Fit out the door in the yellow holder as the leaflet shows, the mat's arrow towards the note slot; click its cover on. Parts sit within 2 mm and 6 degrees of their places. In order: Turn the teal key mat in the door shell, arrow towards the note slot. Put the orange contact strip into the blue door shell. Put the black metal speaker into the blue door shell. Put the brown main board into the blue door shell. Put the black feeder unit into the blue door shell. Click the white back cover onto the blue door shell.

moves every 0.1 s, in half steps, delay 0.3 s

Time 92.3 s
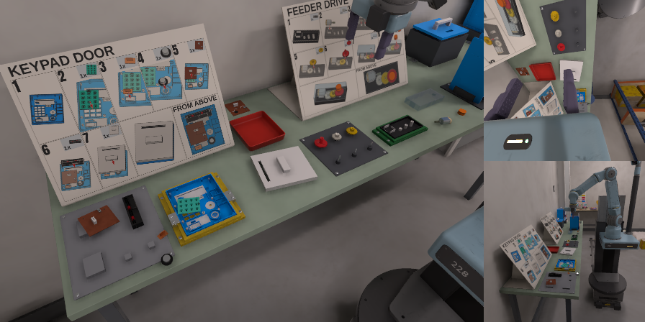C544 R568573399502599512551509414072e610484336

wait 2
R499500497 B500500498
R496500495500498500500 B500500496
R494500494 B500500494
R492500493500496500500 B500500493
R490500490500496500500 B500500492
R489500487500496500500 B500500490
R489500487500496500500 B500500488
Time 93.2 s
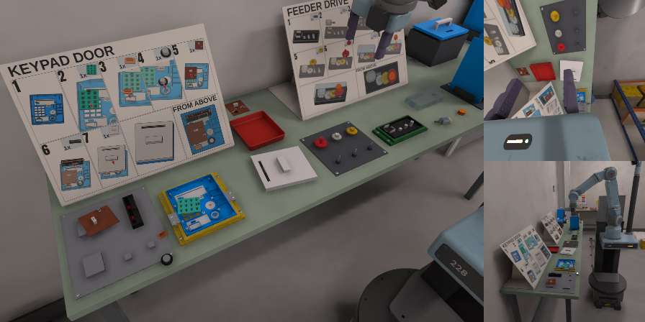C544 R568573399502599512551509414072e610484336

R487500486500494500500 B500500486
R485500482500494500500 B500500485
R483500481500494500500 B500500484
R482500478500492500500 B500500482
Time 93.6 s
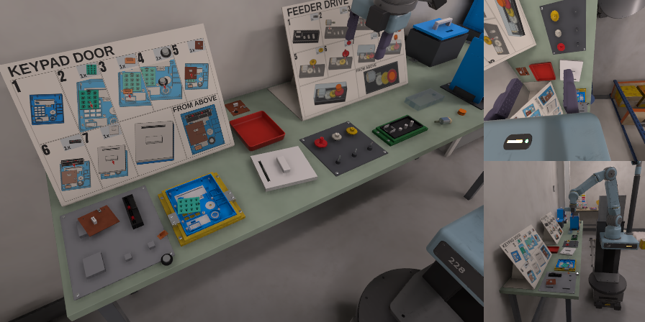C544 R568573399502599512551509414072e610484336

R482500478500492500500 B500500481
R481500477500492500500 B500500480
R479500476500492500500 B500500479
R480500475500490500500 B500500478
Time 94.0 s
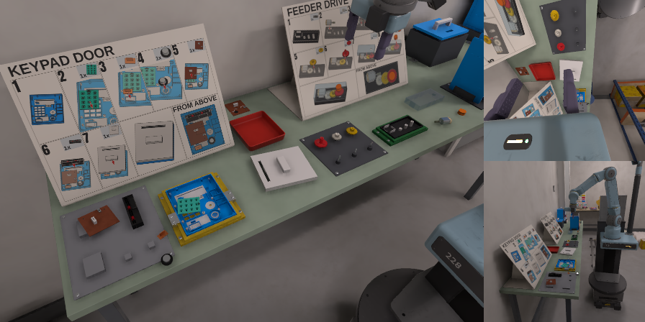C544 R567573399502599512551509414072e611484337

R480500475500490500500 B500500477
R478500474500490500500 B500500477
R477500473500492500500 B500500477
R477500473500490500500 B500500476
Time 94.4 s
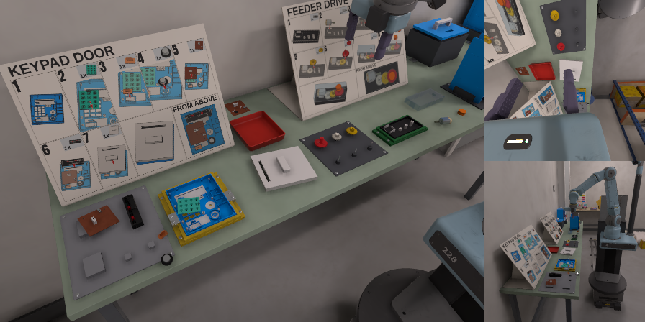C544 R567573399502599512552509415072e612484337

R477500473500490500500 B500500476
R477500473500490500500 B500500476
R478500471500490500500 B500500476
R478500474500490500500 B500500475
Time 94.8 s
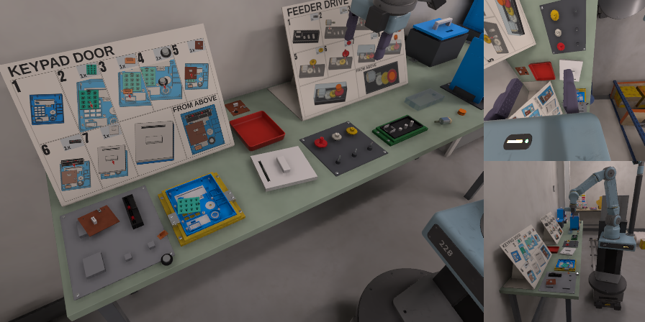C544 R567573399503599512552509415072e612483338

R478500474499492502500 B500500476
R478500474499492502500 B500500477
R478500474500490500500 B500500478
R479500476500490500500 B500500479
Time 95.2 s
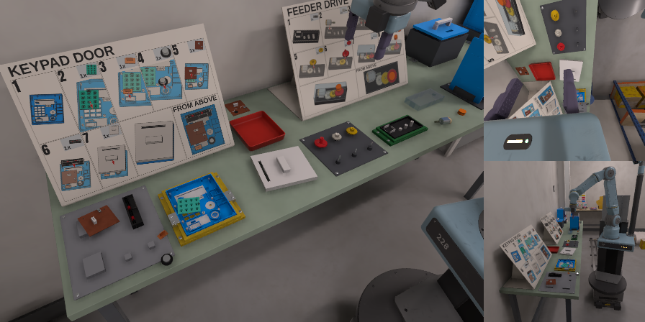C544 R567573399502599512551509415072e613483339

R482500476500492500500 B500500479
R482500476500492500500 B500500480
R482500478498492499500 B500500481
R483500481498494499500 B500500482
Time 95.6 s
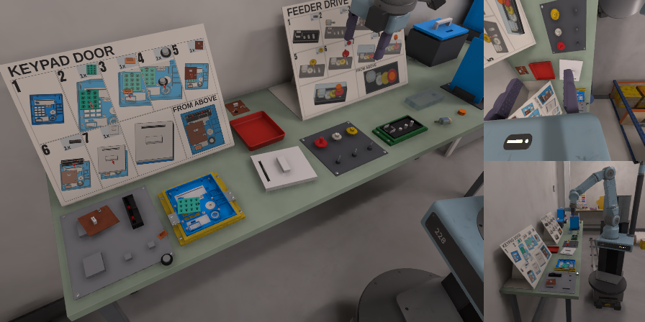C544 R567573399502599512552509415072e614483340

R485500482500494500500 B500500484
R485500482500494500500 B500500485
R486500485500494500500 B500500486
R488500489500494500500 B500500488
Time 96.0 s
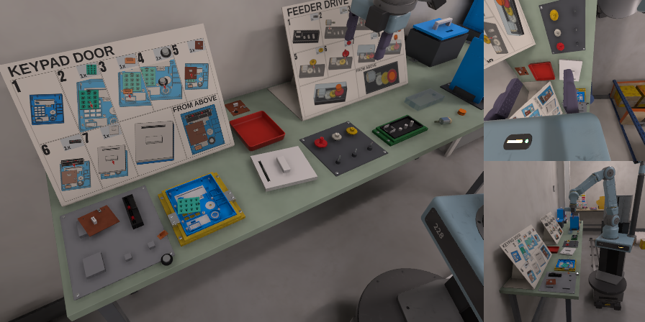C544 R567573399503599511551509415072e615483341

R491500488 B500500490
R492500491500496500500 B500500491
R492500493 B500500492
R494500494 B500500494
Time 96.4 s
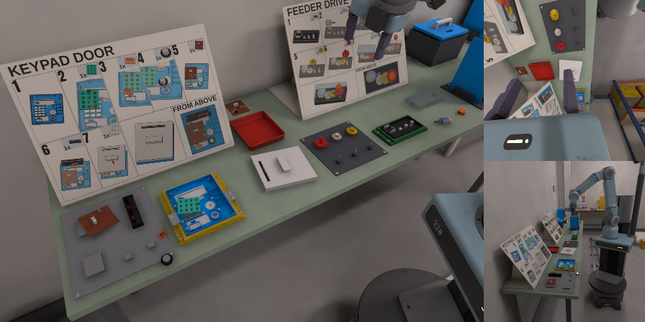C544 R567573398502599512551509415072e615483341

R496500495 B500500497
R499500497500498500500 B500500498
hold
R500500500
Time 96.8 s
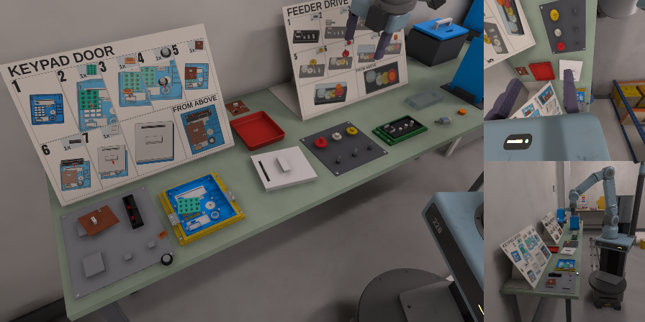C544 R567573399503599512551509415072e615483342

hold
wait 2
R486504492
R471508483
R449516473500502504500
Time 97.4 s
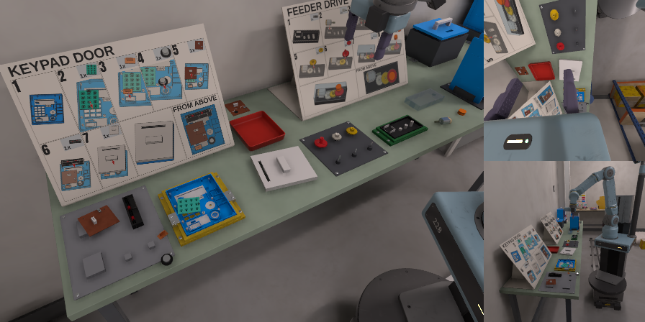C544 R567573399502599512552509415072e616483342

R431520463501502510472
R412526452502504517500
R398532444503506527500
R389538441502508536500
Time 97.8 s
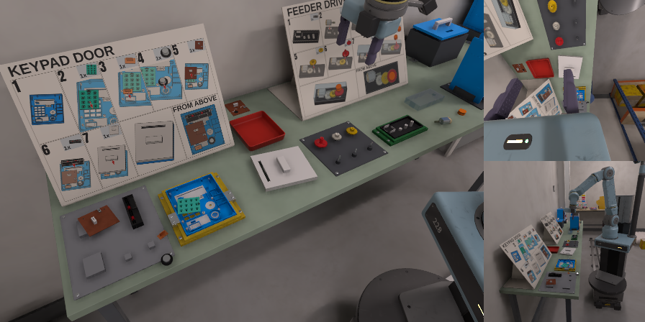C544 R561575395501599511551509414072e612483342

R385540439500510539500
R389540441499512538500
R392542440496512535500
R393546441493512524500
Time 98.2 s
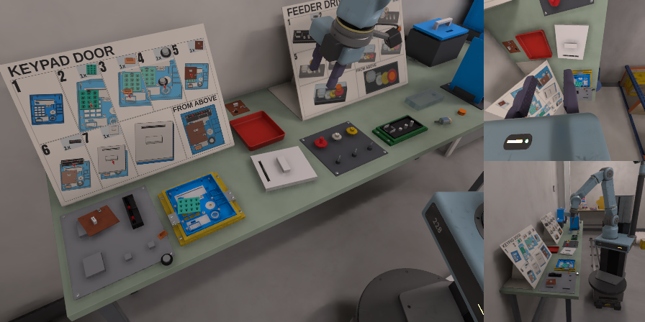C544 R539581383483598513545520413044e604485341

R394550444489514515500
R397554443484514507500
R400556445481512501500
R404560450479510497500
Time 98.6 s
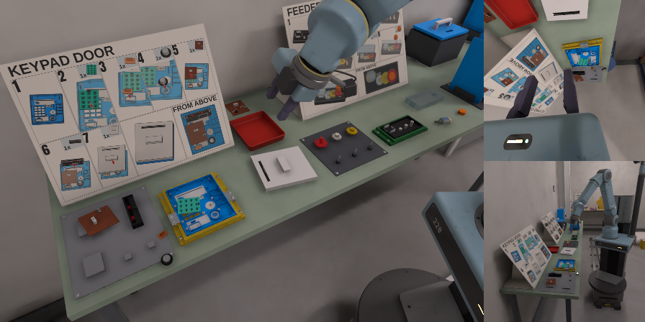C544 R516591370463592513531526409044e591490340

R415562456479510497500
R426564460482508499500
R435566465486506501500
R447566472489504503500
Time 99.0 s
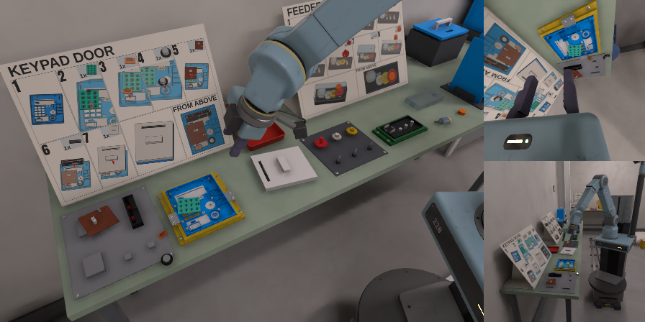C544 R492605357463593502522511403044e567505340

R456566480492504502500
R470554485496502502500
R481540489
R492520498
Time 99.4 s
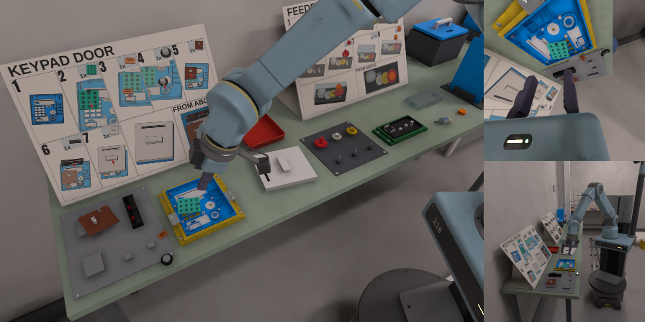C544 R480617350463593495518502402044e557514342

hold
hold
hold
hold
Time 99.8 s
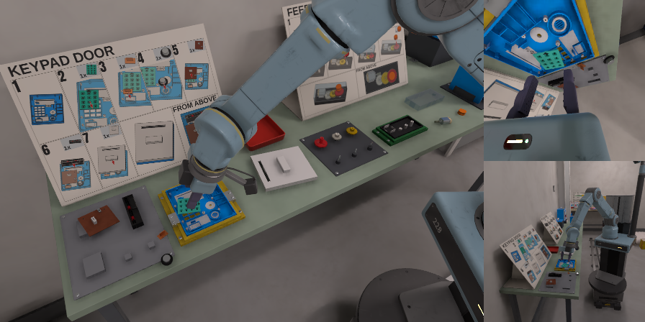C544 R475626347462592494517500401044e551521343

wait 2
R494510499499502502500
R488520497
R488526497499502502500
R492524498
R496522500
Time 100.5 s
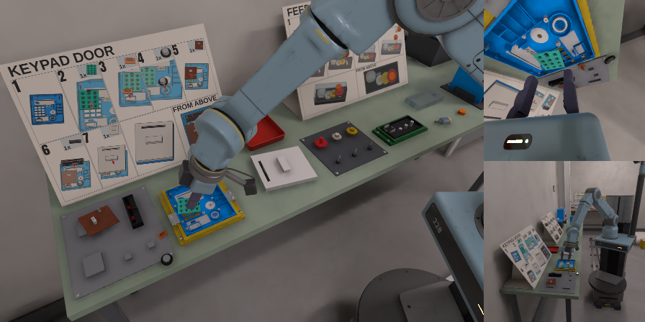C544 R475627348461592494516500401044e551522343

R497516501
R501508503
R500504504
hold
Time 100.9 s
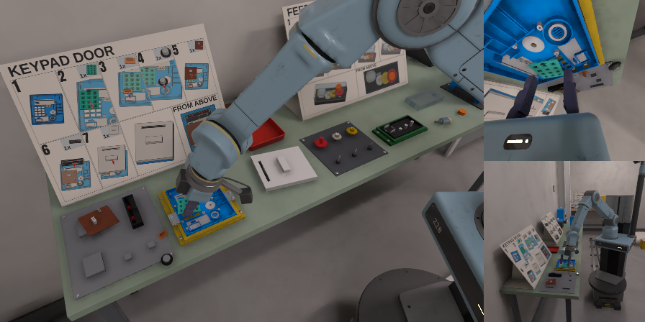C544 R473632347460592494515500401044e548526344

hold
R502498501500500500492
hold
R500500500
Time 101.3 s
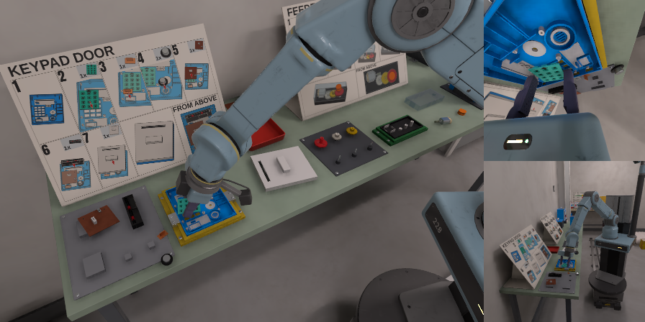C544 R472633348460592494515500401044e548527344

hold
hold
R500500500500500500496
hold
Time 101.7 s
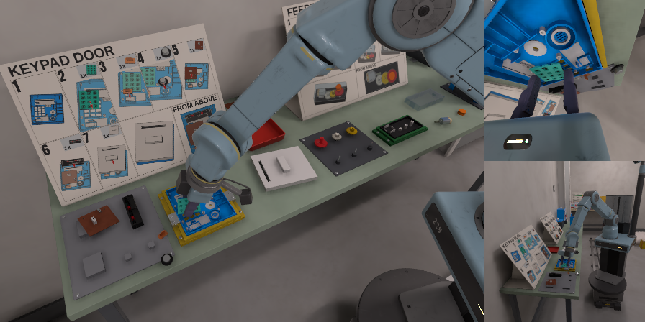C544 R473633348460592494515500401039e548527344

hold
R500488500
R502476501
R511466502502498501500
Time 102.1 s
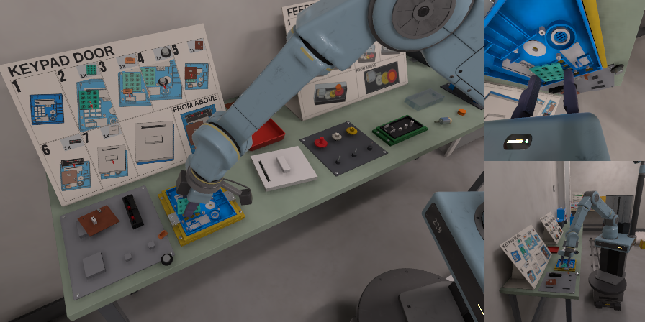C544 R472633348460592494515500401038e548527344

R522464501503494502500
R547466502508488502500
R571474504512482503500
R592484505512478500500
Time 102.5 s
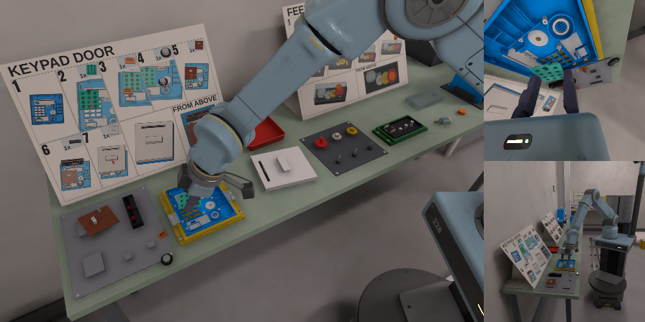C544 R474628348460591494517501401038e550524344

R601498505506476497500
R596516505497474494500
R588528504491476492500
R571536504487482495500
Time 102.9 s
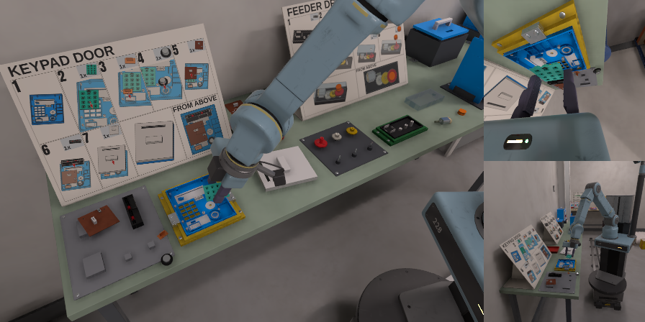C544 R491623349460591496530509405038e560513347

R556542502489486496500
R536540502
R517532498498498499500
R507526500
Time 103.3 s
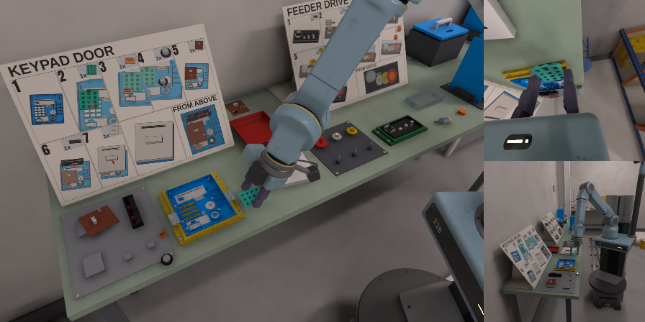C544 R510631350466592483546501411038e567513367

R502518501
R500508500
hold
R500502500
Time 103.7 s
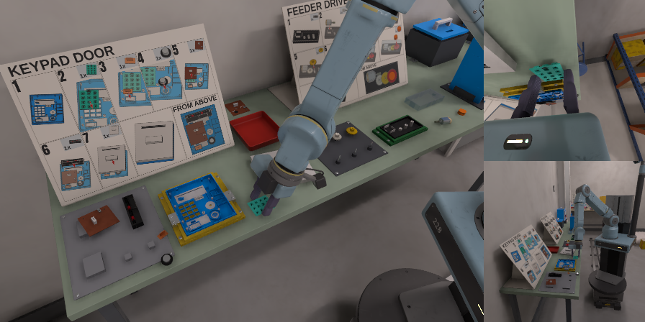C544 R512636350466592482547500412038e566516371

hold
hold
R500502500498500499510
R500502500498500499503
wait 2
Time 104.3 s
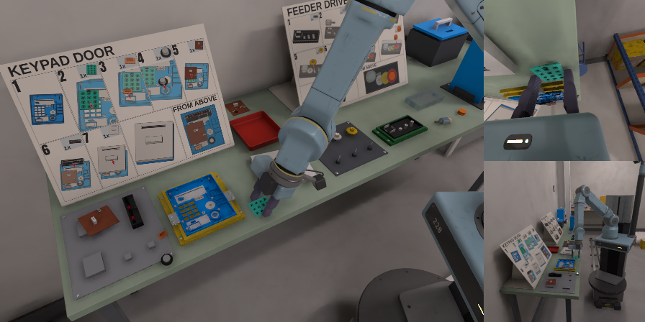C544 R512636350466592482547500412038e565517371

R500492500
R500482500
R500474500501504498511
R498470499502512497500
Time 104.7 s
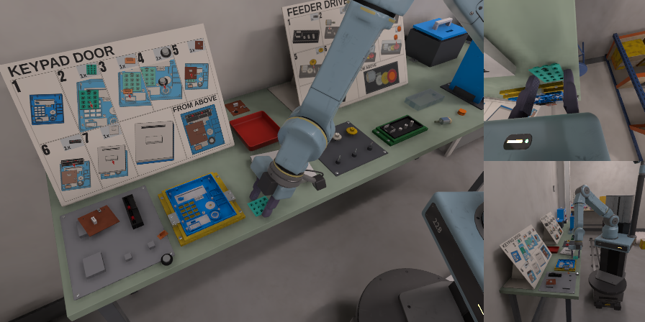C544 R512636350466592481547500412041e565517372

R497472498503528495500
R496480500505544496500
R494484499504556498500
R492488498501564503500
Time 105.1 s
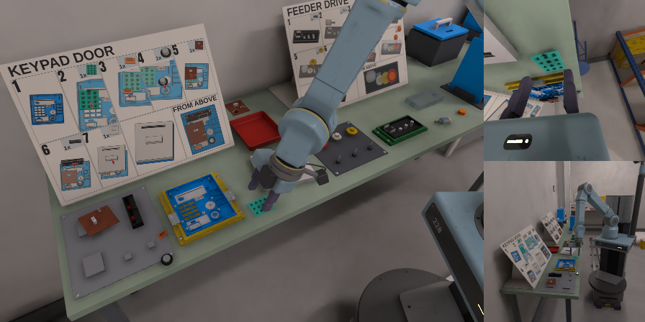C544 R512631350466593485541500409052e568513367

R491492499494570506500
R491494499487570506500
R493496500481568501500
R494498499477566491500
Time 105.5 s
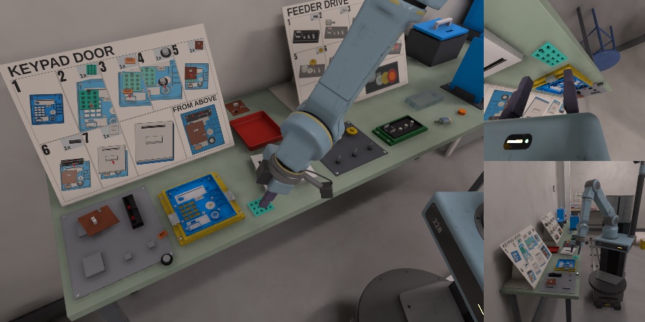C544 R511628350463593500498499400052e566508351

R490500497478556485500
R492500498485544482500
R494498499490538481500
R496498500491536479500e477526427
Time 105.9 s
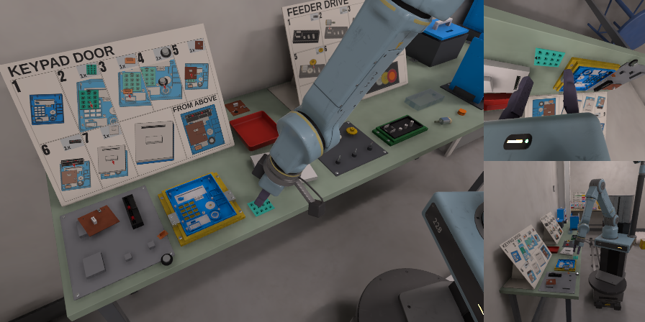C544 R509627349469595504445486418052e563508336

R495502501495540476500
R495504501499540474500
R495504497502530480500
R497506501502518489500
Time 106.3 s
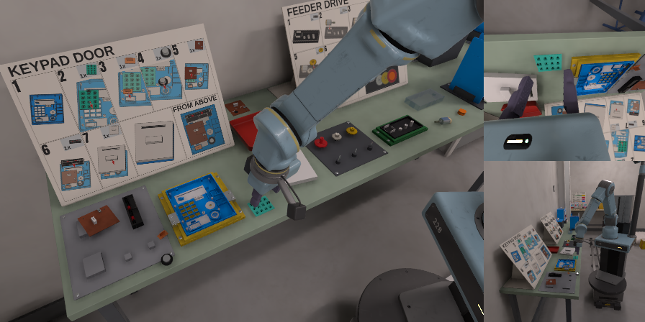C544 R508627349483599504424489435052e560511322

R499504502500508496500
hold
hold
hold
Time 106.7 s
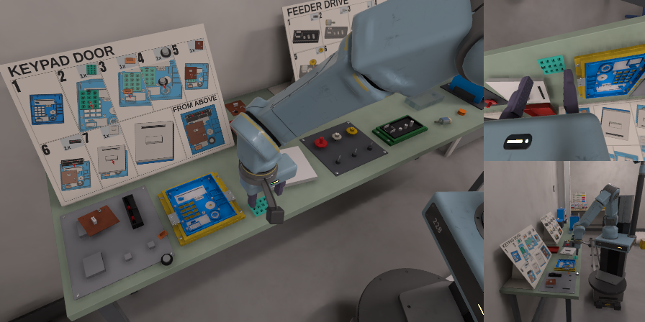C544 R507628349497600506412500452052e555519311

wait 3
R500514500
R500528500502502501500
R500536500
R500534500
R501528503
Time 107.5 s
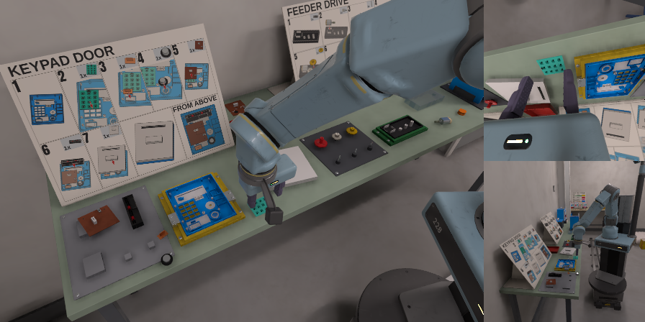C544 R507630349497600506412500452052e553521311

R500520500
R503510499
hold
hold
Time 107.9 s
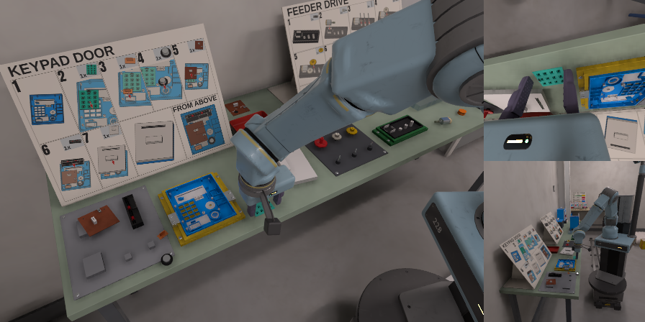C544 R507637350496600507412500453052e550524312

hold
R502500501500500500492
hold
hold
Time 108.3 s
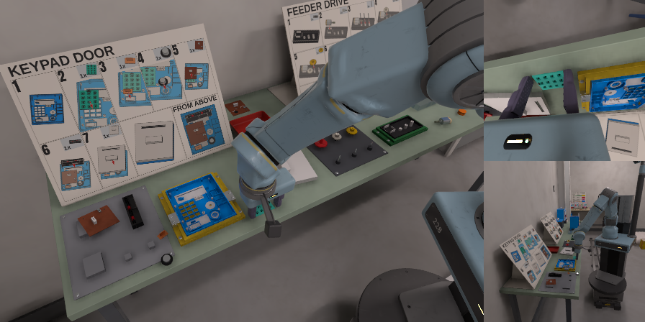C544 R507637349496600507412500453052e550525313

R500500500500500500496
hold
hold
hold
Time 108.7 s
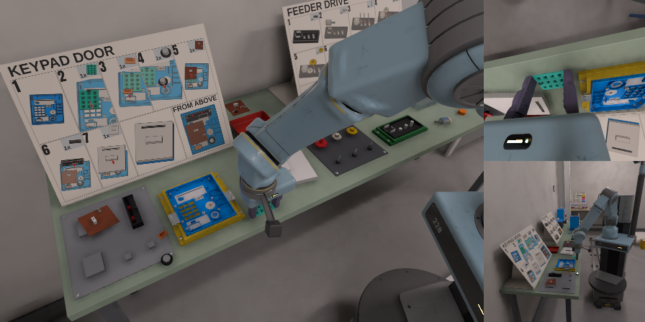C544 R508637350496600507412500453046e550524313

hold
R500488500
R497476501499498502500
R494470499500488504500
R488472497500478507500
R480478498502464517500
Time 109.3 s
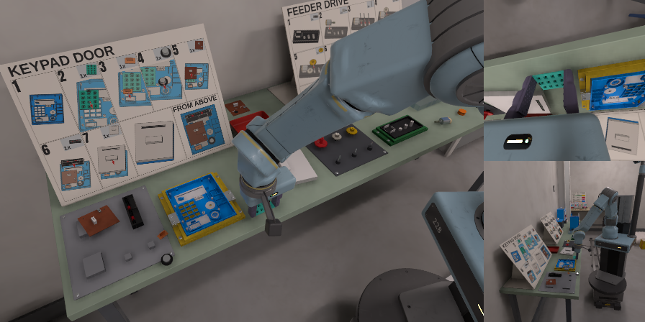C544 R507636350496600507412500453046e551524313

R472482500506452526500
R466486499510444531500
R464490495515440530500
R461492496519436523500
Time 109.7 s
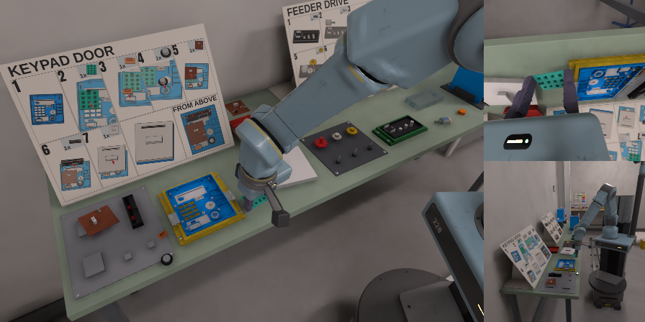C544 R503630349482598506428491431046e556516320

R459494495523434513500
R456496496521434500500
R456500496520434486500
R458502497515436474500
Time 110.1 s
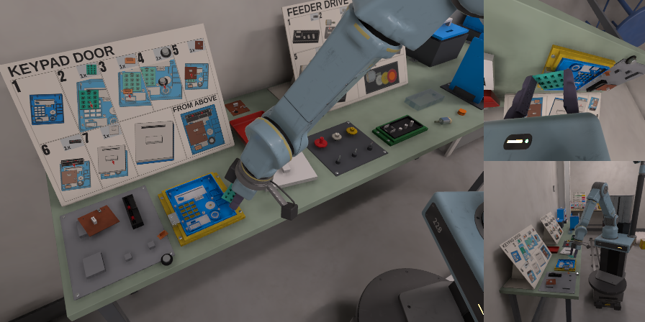C544 R495628348463593506470494405046e558513334

R459502495510438467500
R463504500505446468500e463548497
R464508498501452470500
R470510496499464481500
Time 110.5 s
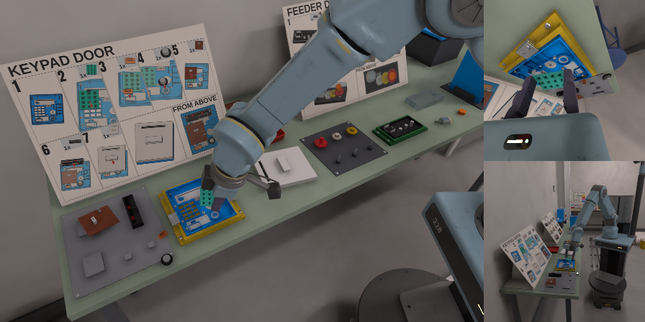C544 R486628348474597502513505401046e554518332

R479512497499478490500
R489512498
R496514500498498499500
R500508500
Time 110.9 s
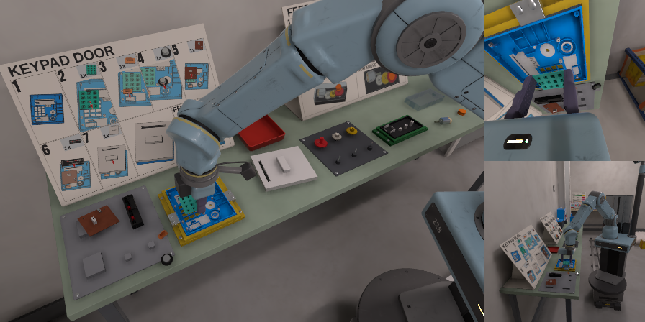C544 R479630347493600497546501411046e545529334

hold
hold
hold
hold
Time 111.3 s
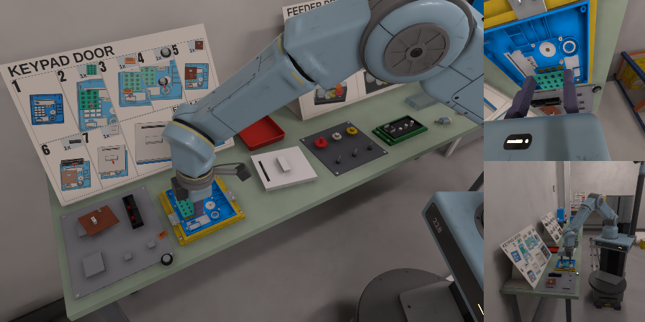C544 R478632347494600496547500412046e544531334

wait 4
R500502500502500501500
R500504500501500503500
R500506500501500503500
R500508500
R498510499
R498510499
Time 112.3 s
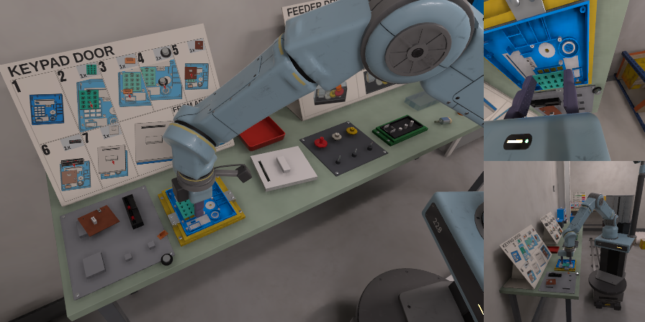C544 R478632347492600497547501412046e544531334

hold
R501502498
hold
R503504499
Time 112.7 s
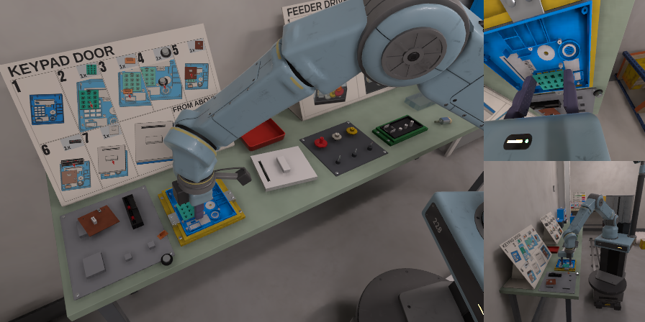C544 R478634347492600497547501412046e544532334

R502504501
R501504503
hold
R499504502
R499506502
R500508500
hold
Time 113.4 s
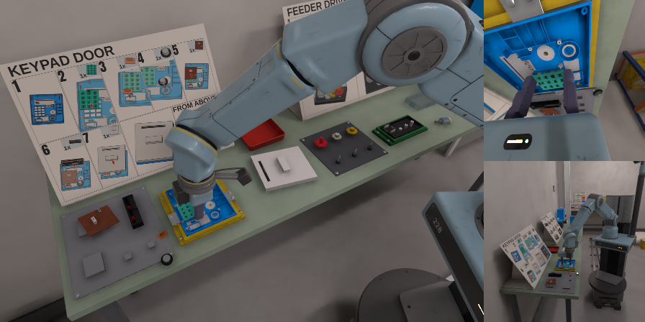C544 R478634347492600497547501412046e544532334

R500510500
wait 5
R500506500
R502502501499500497500
R501502503
R502502504
hold
R499500502
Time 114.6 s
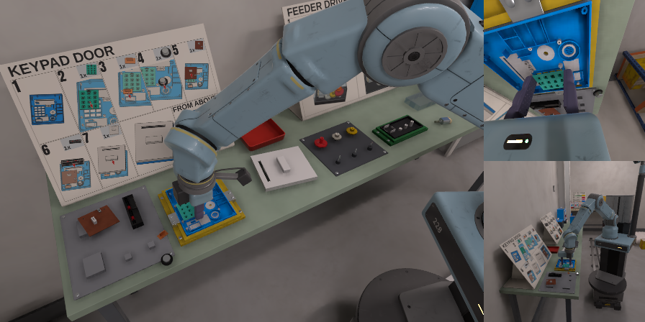C544 R478634347493600497547501412046e544532334

R500500500
R503500499
R501502498
R500502500
R500504500
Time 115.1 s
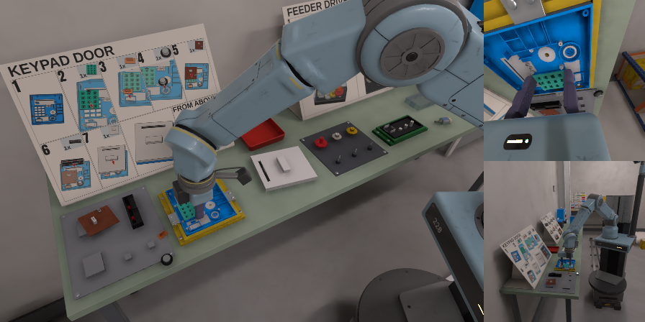C544 R478634347493600497547501412046e544532335

R500506500
hold
hold
hold
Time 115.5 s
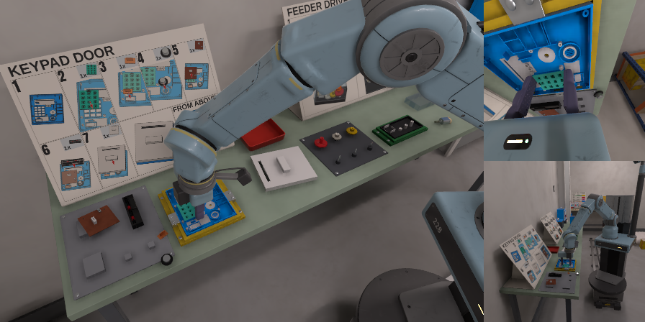C544 R478635347493600497547501412046e544532335

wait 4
R500504500500500500510
R500504500500500500503
hold
hold
R501498498
R501488498
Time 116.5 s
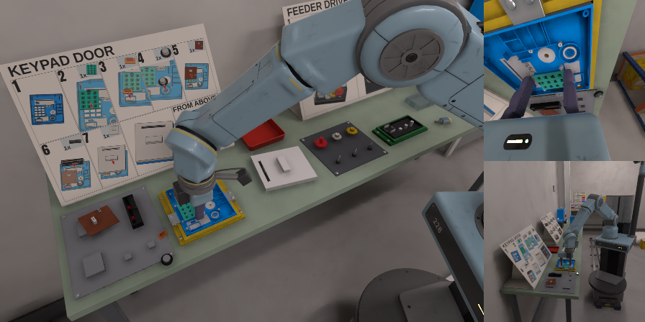C544 R478635347493600497547501412049e544532334

R498476499501496503500
R497470498503490506500
R493472496506480513468
R491478495513468521500
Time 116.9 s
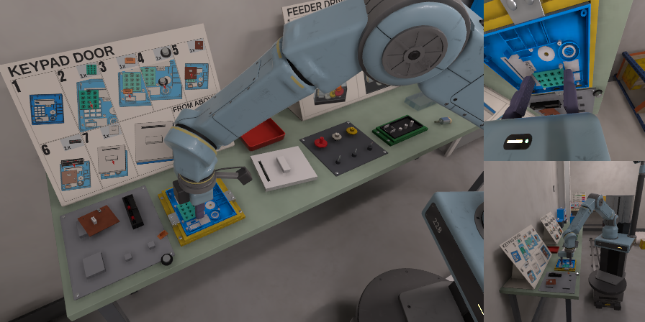C544 R479633347493600497547501412049e544532334

R490484494519456527500
R487488490521448531500
R484490491521446531500
R484492491523442527500
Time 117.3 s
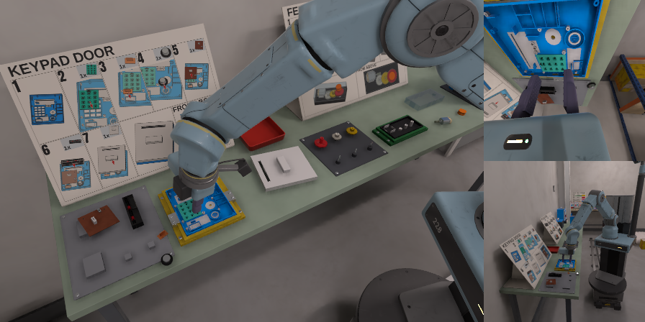C544 R477627346480598502562514423032e548526334

R483494490525438521500
R481496489527438513500
R481498489530438504500
R481500489533440496500
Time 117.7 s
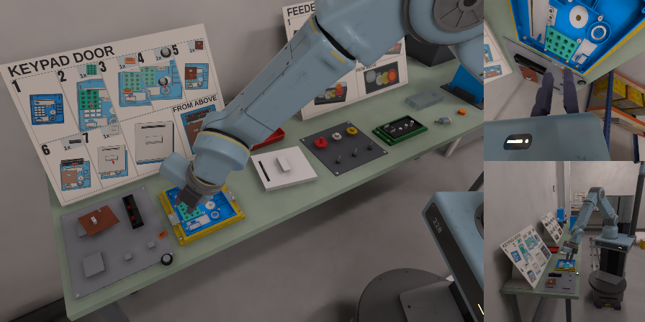C544 R474625344458590505582541460017e551521335

R483500490535444488500
R483500490540450482500
R483500490546450480500
R483502490547454479500
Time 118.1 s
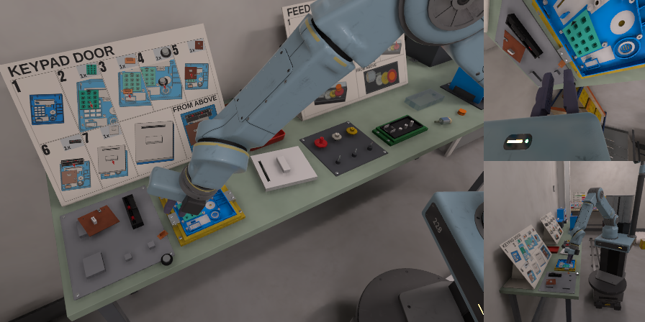C544 R469625341454589505589545511017e551522337

R483502493546460480500
R483502490541464485500
R486504492530472487500
R490508494520482493500
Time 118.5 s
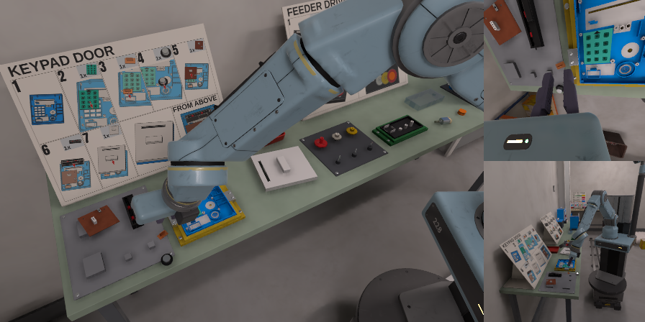C544 R466625339464591522581520555017e547526329

R495508497511492497500
hold
hold
R500500500500500500500
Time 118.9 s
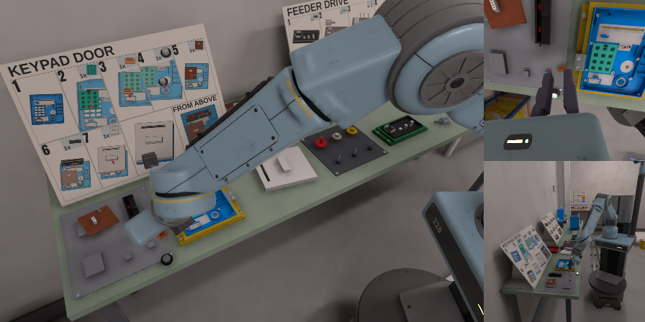C544 R463627338465588533571501571017e545531320

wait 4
R498514503496500502500
R494526506492500507500
R493530508493500508500
R495528504494500506500
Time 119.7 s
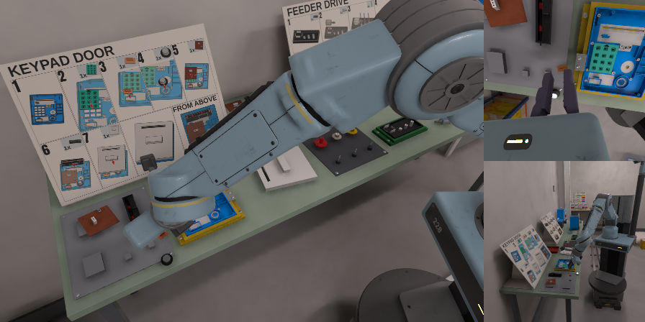C544 R463627338465587534570500571017e545532319

R497524501
R499520502
R498510499
R497502498
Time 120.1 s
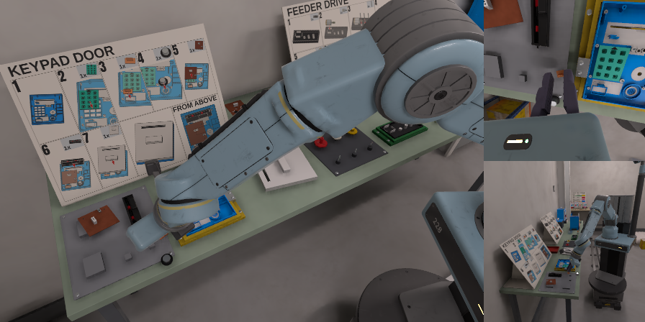C544 R462633339462587530570507571017e543534321

hold
hold
R500500500500500500489
hold
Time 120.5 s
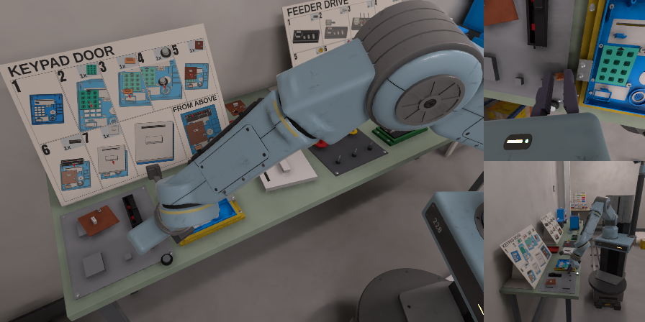C544 R461635339461587529570507571017e542536321

hold
hold
hold
hold
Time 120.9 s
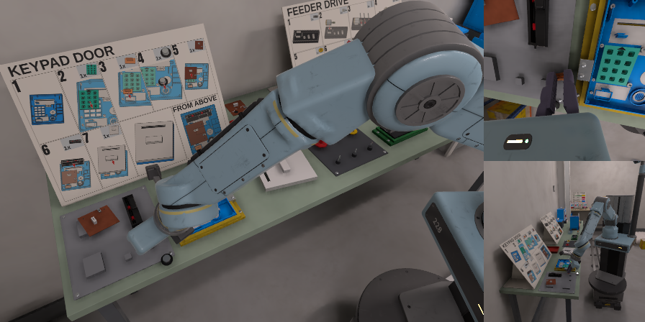C544 R461635339461587529570507571012e542536321

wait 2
R500490500
R502480501
R506470501500504500500e511480493
R514470504501508498500
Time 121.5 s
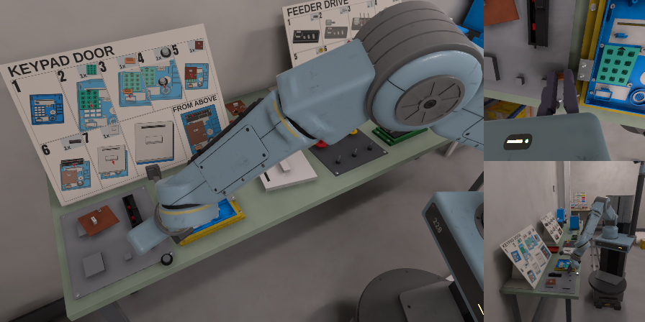C544 R461635339461587529570507571011e542536321

R531472506502518497500
R549478512503528495500
R558490512506530494500
R558498512506530494500
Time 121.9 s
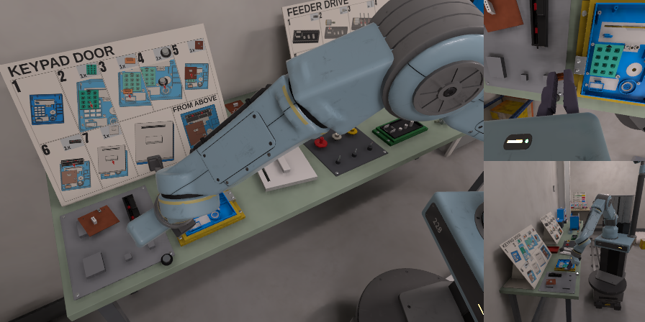C544 R464629339463588531573506568011e544532320

R545506510505522496500
R527510506503512499500
R511512502
R503514502
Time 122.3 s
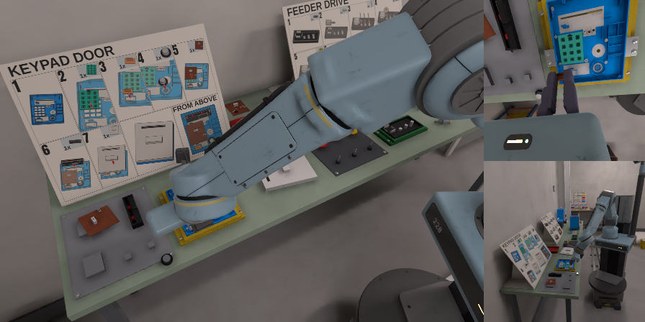C544 R477627342475588542587501549011e548527313

hold
hold
hold
hold
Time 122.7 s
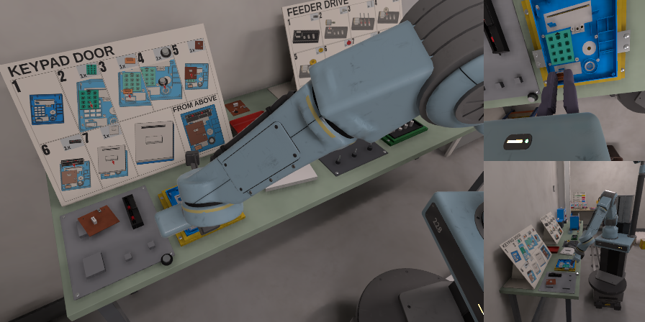C544 R478630343476587542588501547011e548528312

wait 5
R498502499498500499500
R499504497
R500508500498502499500
R500510500
R500510500
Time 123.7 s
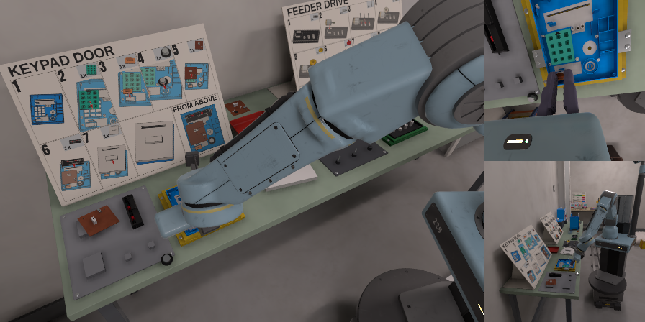C544 R478630342476588542588501548011e548528312

R501510498
hold
R500502500
hold
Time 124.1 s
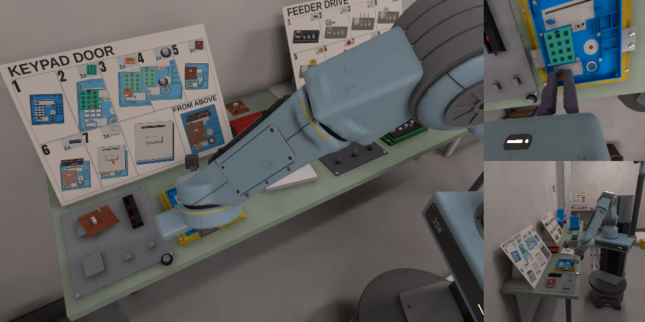C544 R478632342477588542588501547011e547530312

R502500501
hold
R499500502
R497502501
hold
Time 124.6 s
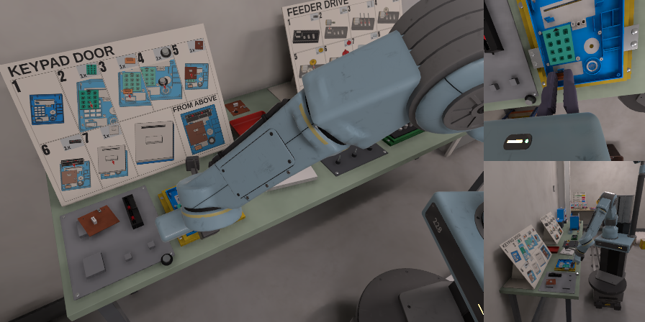C544 R478633342477588542588501547011e547530312

hold
R500502500
R501504498
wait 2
R500504500
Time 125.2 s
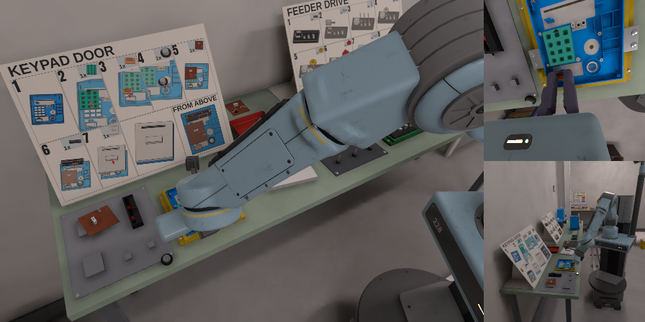C544 R478633342477588542588501547011e546530312

hold
hold
hold
R500500500500500500510
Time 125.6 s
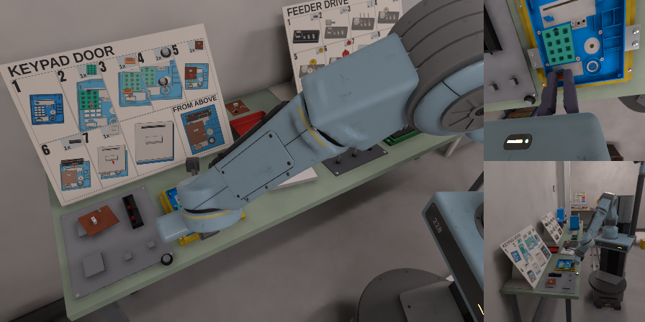C544 R478633342477588542588501547011e546531312

R500500500500500500504
hold
R502498501
R502492501
R500486500
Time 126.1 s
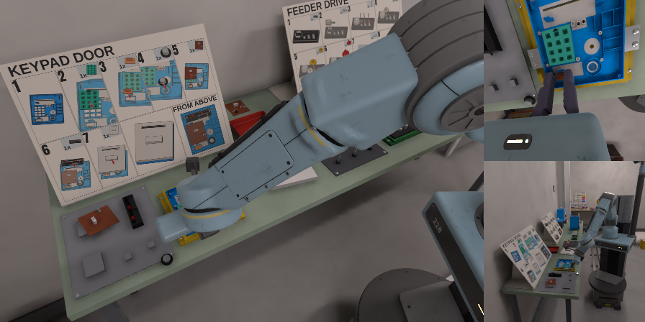C544 R478633342477588542588501547015e546531312

R499480497500498500504
R497476494499494502500
R492476486499484502500
R484480472499472502500
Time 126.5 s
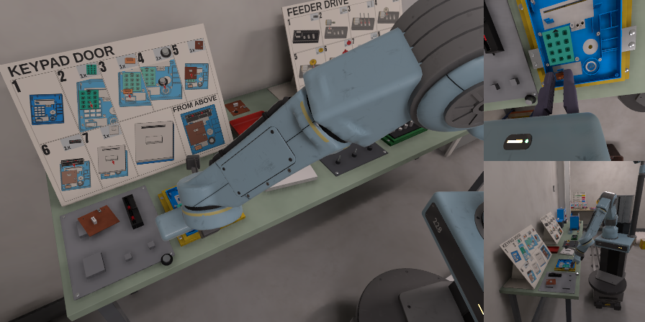C544 R478631342477588541588501547015e547529313

R477488459503462502500
R471494446508452502500
R469498441512450503500
R471502446515456502500
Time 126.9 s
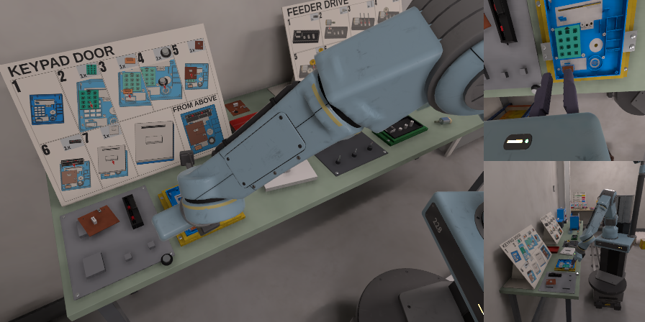C544 R476627339471588538582502557019e549526313

R477508459513470501500
R485512473509484501500
R492510486503492502500
hold
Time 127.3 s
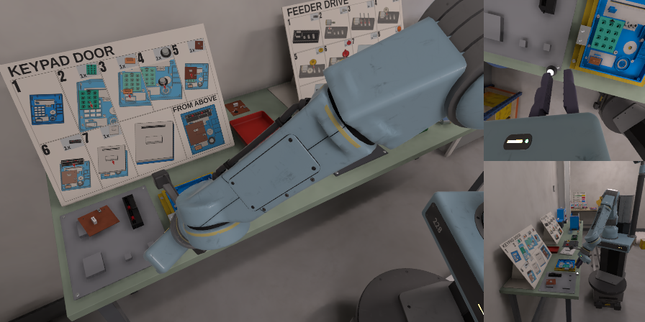C544 R470626327457584533558497582019e550526308

R500502500500500500500
hold
hold
hold
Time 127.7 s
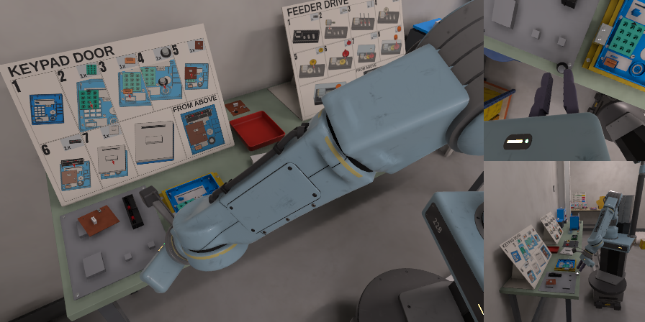C544 R468628323454583532550494586019e550529304

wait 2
R495510504504496500500
R492520507508494498500
R492526507508494498500
R494524506505494499500
R498520503
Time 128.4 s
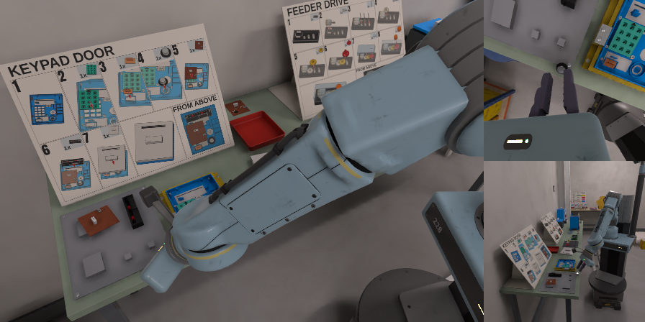C544 R468629324454582533550493587019e549530303

R499516502
hold
R499504497
R499500497
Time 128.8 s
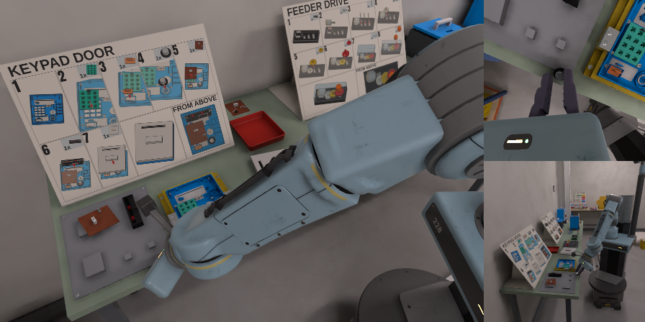C544 R466634325454581535546489588019e547534302

R498500499500500500491
hold
hold
R501500498500500500495
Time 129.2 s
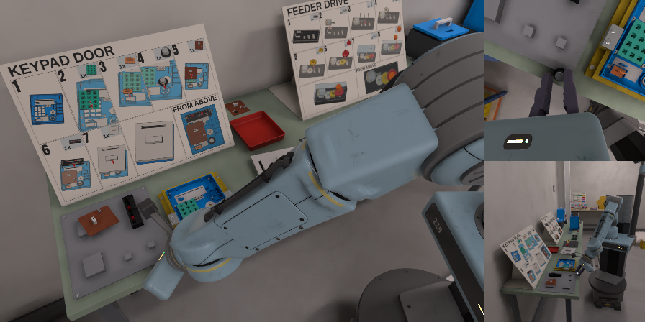C544 R466636325454581535546489588019e546536301

hold
hold
hold
hold
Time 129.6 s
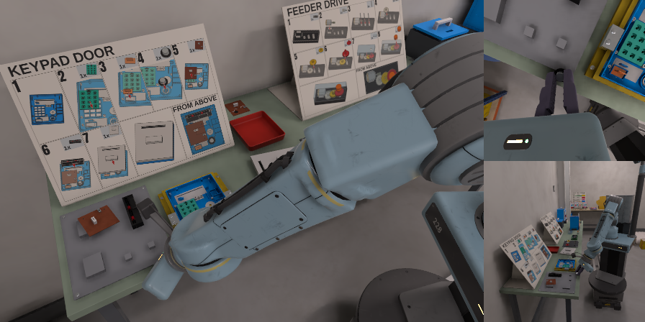C544 R466636324454581535546489588013e546536301

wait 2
R500488500
R501478503
R507472508496500500500
R513472514489500498500
R526474531481502496500
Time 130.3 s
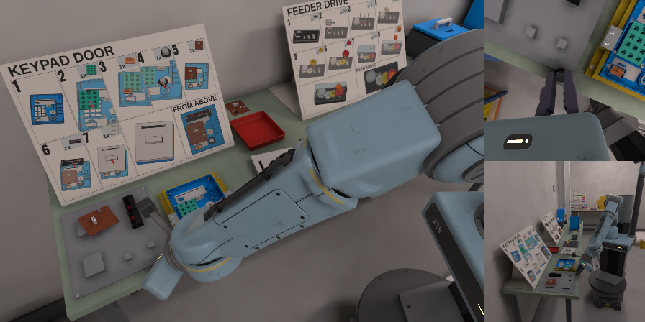C544 R466634324453581535546489588013e547535302

R541480549475502495500
R556488567476504493500
R565494575484506491500
R561502570492508491500
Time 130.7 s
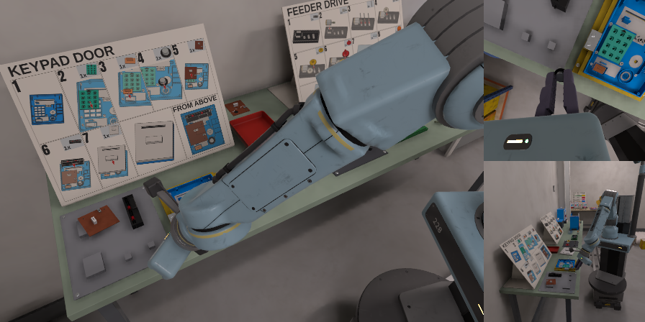C544 R470628330455585527547497588013e549527310

R550508557497508489500
R534514538500506493500
R519514523499504497500
R510514510499502497500
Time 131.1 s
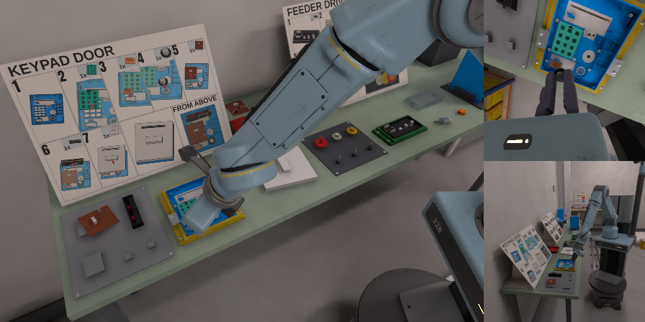C544 R483627345461590520551503586013e553518328

R503514506
hold
hold
R501500498
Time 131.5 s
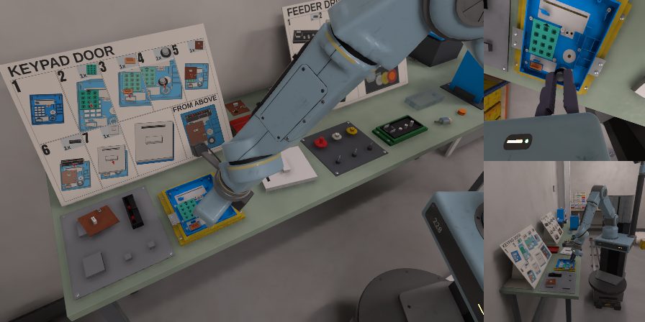C544 R487630349465591521553501585013e553518332

hold
hold
hold
hold
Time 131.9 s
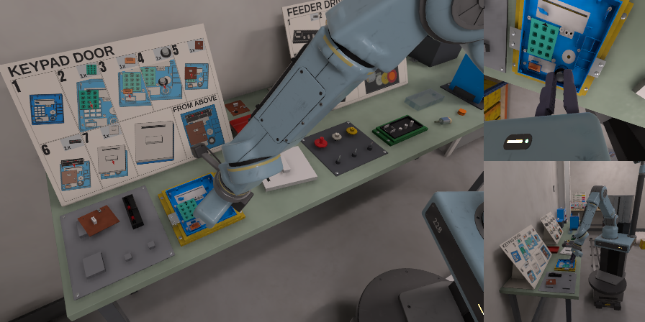C544 R487631349465591521553501585013e553519332

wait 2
R499502502
R499504502501498503500
R499506502
R500508500
R498510499
R499508497
R500504500
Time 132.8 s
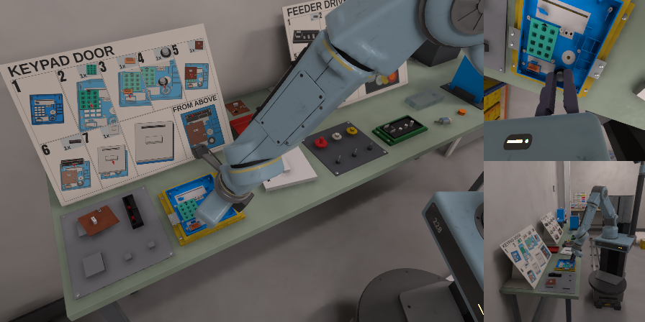C544 R487632349463591520552502585013e552519331

hold
hold
hold
hold
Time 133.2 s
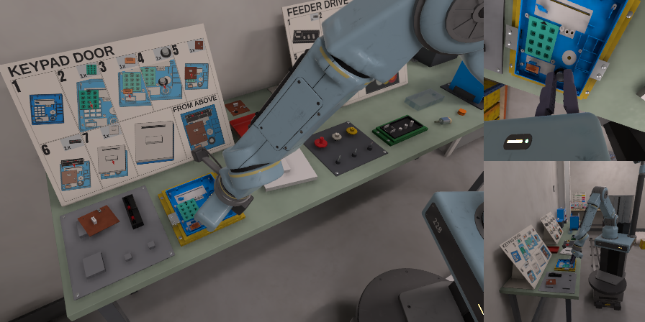C544 R487633349463591520552502585013e551520330

hold
hold
R500500500500500500510
R500500500500500500504
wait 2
R500492500
R500484500
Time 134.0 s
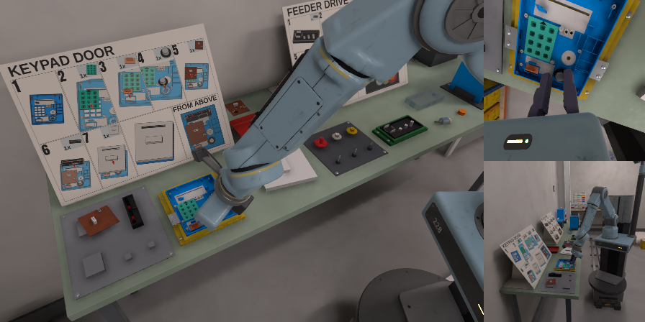C544 R487633349463591520552502585023e551520330

R497474501
R491468499497500501500
R471466497494500506497
R449468496489500512500
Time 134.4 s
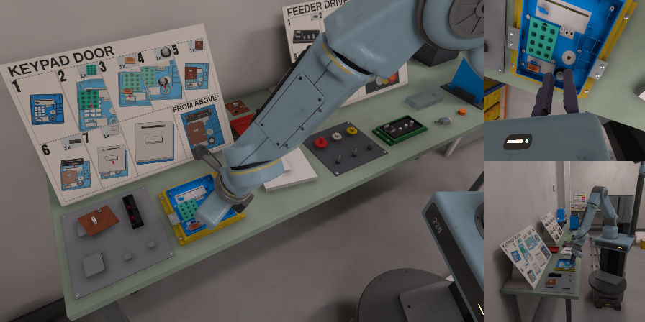C544 R487632349463591521552502585017e552519330

R423476493483502513500
R400482493479502516500
R385488491482502515500
R379494490490506510500e454574524
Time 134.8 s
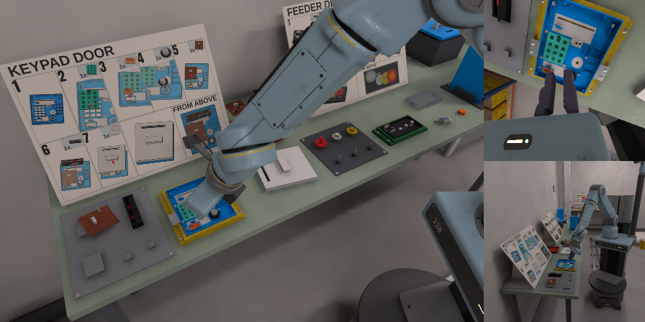C544 R481624349459590516552508585014e554517337

R386500490499508506500e449580492
R394504487504508505500e449584473
R406508492509506505500
R415512491508506507500
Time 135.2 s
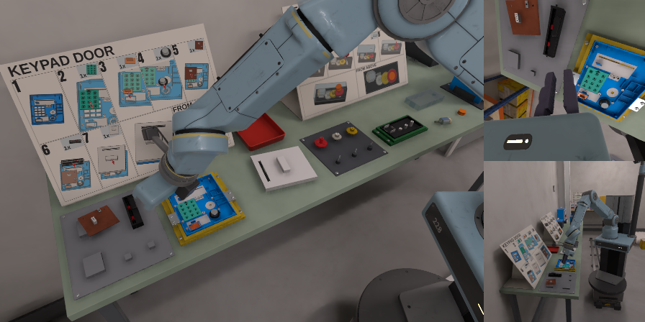C544 R457621347451587507553523582014e547528348

R427514490505504507500
R451516493503502506500
R472516496
R486510496
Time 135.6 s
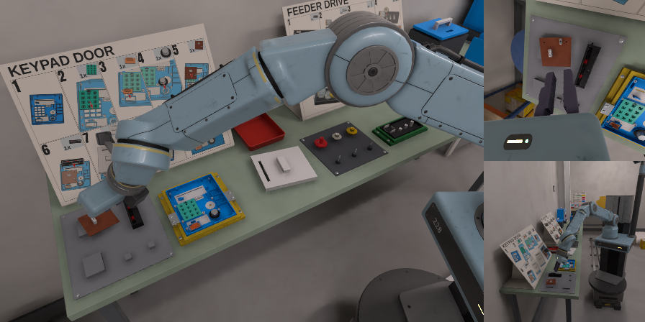C544 R436623345449585514557522579014e537548342

R495504497502500501500
hold
hold
hold
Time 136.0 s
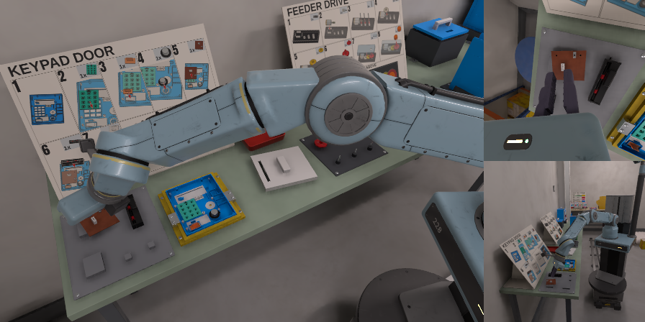C544 R429625345447584515557522579014e534559339

hold
hold
R494514506497500501500
R488528509496500500500
R487534506
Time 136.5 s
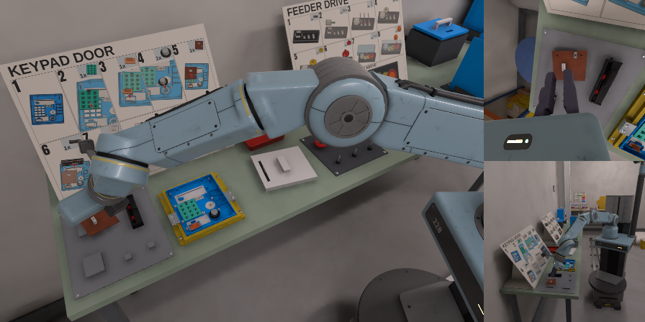C544 R429625344447583516557522579014e534558339

R491526499
R495520497
R497514498499500502500
R496508495
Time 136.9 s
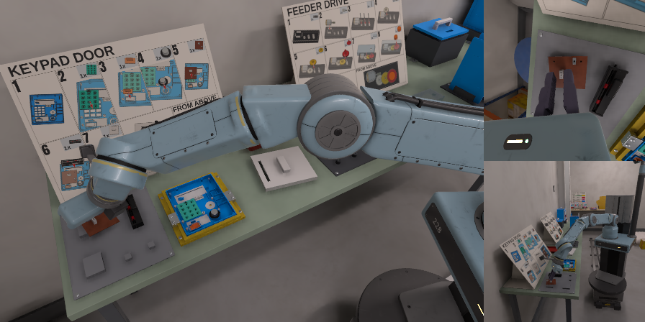C544 R426631346447584514558523578014e532567340

R496502495
hold
hold
R500498500500500500486
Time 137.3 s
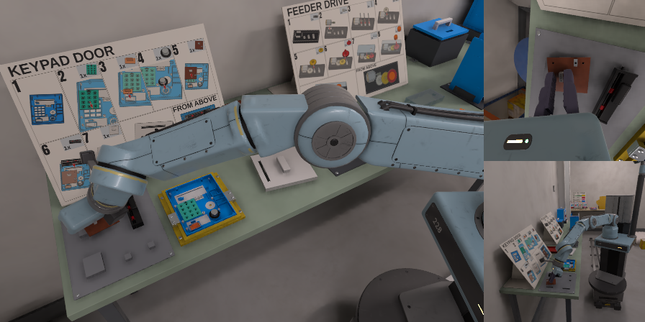C544 R426633345447583514557524578014e532569339

hold
hold
hold
hold
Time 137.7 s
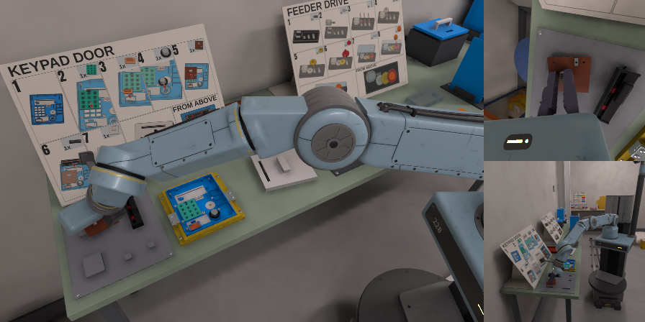C544 R425633345447583514557524578006e531570339

hold
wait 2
R500490500
R502478501498500499500
R508468502495508497500
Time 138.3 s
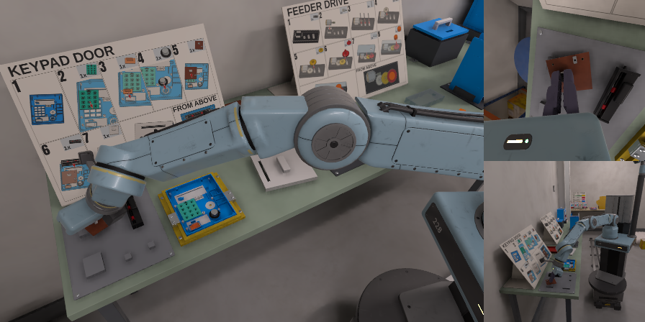C544 R425633345447583514557524578005e531569339

R515470502490518494500
R526472503480530491500
R537476508473542491500
R545480510467550497500
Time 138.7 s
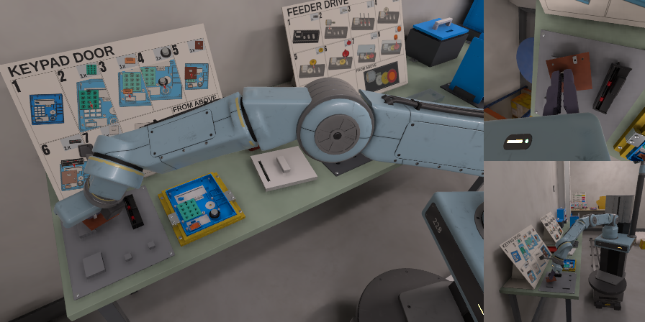C544 R427627345449585513563526573005e532565339

R552486507461556503500
R554490510462556510500
R554492510462556513500
R554494510463560511500
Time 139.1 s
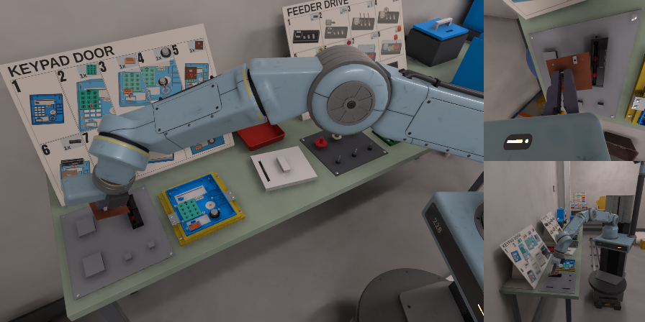C544 R437623346455589509584538538005e536551343

R557498510466562506500
R556500507473562494500
R555500509480562482500
R548502509487558470500
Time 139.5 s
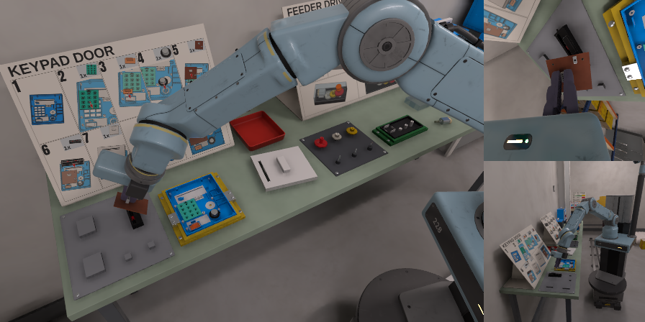C544 R448622349451587505586549487005e543535345

R544504507495554460500
R538506506501548454500
R532506505505542455500
R530506504508538458500
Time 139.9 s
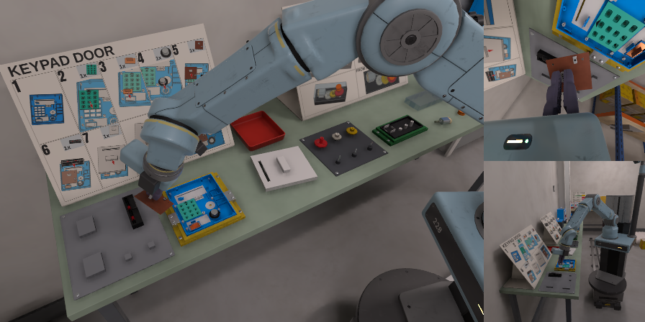C544 R458622350470595511580532449005e544532340

R529508503512534459500
R529508503514532460500
R529510503514530464500
R529512503514526469500
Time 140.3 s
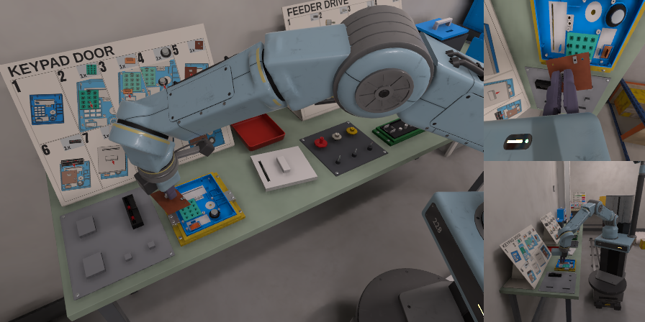C544 R467624352510597520565509425005e537546332

R524516502510522478500
R518520501509516489500
R512518500
R504516500501502498500
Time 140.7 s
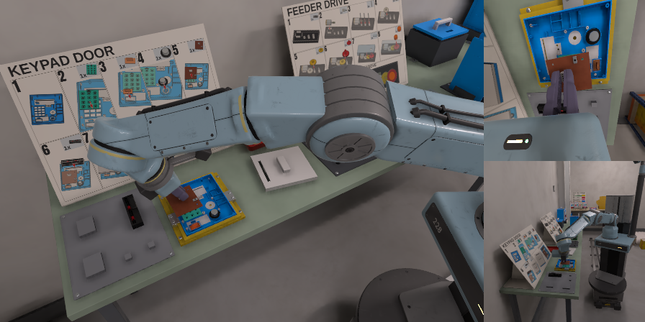C544 R472627353535590524550504413005e533560330

R500508500
hold
hold
R500500500
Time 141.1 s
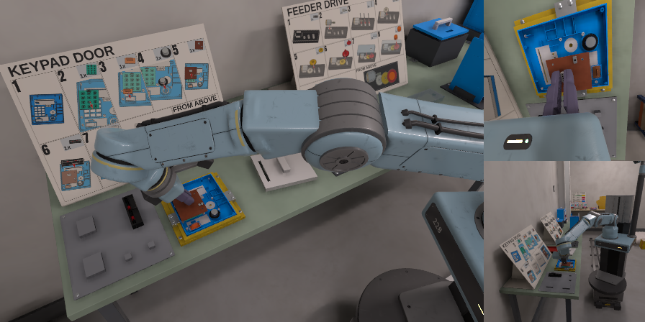C544 R474630353538589525547505412005e532562330

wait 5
R501502503497500498500
R501504503493498496500
R501506503
R500508500
R500510500
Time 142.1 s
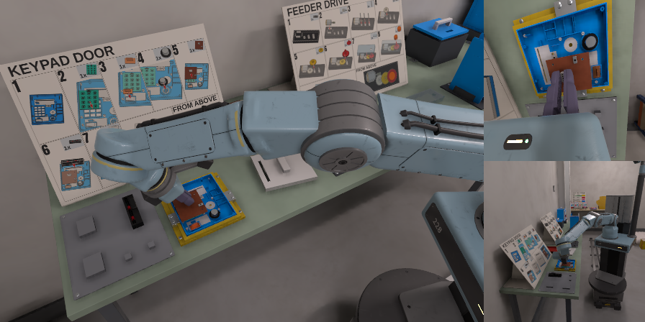C544 R474630353538589524547504412005e532563330

R500510500
hold
R501502498
hold
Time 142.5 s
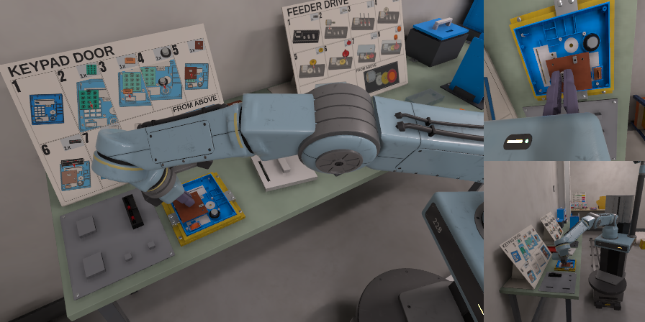C544 R474632353539589523548501412005e532565332

R502500501
hold
R499502502
R497502501
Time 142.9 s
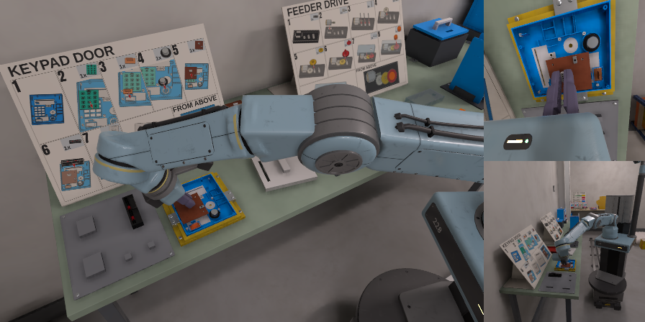C544 R474632353539589523548501412005e532564331

hold
R500502500
hold
R500504500
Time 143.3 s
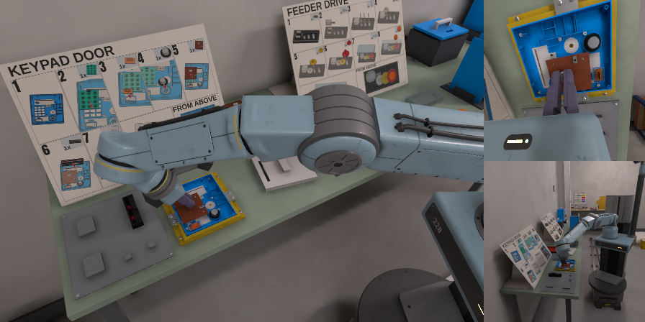C544 R474632354539589523548501412005e532565332

hold
R500502500
hold
hold
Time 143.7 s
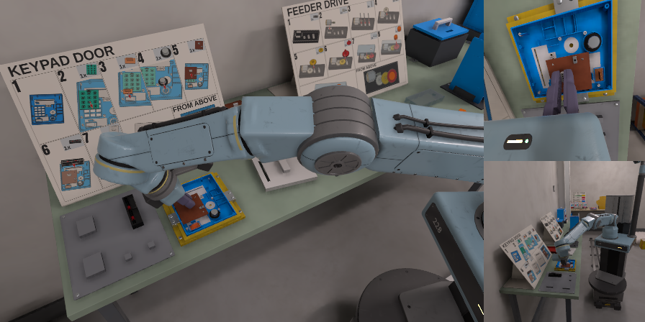C544 R474633354539589523548501412005e532565332

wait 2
R500502500500500500510
R500502500500500500506
hold
R500500500
hold
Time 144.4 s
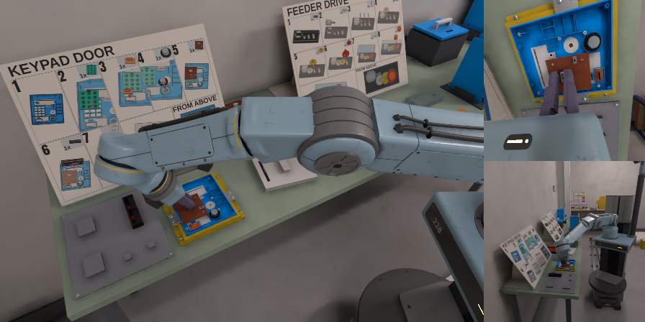C544 R474633353539589523548501412013e532566332

R501498498
R501492498
R500482500
R497476501498498503500
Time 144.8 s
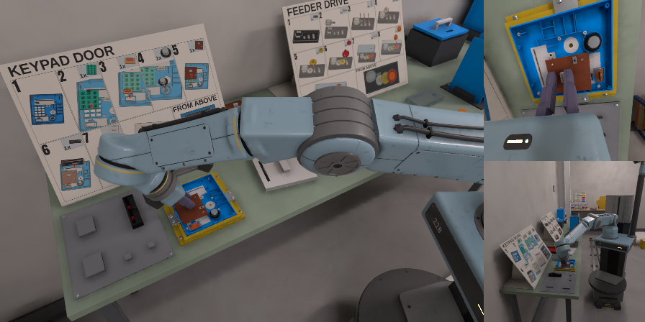C544 R474633353539589523548501412012e532566332

R496474500496492507500
R493474500494484515516
R488482500492478526500
R486486501490472533500
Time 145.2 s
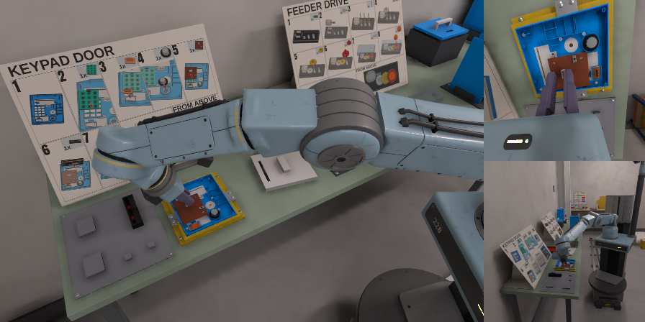C544 R474628353536590522550501413012e533560331

R486490501490468538500
R485490498491468539500
R483492497493466540500
R479494500494460543500
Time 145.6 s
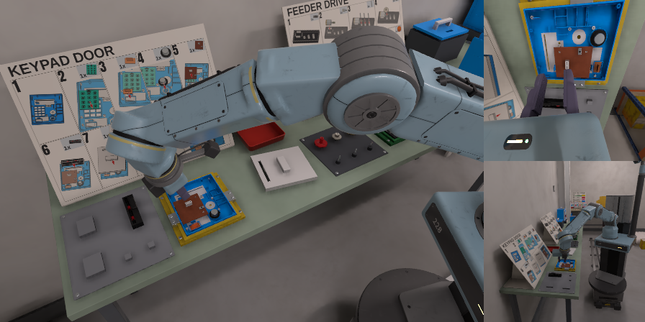C544 R471626353514597521563507423028e537547331

R477494500498454540500
R472494500502448536500
R467496497509442528500
R463498500519440511500
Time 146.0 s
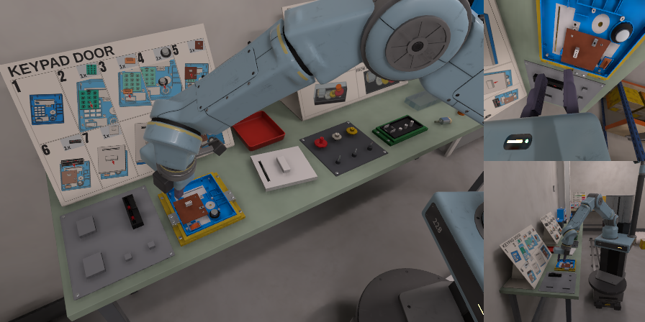C544 R467624353480597515578525442028e544531336

R462500499527442493500
R462500499533446480500
R464502498536450470500
R465502496538456466500
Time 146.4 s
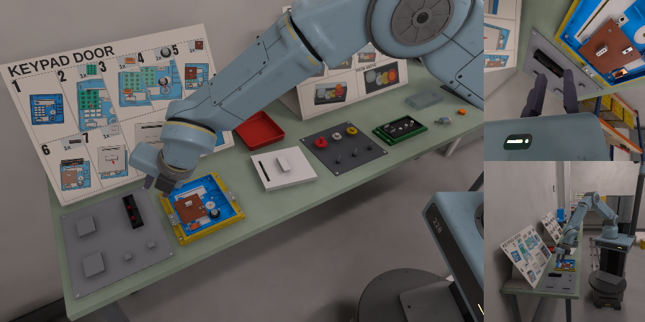C544 R459623352461592512591540489028e546530343

R469504498537460468500
R469504498536462474500
R471508497527468481500
R479510497518478489500
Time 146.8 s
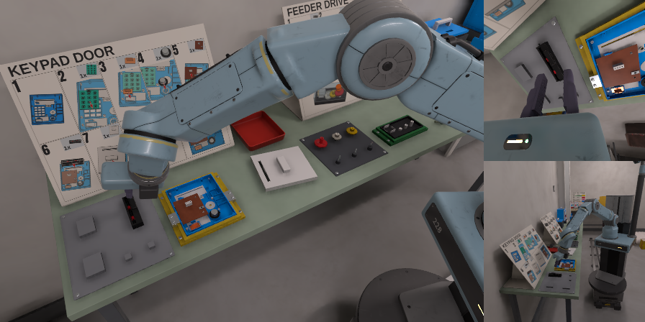C544 R452623352475594525595519526028e540540339

R487512499510488494500
R493506500
hold
hold
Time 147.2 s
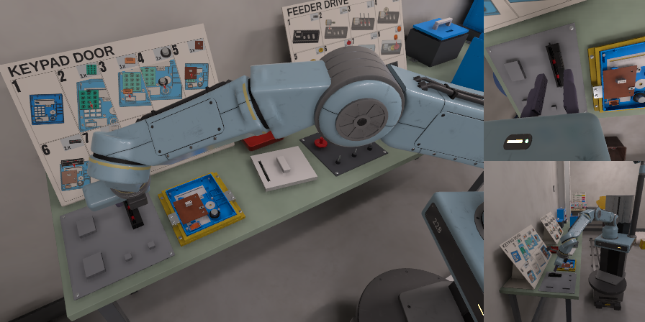C544 R447625351480591537589501546028e535553333

hold
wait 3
R498512503499498502500
R495524509496498502500
R495532509
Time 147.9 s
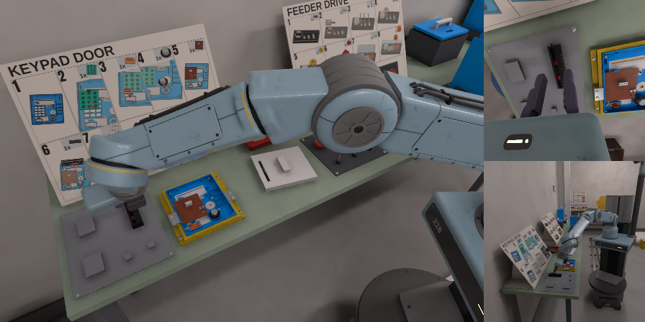C544 R446626352480591537588500547028e534555332

R496530507
R496524502499500502500
R499520502
R498510499
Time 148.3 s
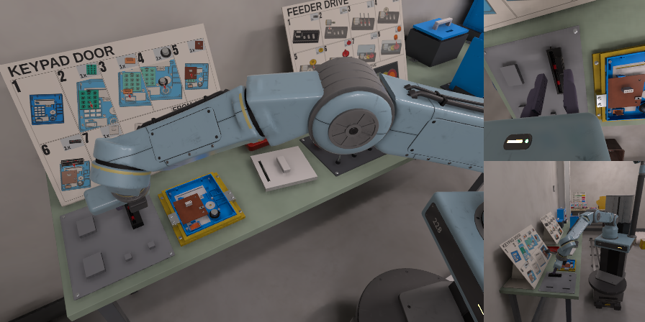C544 R446630353479591536588501548028e533557334

hold
R498500499
R498500499500500500487
hold
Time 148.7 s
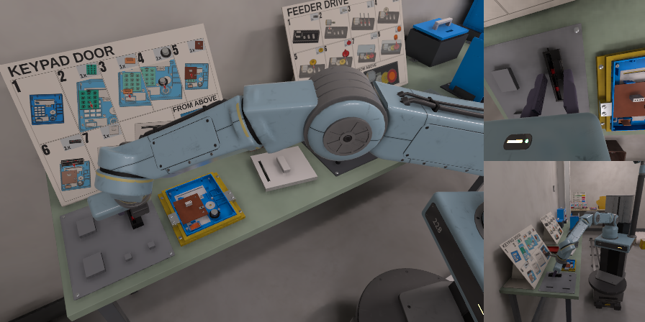C544 R445634353479591535588502548028e533560334

hold
hold
hold
hold
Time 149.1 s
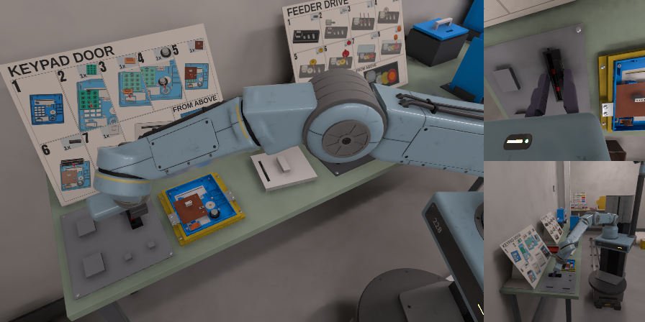C544 R445634353479591535588502548023e533561334

R500500500500500500490
hold
hold
hold
hold
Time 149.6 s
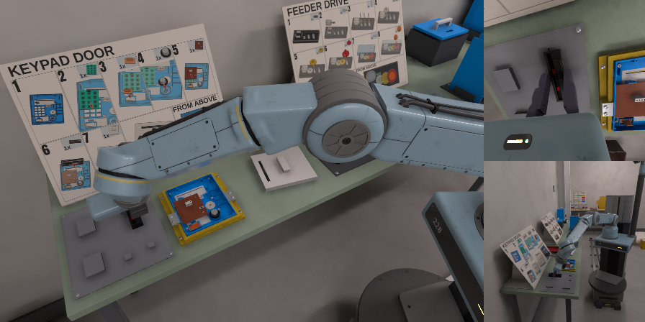C544 R445634353478591535588502548022e533561334

hold
R500488500
R502478501500502500500
R506468501496508502500
R510464503490514506500
R517466507481522512500
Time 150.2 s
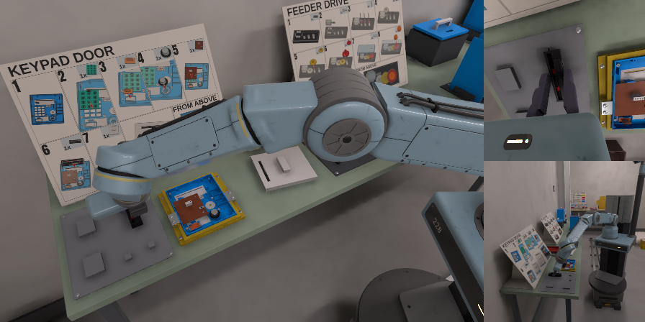C544 R445633353479591535588502548022e533560334

R523474509474532517500
R529480510467538525500
R532486509464542530500
R535488511463546532500
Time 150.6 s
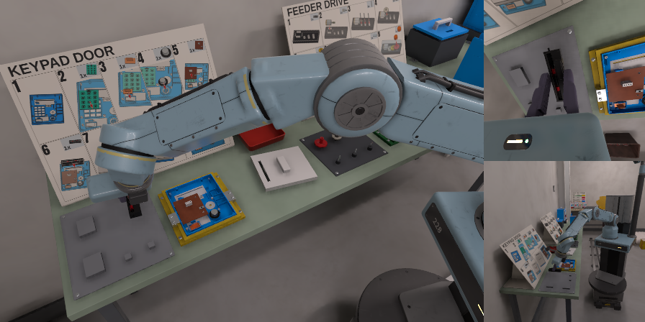C544 R448625354476593527594515531022e537548338

R537490512464550530500
R539494513468556519500
R540496514474560506500
R539500513484558488500
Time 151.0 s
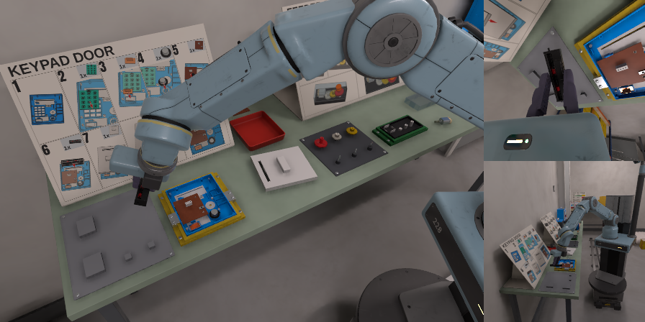C544 R455623356463592514593538497022e543536345

R537502512490556473500
R532504509496550463500
R527504509501544459500
R524504507504540456500
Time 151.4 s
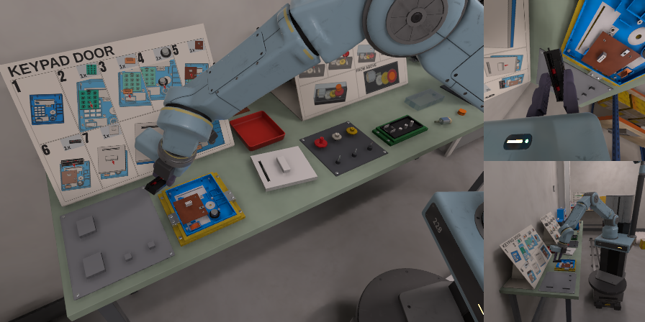C544 R463622359469594514581533451022e547529345

R522506506506536457500
R520508505507532460500
R520510505508530463500
R520512505507526467500
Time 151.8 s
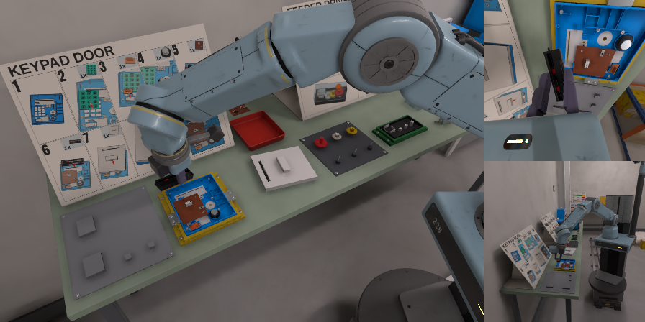C544 R469623361504598519567511426022e541537339

R519514504506518478500
R515516502504512489500
R508516502
R502514501
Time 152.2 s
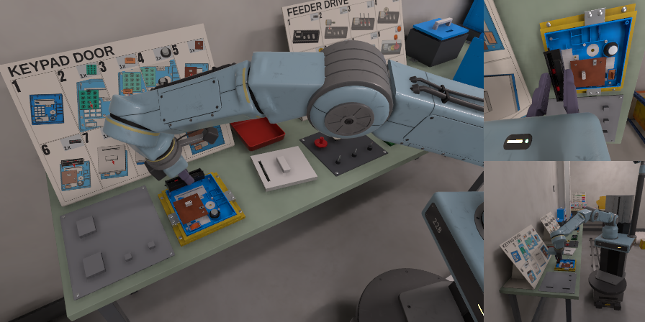C544 R474626363533592520550500413022e534556338

R500508500
hold
hold
hold
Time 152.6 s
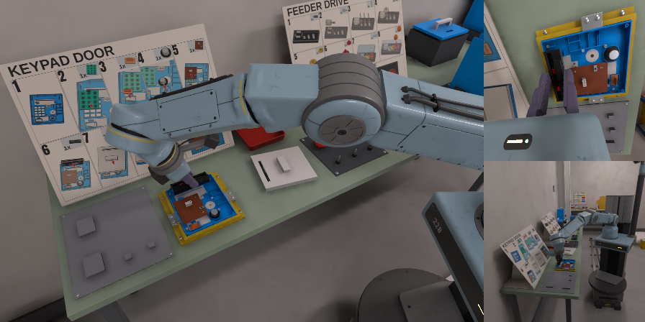C544 R475628363536591520548500412022e534558338

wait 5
R500502500
R500504500501502498500
R500508500
R500512500500500500500
R500512500
R499512502
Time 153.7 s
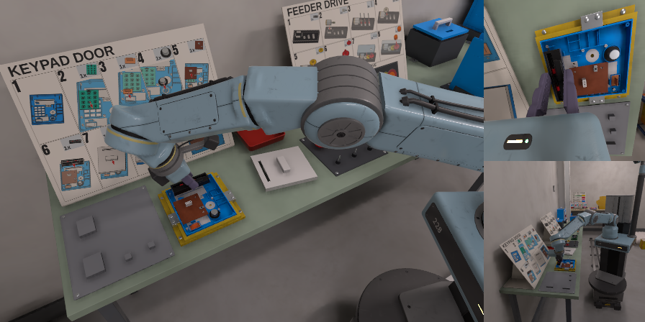C544 R475629363536591520547500412022e533559338

R500512500
R500510500
R500506500
hold
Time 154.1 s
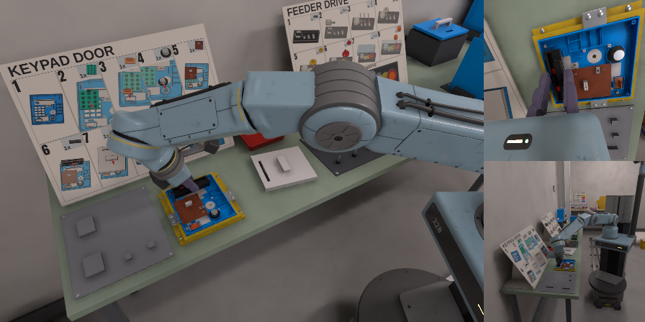C544 R475632363536591520547500412022e533561338

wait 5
R500502500500500500510
R500502500500500500503
hold
R500500500
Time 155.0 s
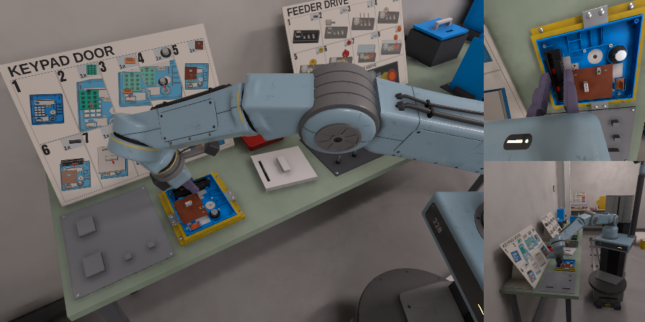C544 R475632363536591520547501412022e533561338

R500494500
R500486500
R503474502499498502500
R508466502497494505500
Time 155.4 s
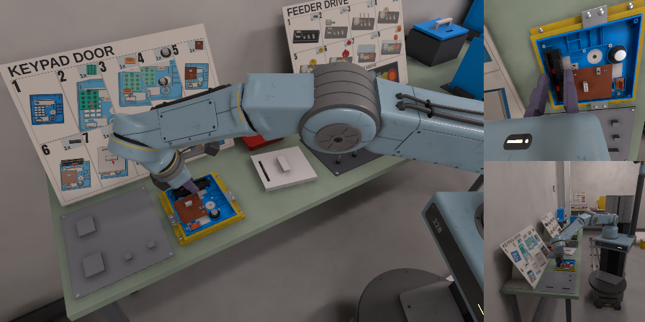C544 R475632363536591520547501412025e533561338

R513466505496488514497
R520474509495482520500
R525480510494478527500
R526486511495474532500e549400503
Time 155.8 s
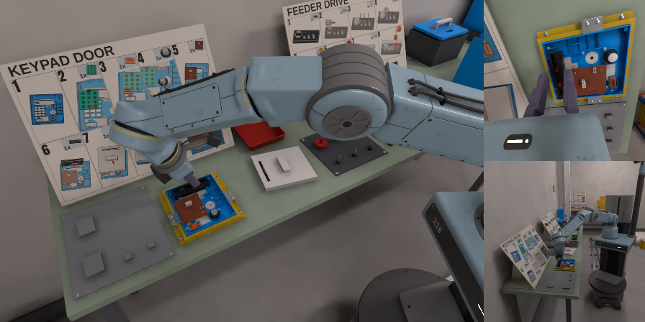C544 R476627363532593520550501413025e534555338

R529486510497474533500
R531488511497472533500
R534490513496468535500
R538490515498464536500
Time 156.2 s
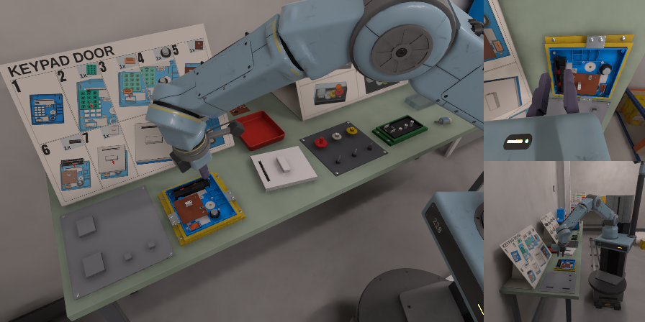C544 R482623365509598520563510423022e543533339

R544492516503462532500
R550494517507458527500
R560494521514452512500
R570494527520446498500
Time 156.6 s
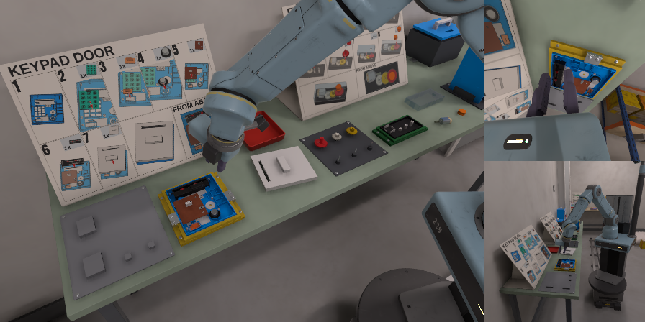C544 R491620369476596517577529443022e559514345

R573498526525446480500
R571500525528452468500
R569504524531456462500
R570506527534460462500
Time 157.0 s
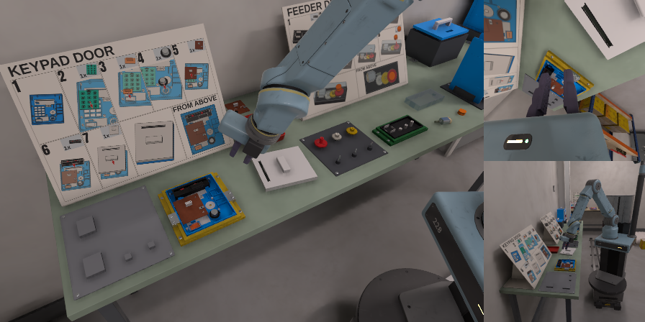C544 R504619373467593518590536476022e566507349

R567508525531464467500
R559510522526468476500
R545512519518478485500
R529514510508488493500
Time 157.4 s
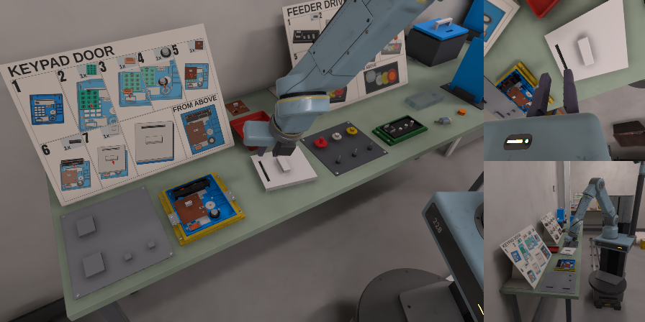C544 R521621379486593534598509517022e567505341

R515510506504494498500
R507506504
R500502500
R500500500
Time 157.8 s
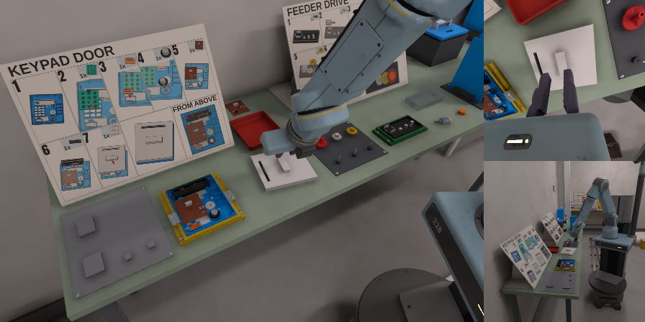C544 R528623382488591540596500529022e564506334

hold
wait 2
R498514503499500502500
R496530507
R495538509497500501500
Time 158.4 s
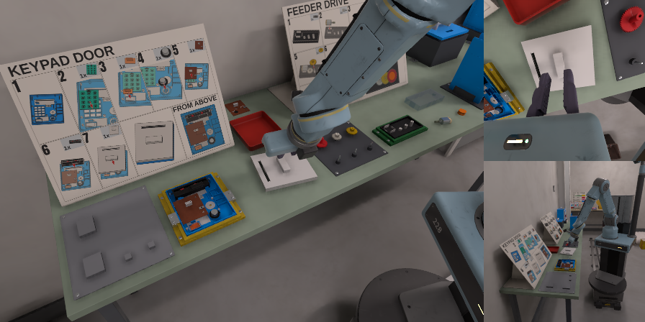C544 R528623382488591541596500530022e564507333

R495536509
R499530506
R500522500499500502500
R498512499
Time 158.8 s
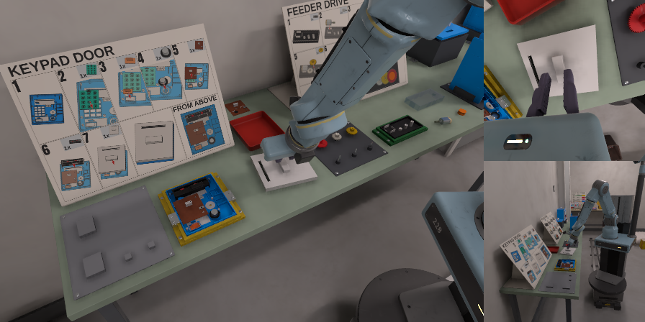C544 R528629383487591539596501529022e560511333

R497504498
hold
hold
R500500500500500500487
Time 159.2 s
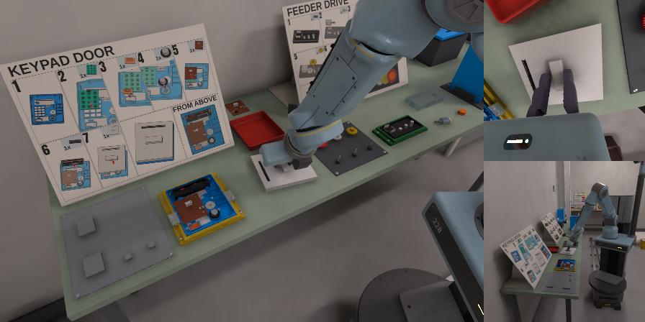C544 R527634384486591539596502529022e555516332

hold
hold
hold
hold
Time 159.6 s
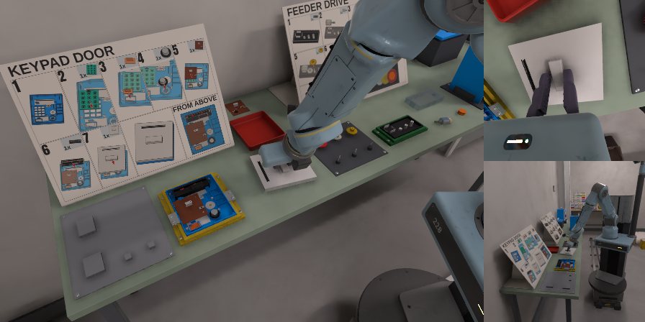C544 R527634384486591539596502529020e555516331

hold
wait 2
R500488500
R498474499500502500500
R491464495496508502500
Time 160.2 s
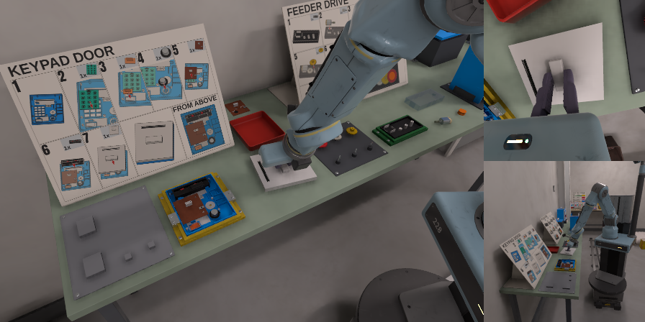C544 R527634384486591539596502529017e555516331

R483462490490516506500
R469464482483524513500
R459470474476532521500
R448476466470540531500
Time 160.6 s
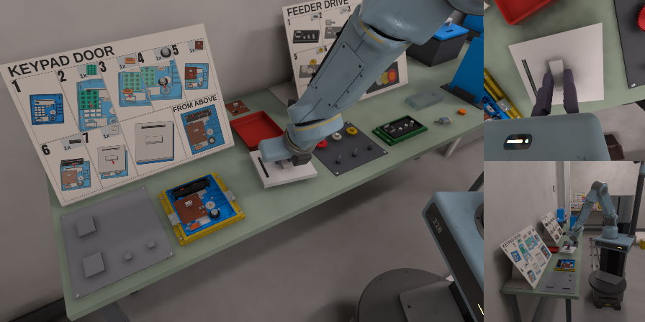C544 R526629383487591538596503527017e560511335

R443484463466546538500
R434488458467550537500
R433492459471550530500
R433496459476552514500
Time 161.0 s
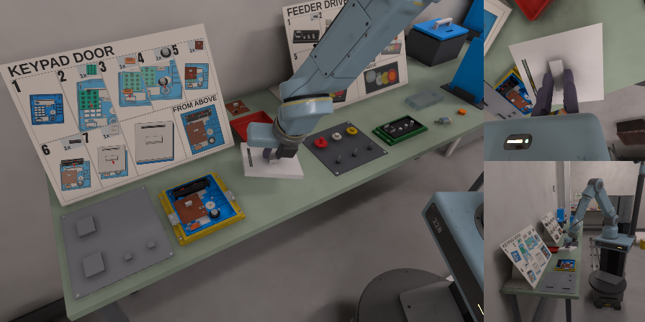C544 R518622378480594526598520502017e568505346

R434498458481554496500
R440502463490550481500
R451502469496544470500
R458502473501538466500e444554454
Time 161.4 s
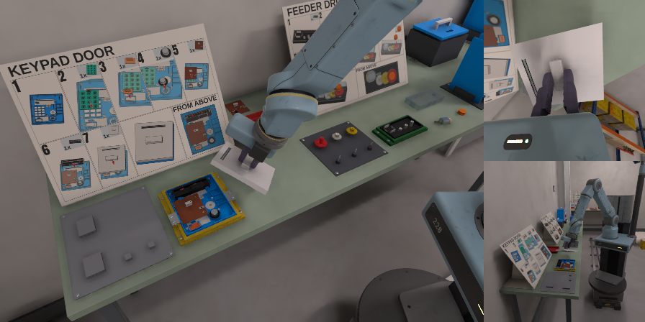C544 R504620369469594516584535459017e566507348

R463504476504532465500
R466504476505530464500
R468504479506528466500
R468506479506526469500
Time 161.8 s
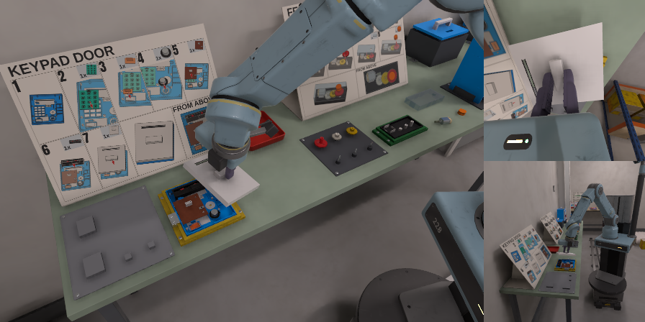C544 R491620361497598519568515428017e552520337

R469508478505524471500
R473512480506520478500
R478514483504514486500
R486516492
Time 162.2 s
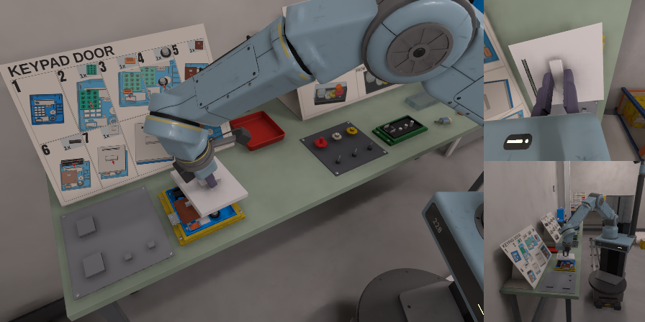C544 R485621357522595520556505417017e543533333

R496516500
hold
hold
hold
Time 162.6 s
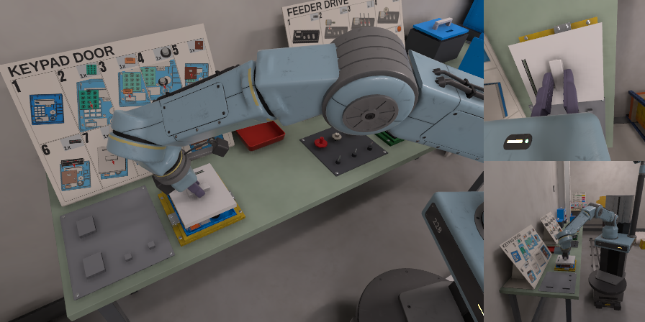C544 R480624353536591520547501412017e536548332

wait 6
R499502497
R499504497501500498500
R501508498
R500514500
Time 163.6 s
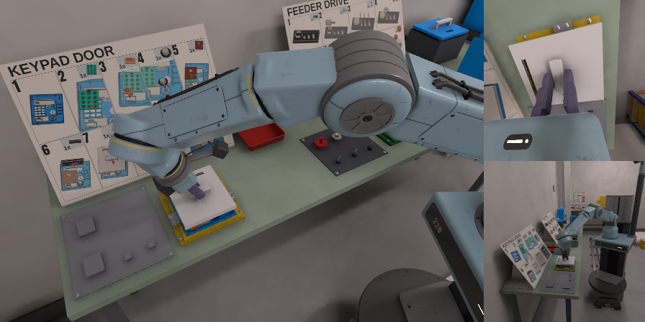C544 R480625354535591520547501412017e536548332

R500516500
R500516500
R500514500
R500514500
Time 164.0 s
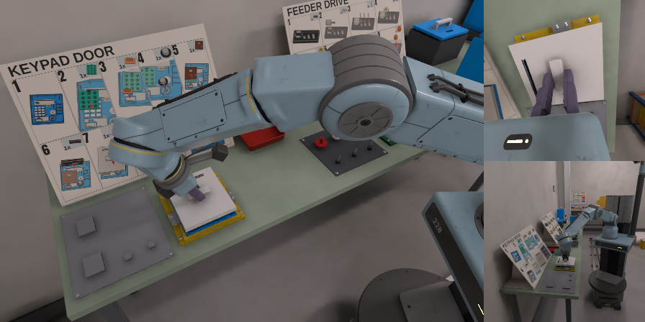C544 R480628353536591520547501412017e536550332

R500518500500500500500
R500524500
hold
R500524500
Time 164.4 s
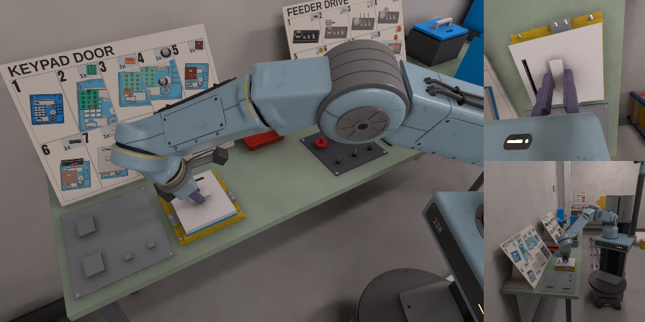C544 R480629353536591520547501412017e535551332

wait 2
R500516500
R500510500
R500502500
R500498500
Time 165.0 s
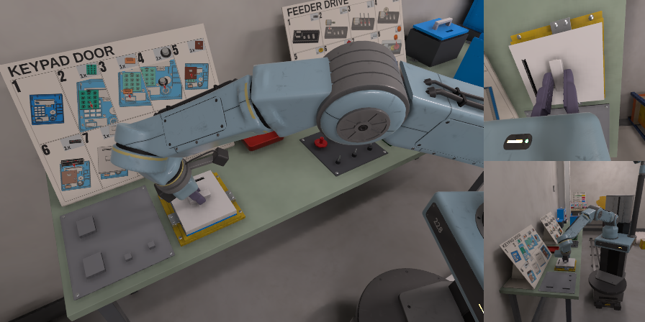C544 R480629353536591520547501412017e535551332

R498496499
hold
hold
hold
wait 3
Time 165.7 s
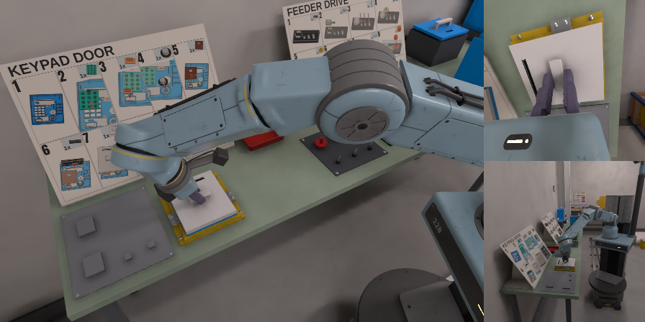C544 R480629353536591520547501412017e535551331

R500498500500500500510
R500498500500500500507
hold
R500498500
R498486499
R499470497500500500521
R493452496
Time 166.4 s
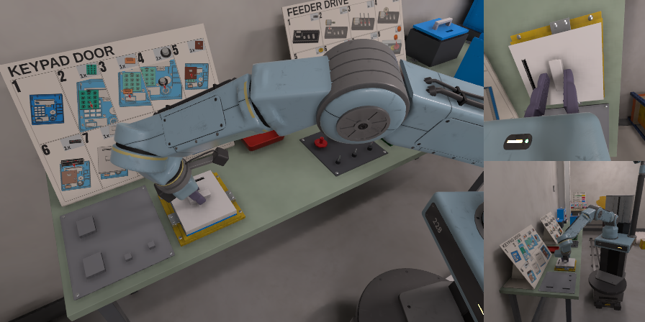C544 R480629353536591520547501412024e535550331

R486440492
R483434490
R484436491
R487450495
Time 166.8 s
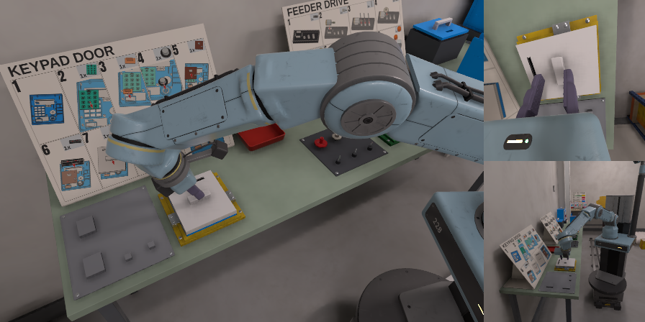C544 R479621353536591520547501412044e537547331

R490468497
R497486498
hold
hold
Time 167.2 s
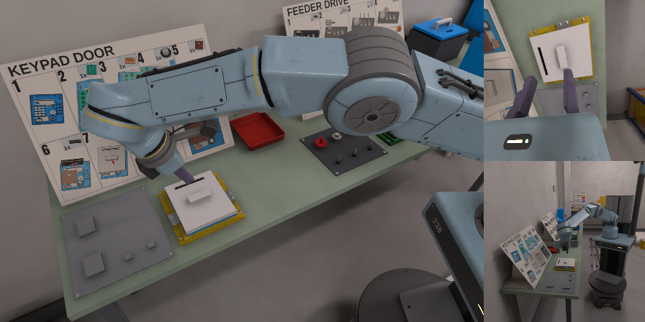C544 R476609351536591520547501412045e537547331

hold
hold
hold
hold
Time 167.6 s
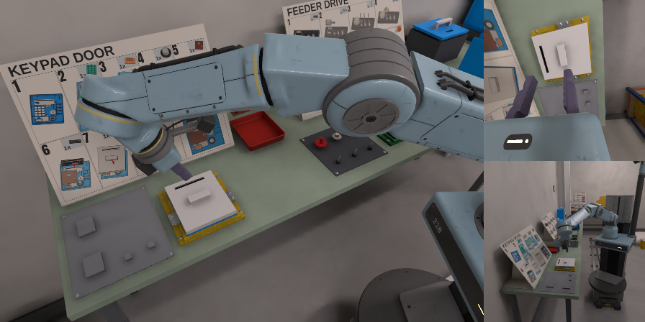C544 R475608351536591520547501412045e537547331

hold
hold
hold
hold
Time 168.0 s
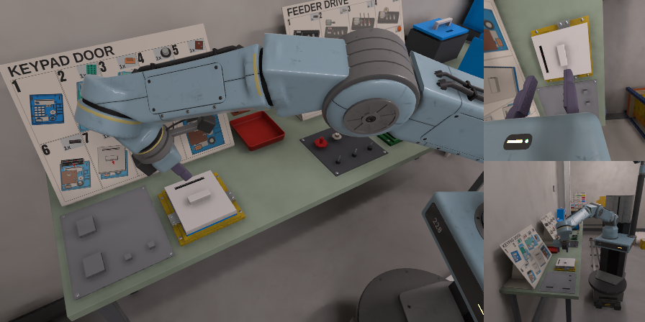C544 R475608351536591520547501412045e537547331

hold
hold
hold
hold
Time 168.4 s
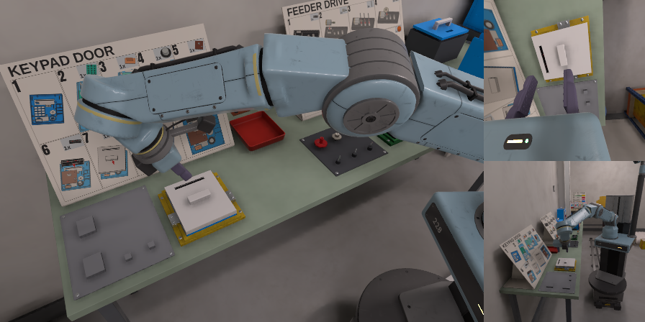C544 R475608351536591520547501412045e537547331

done
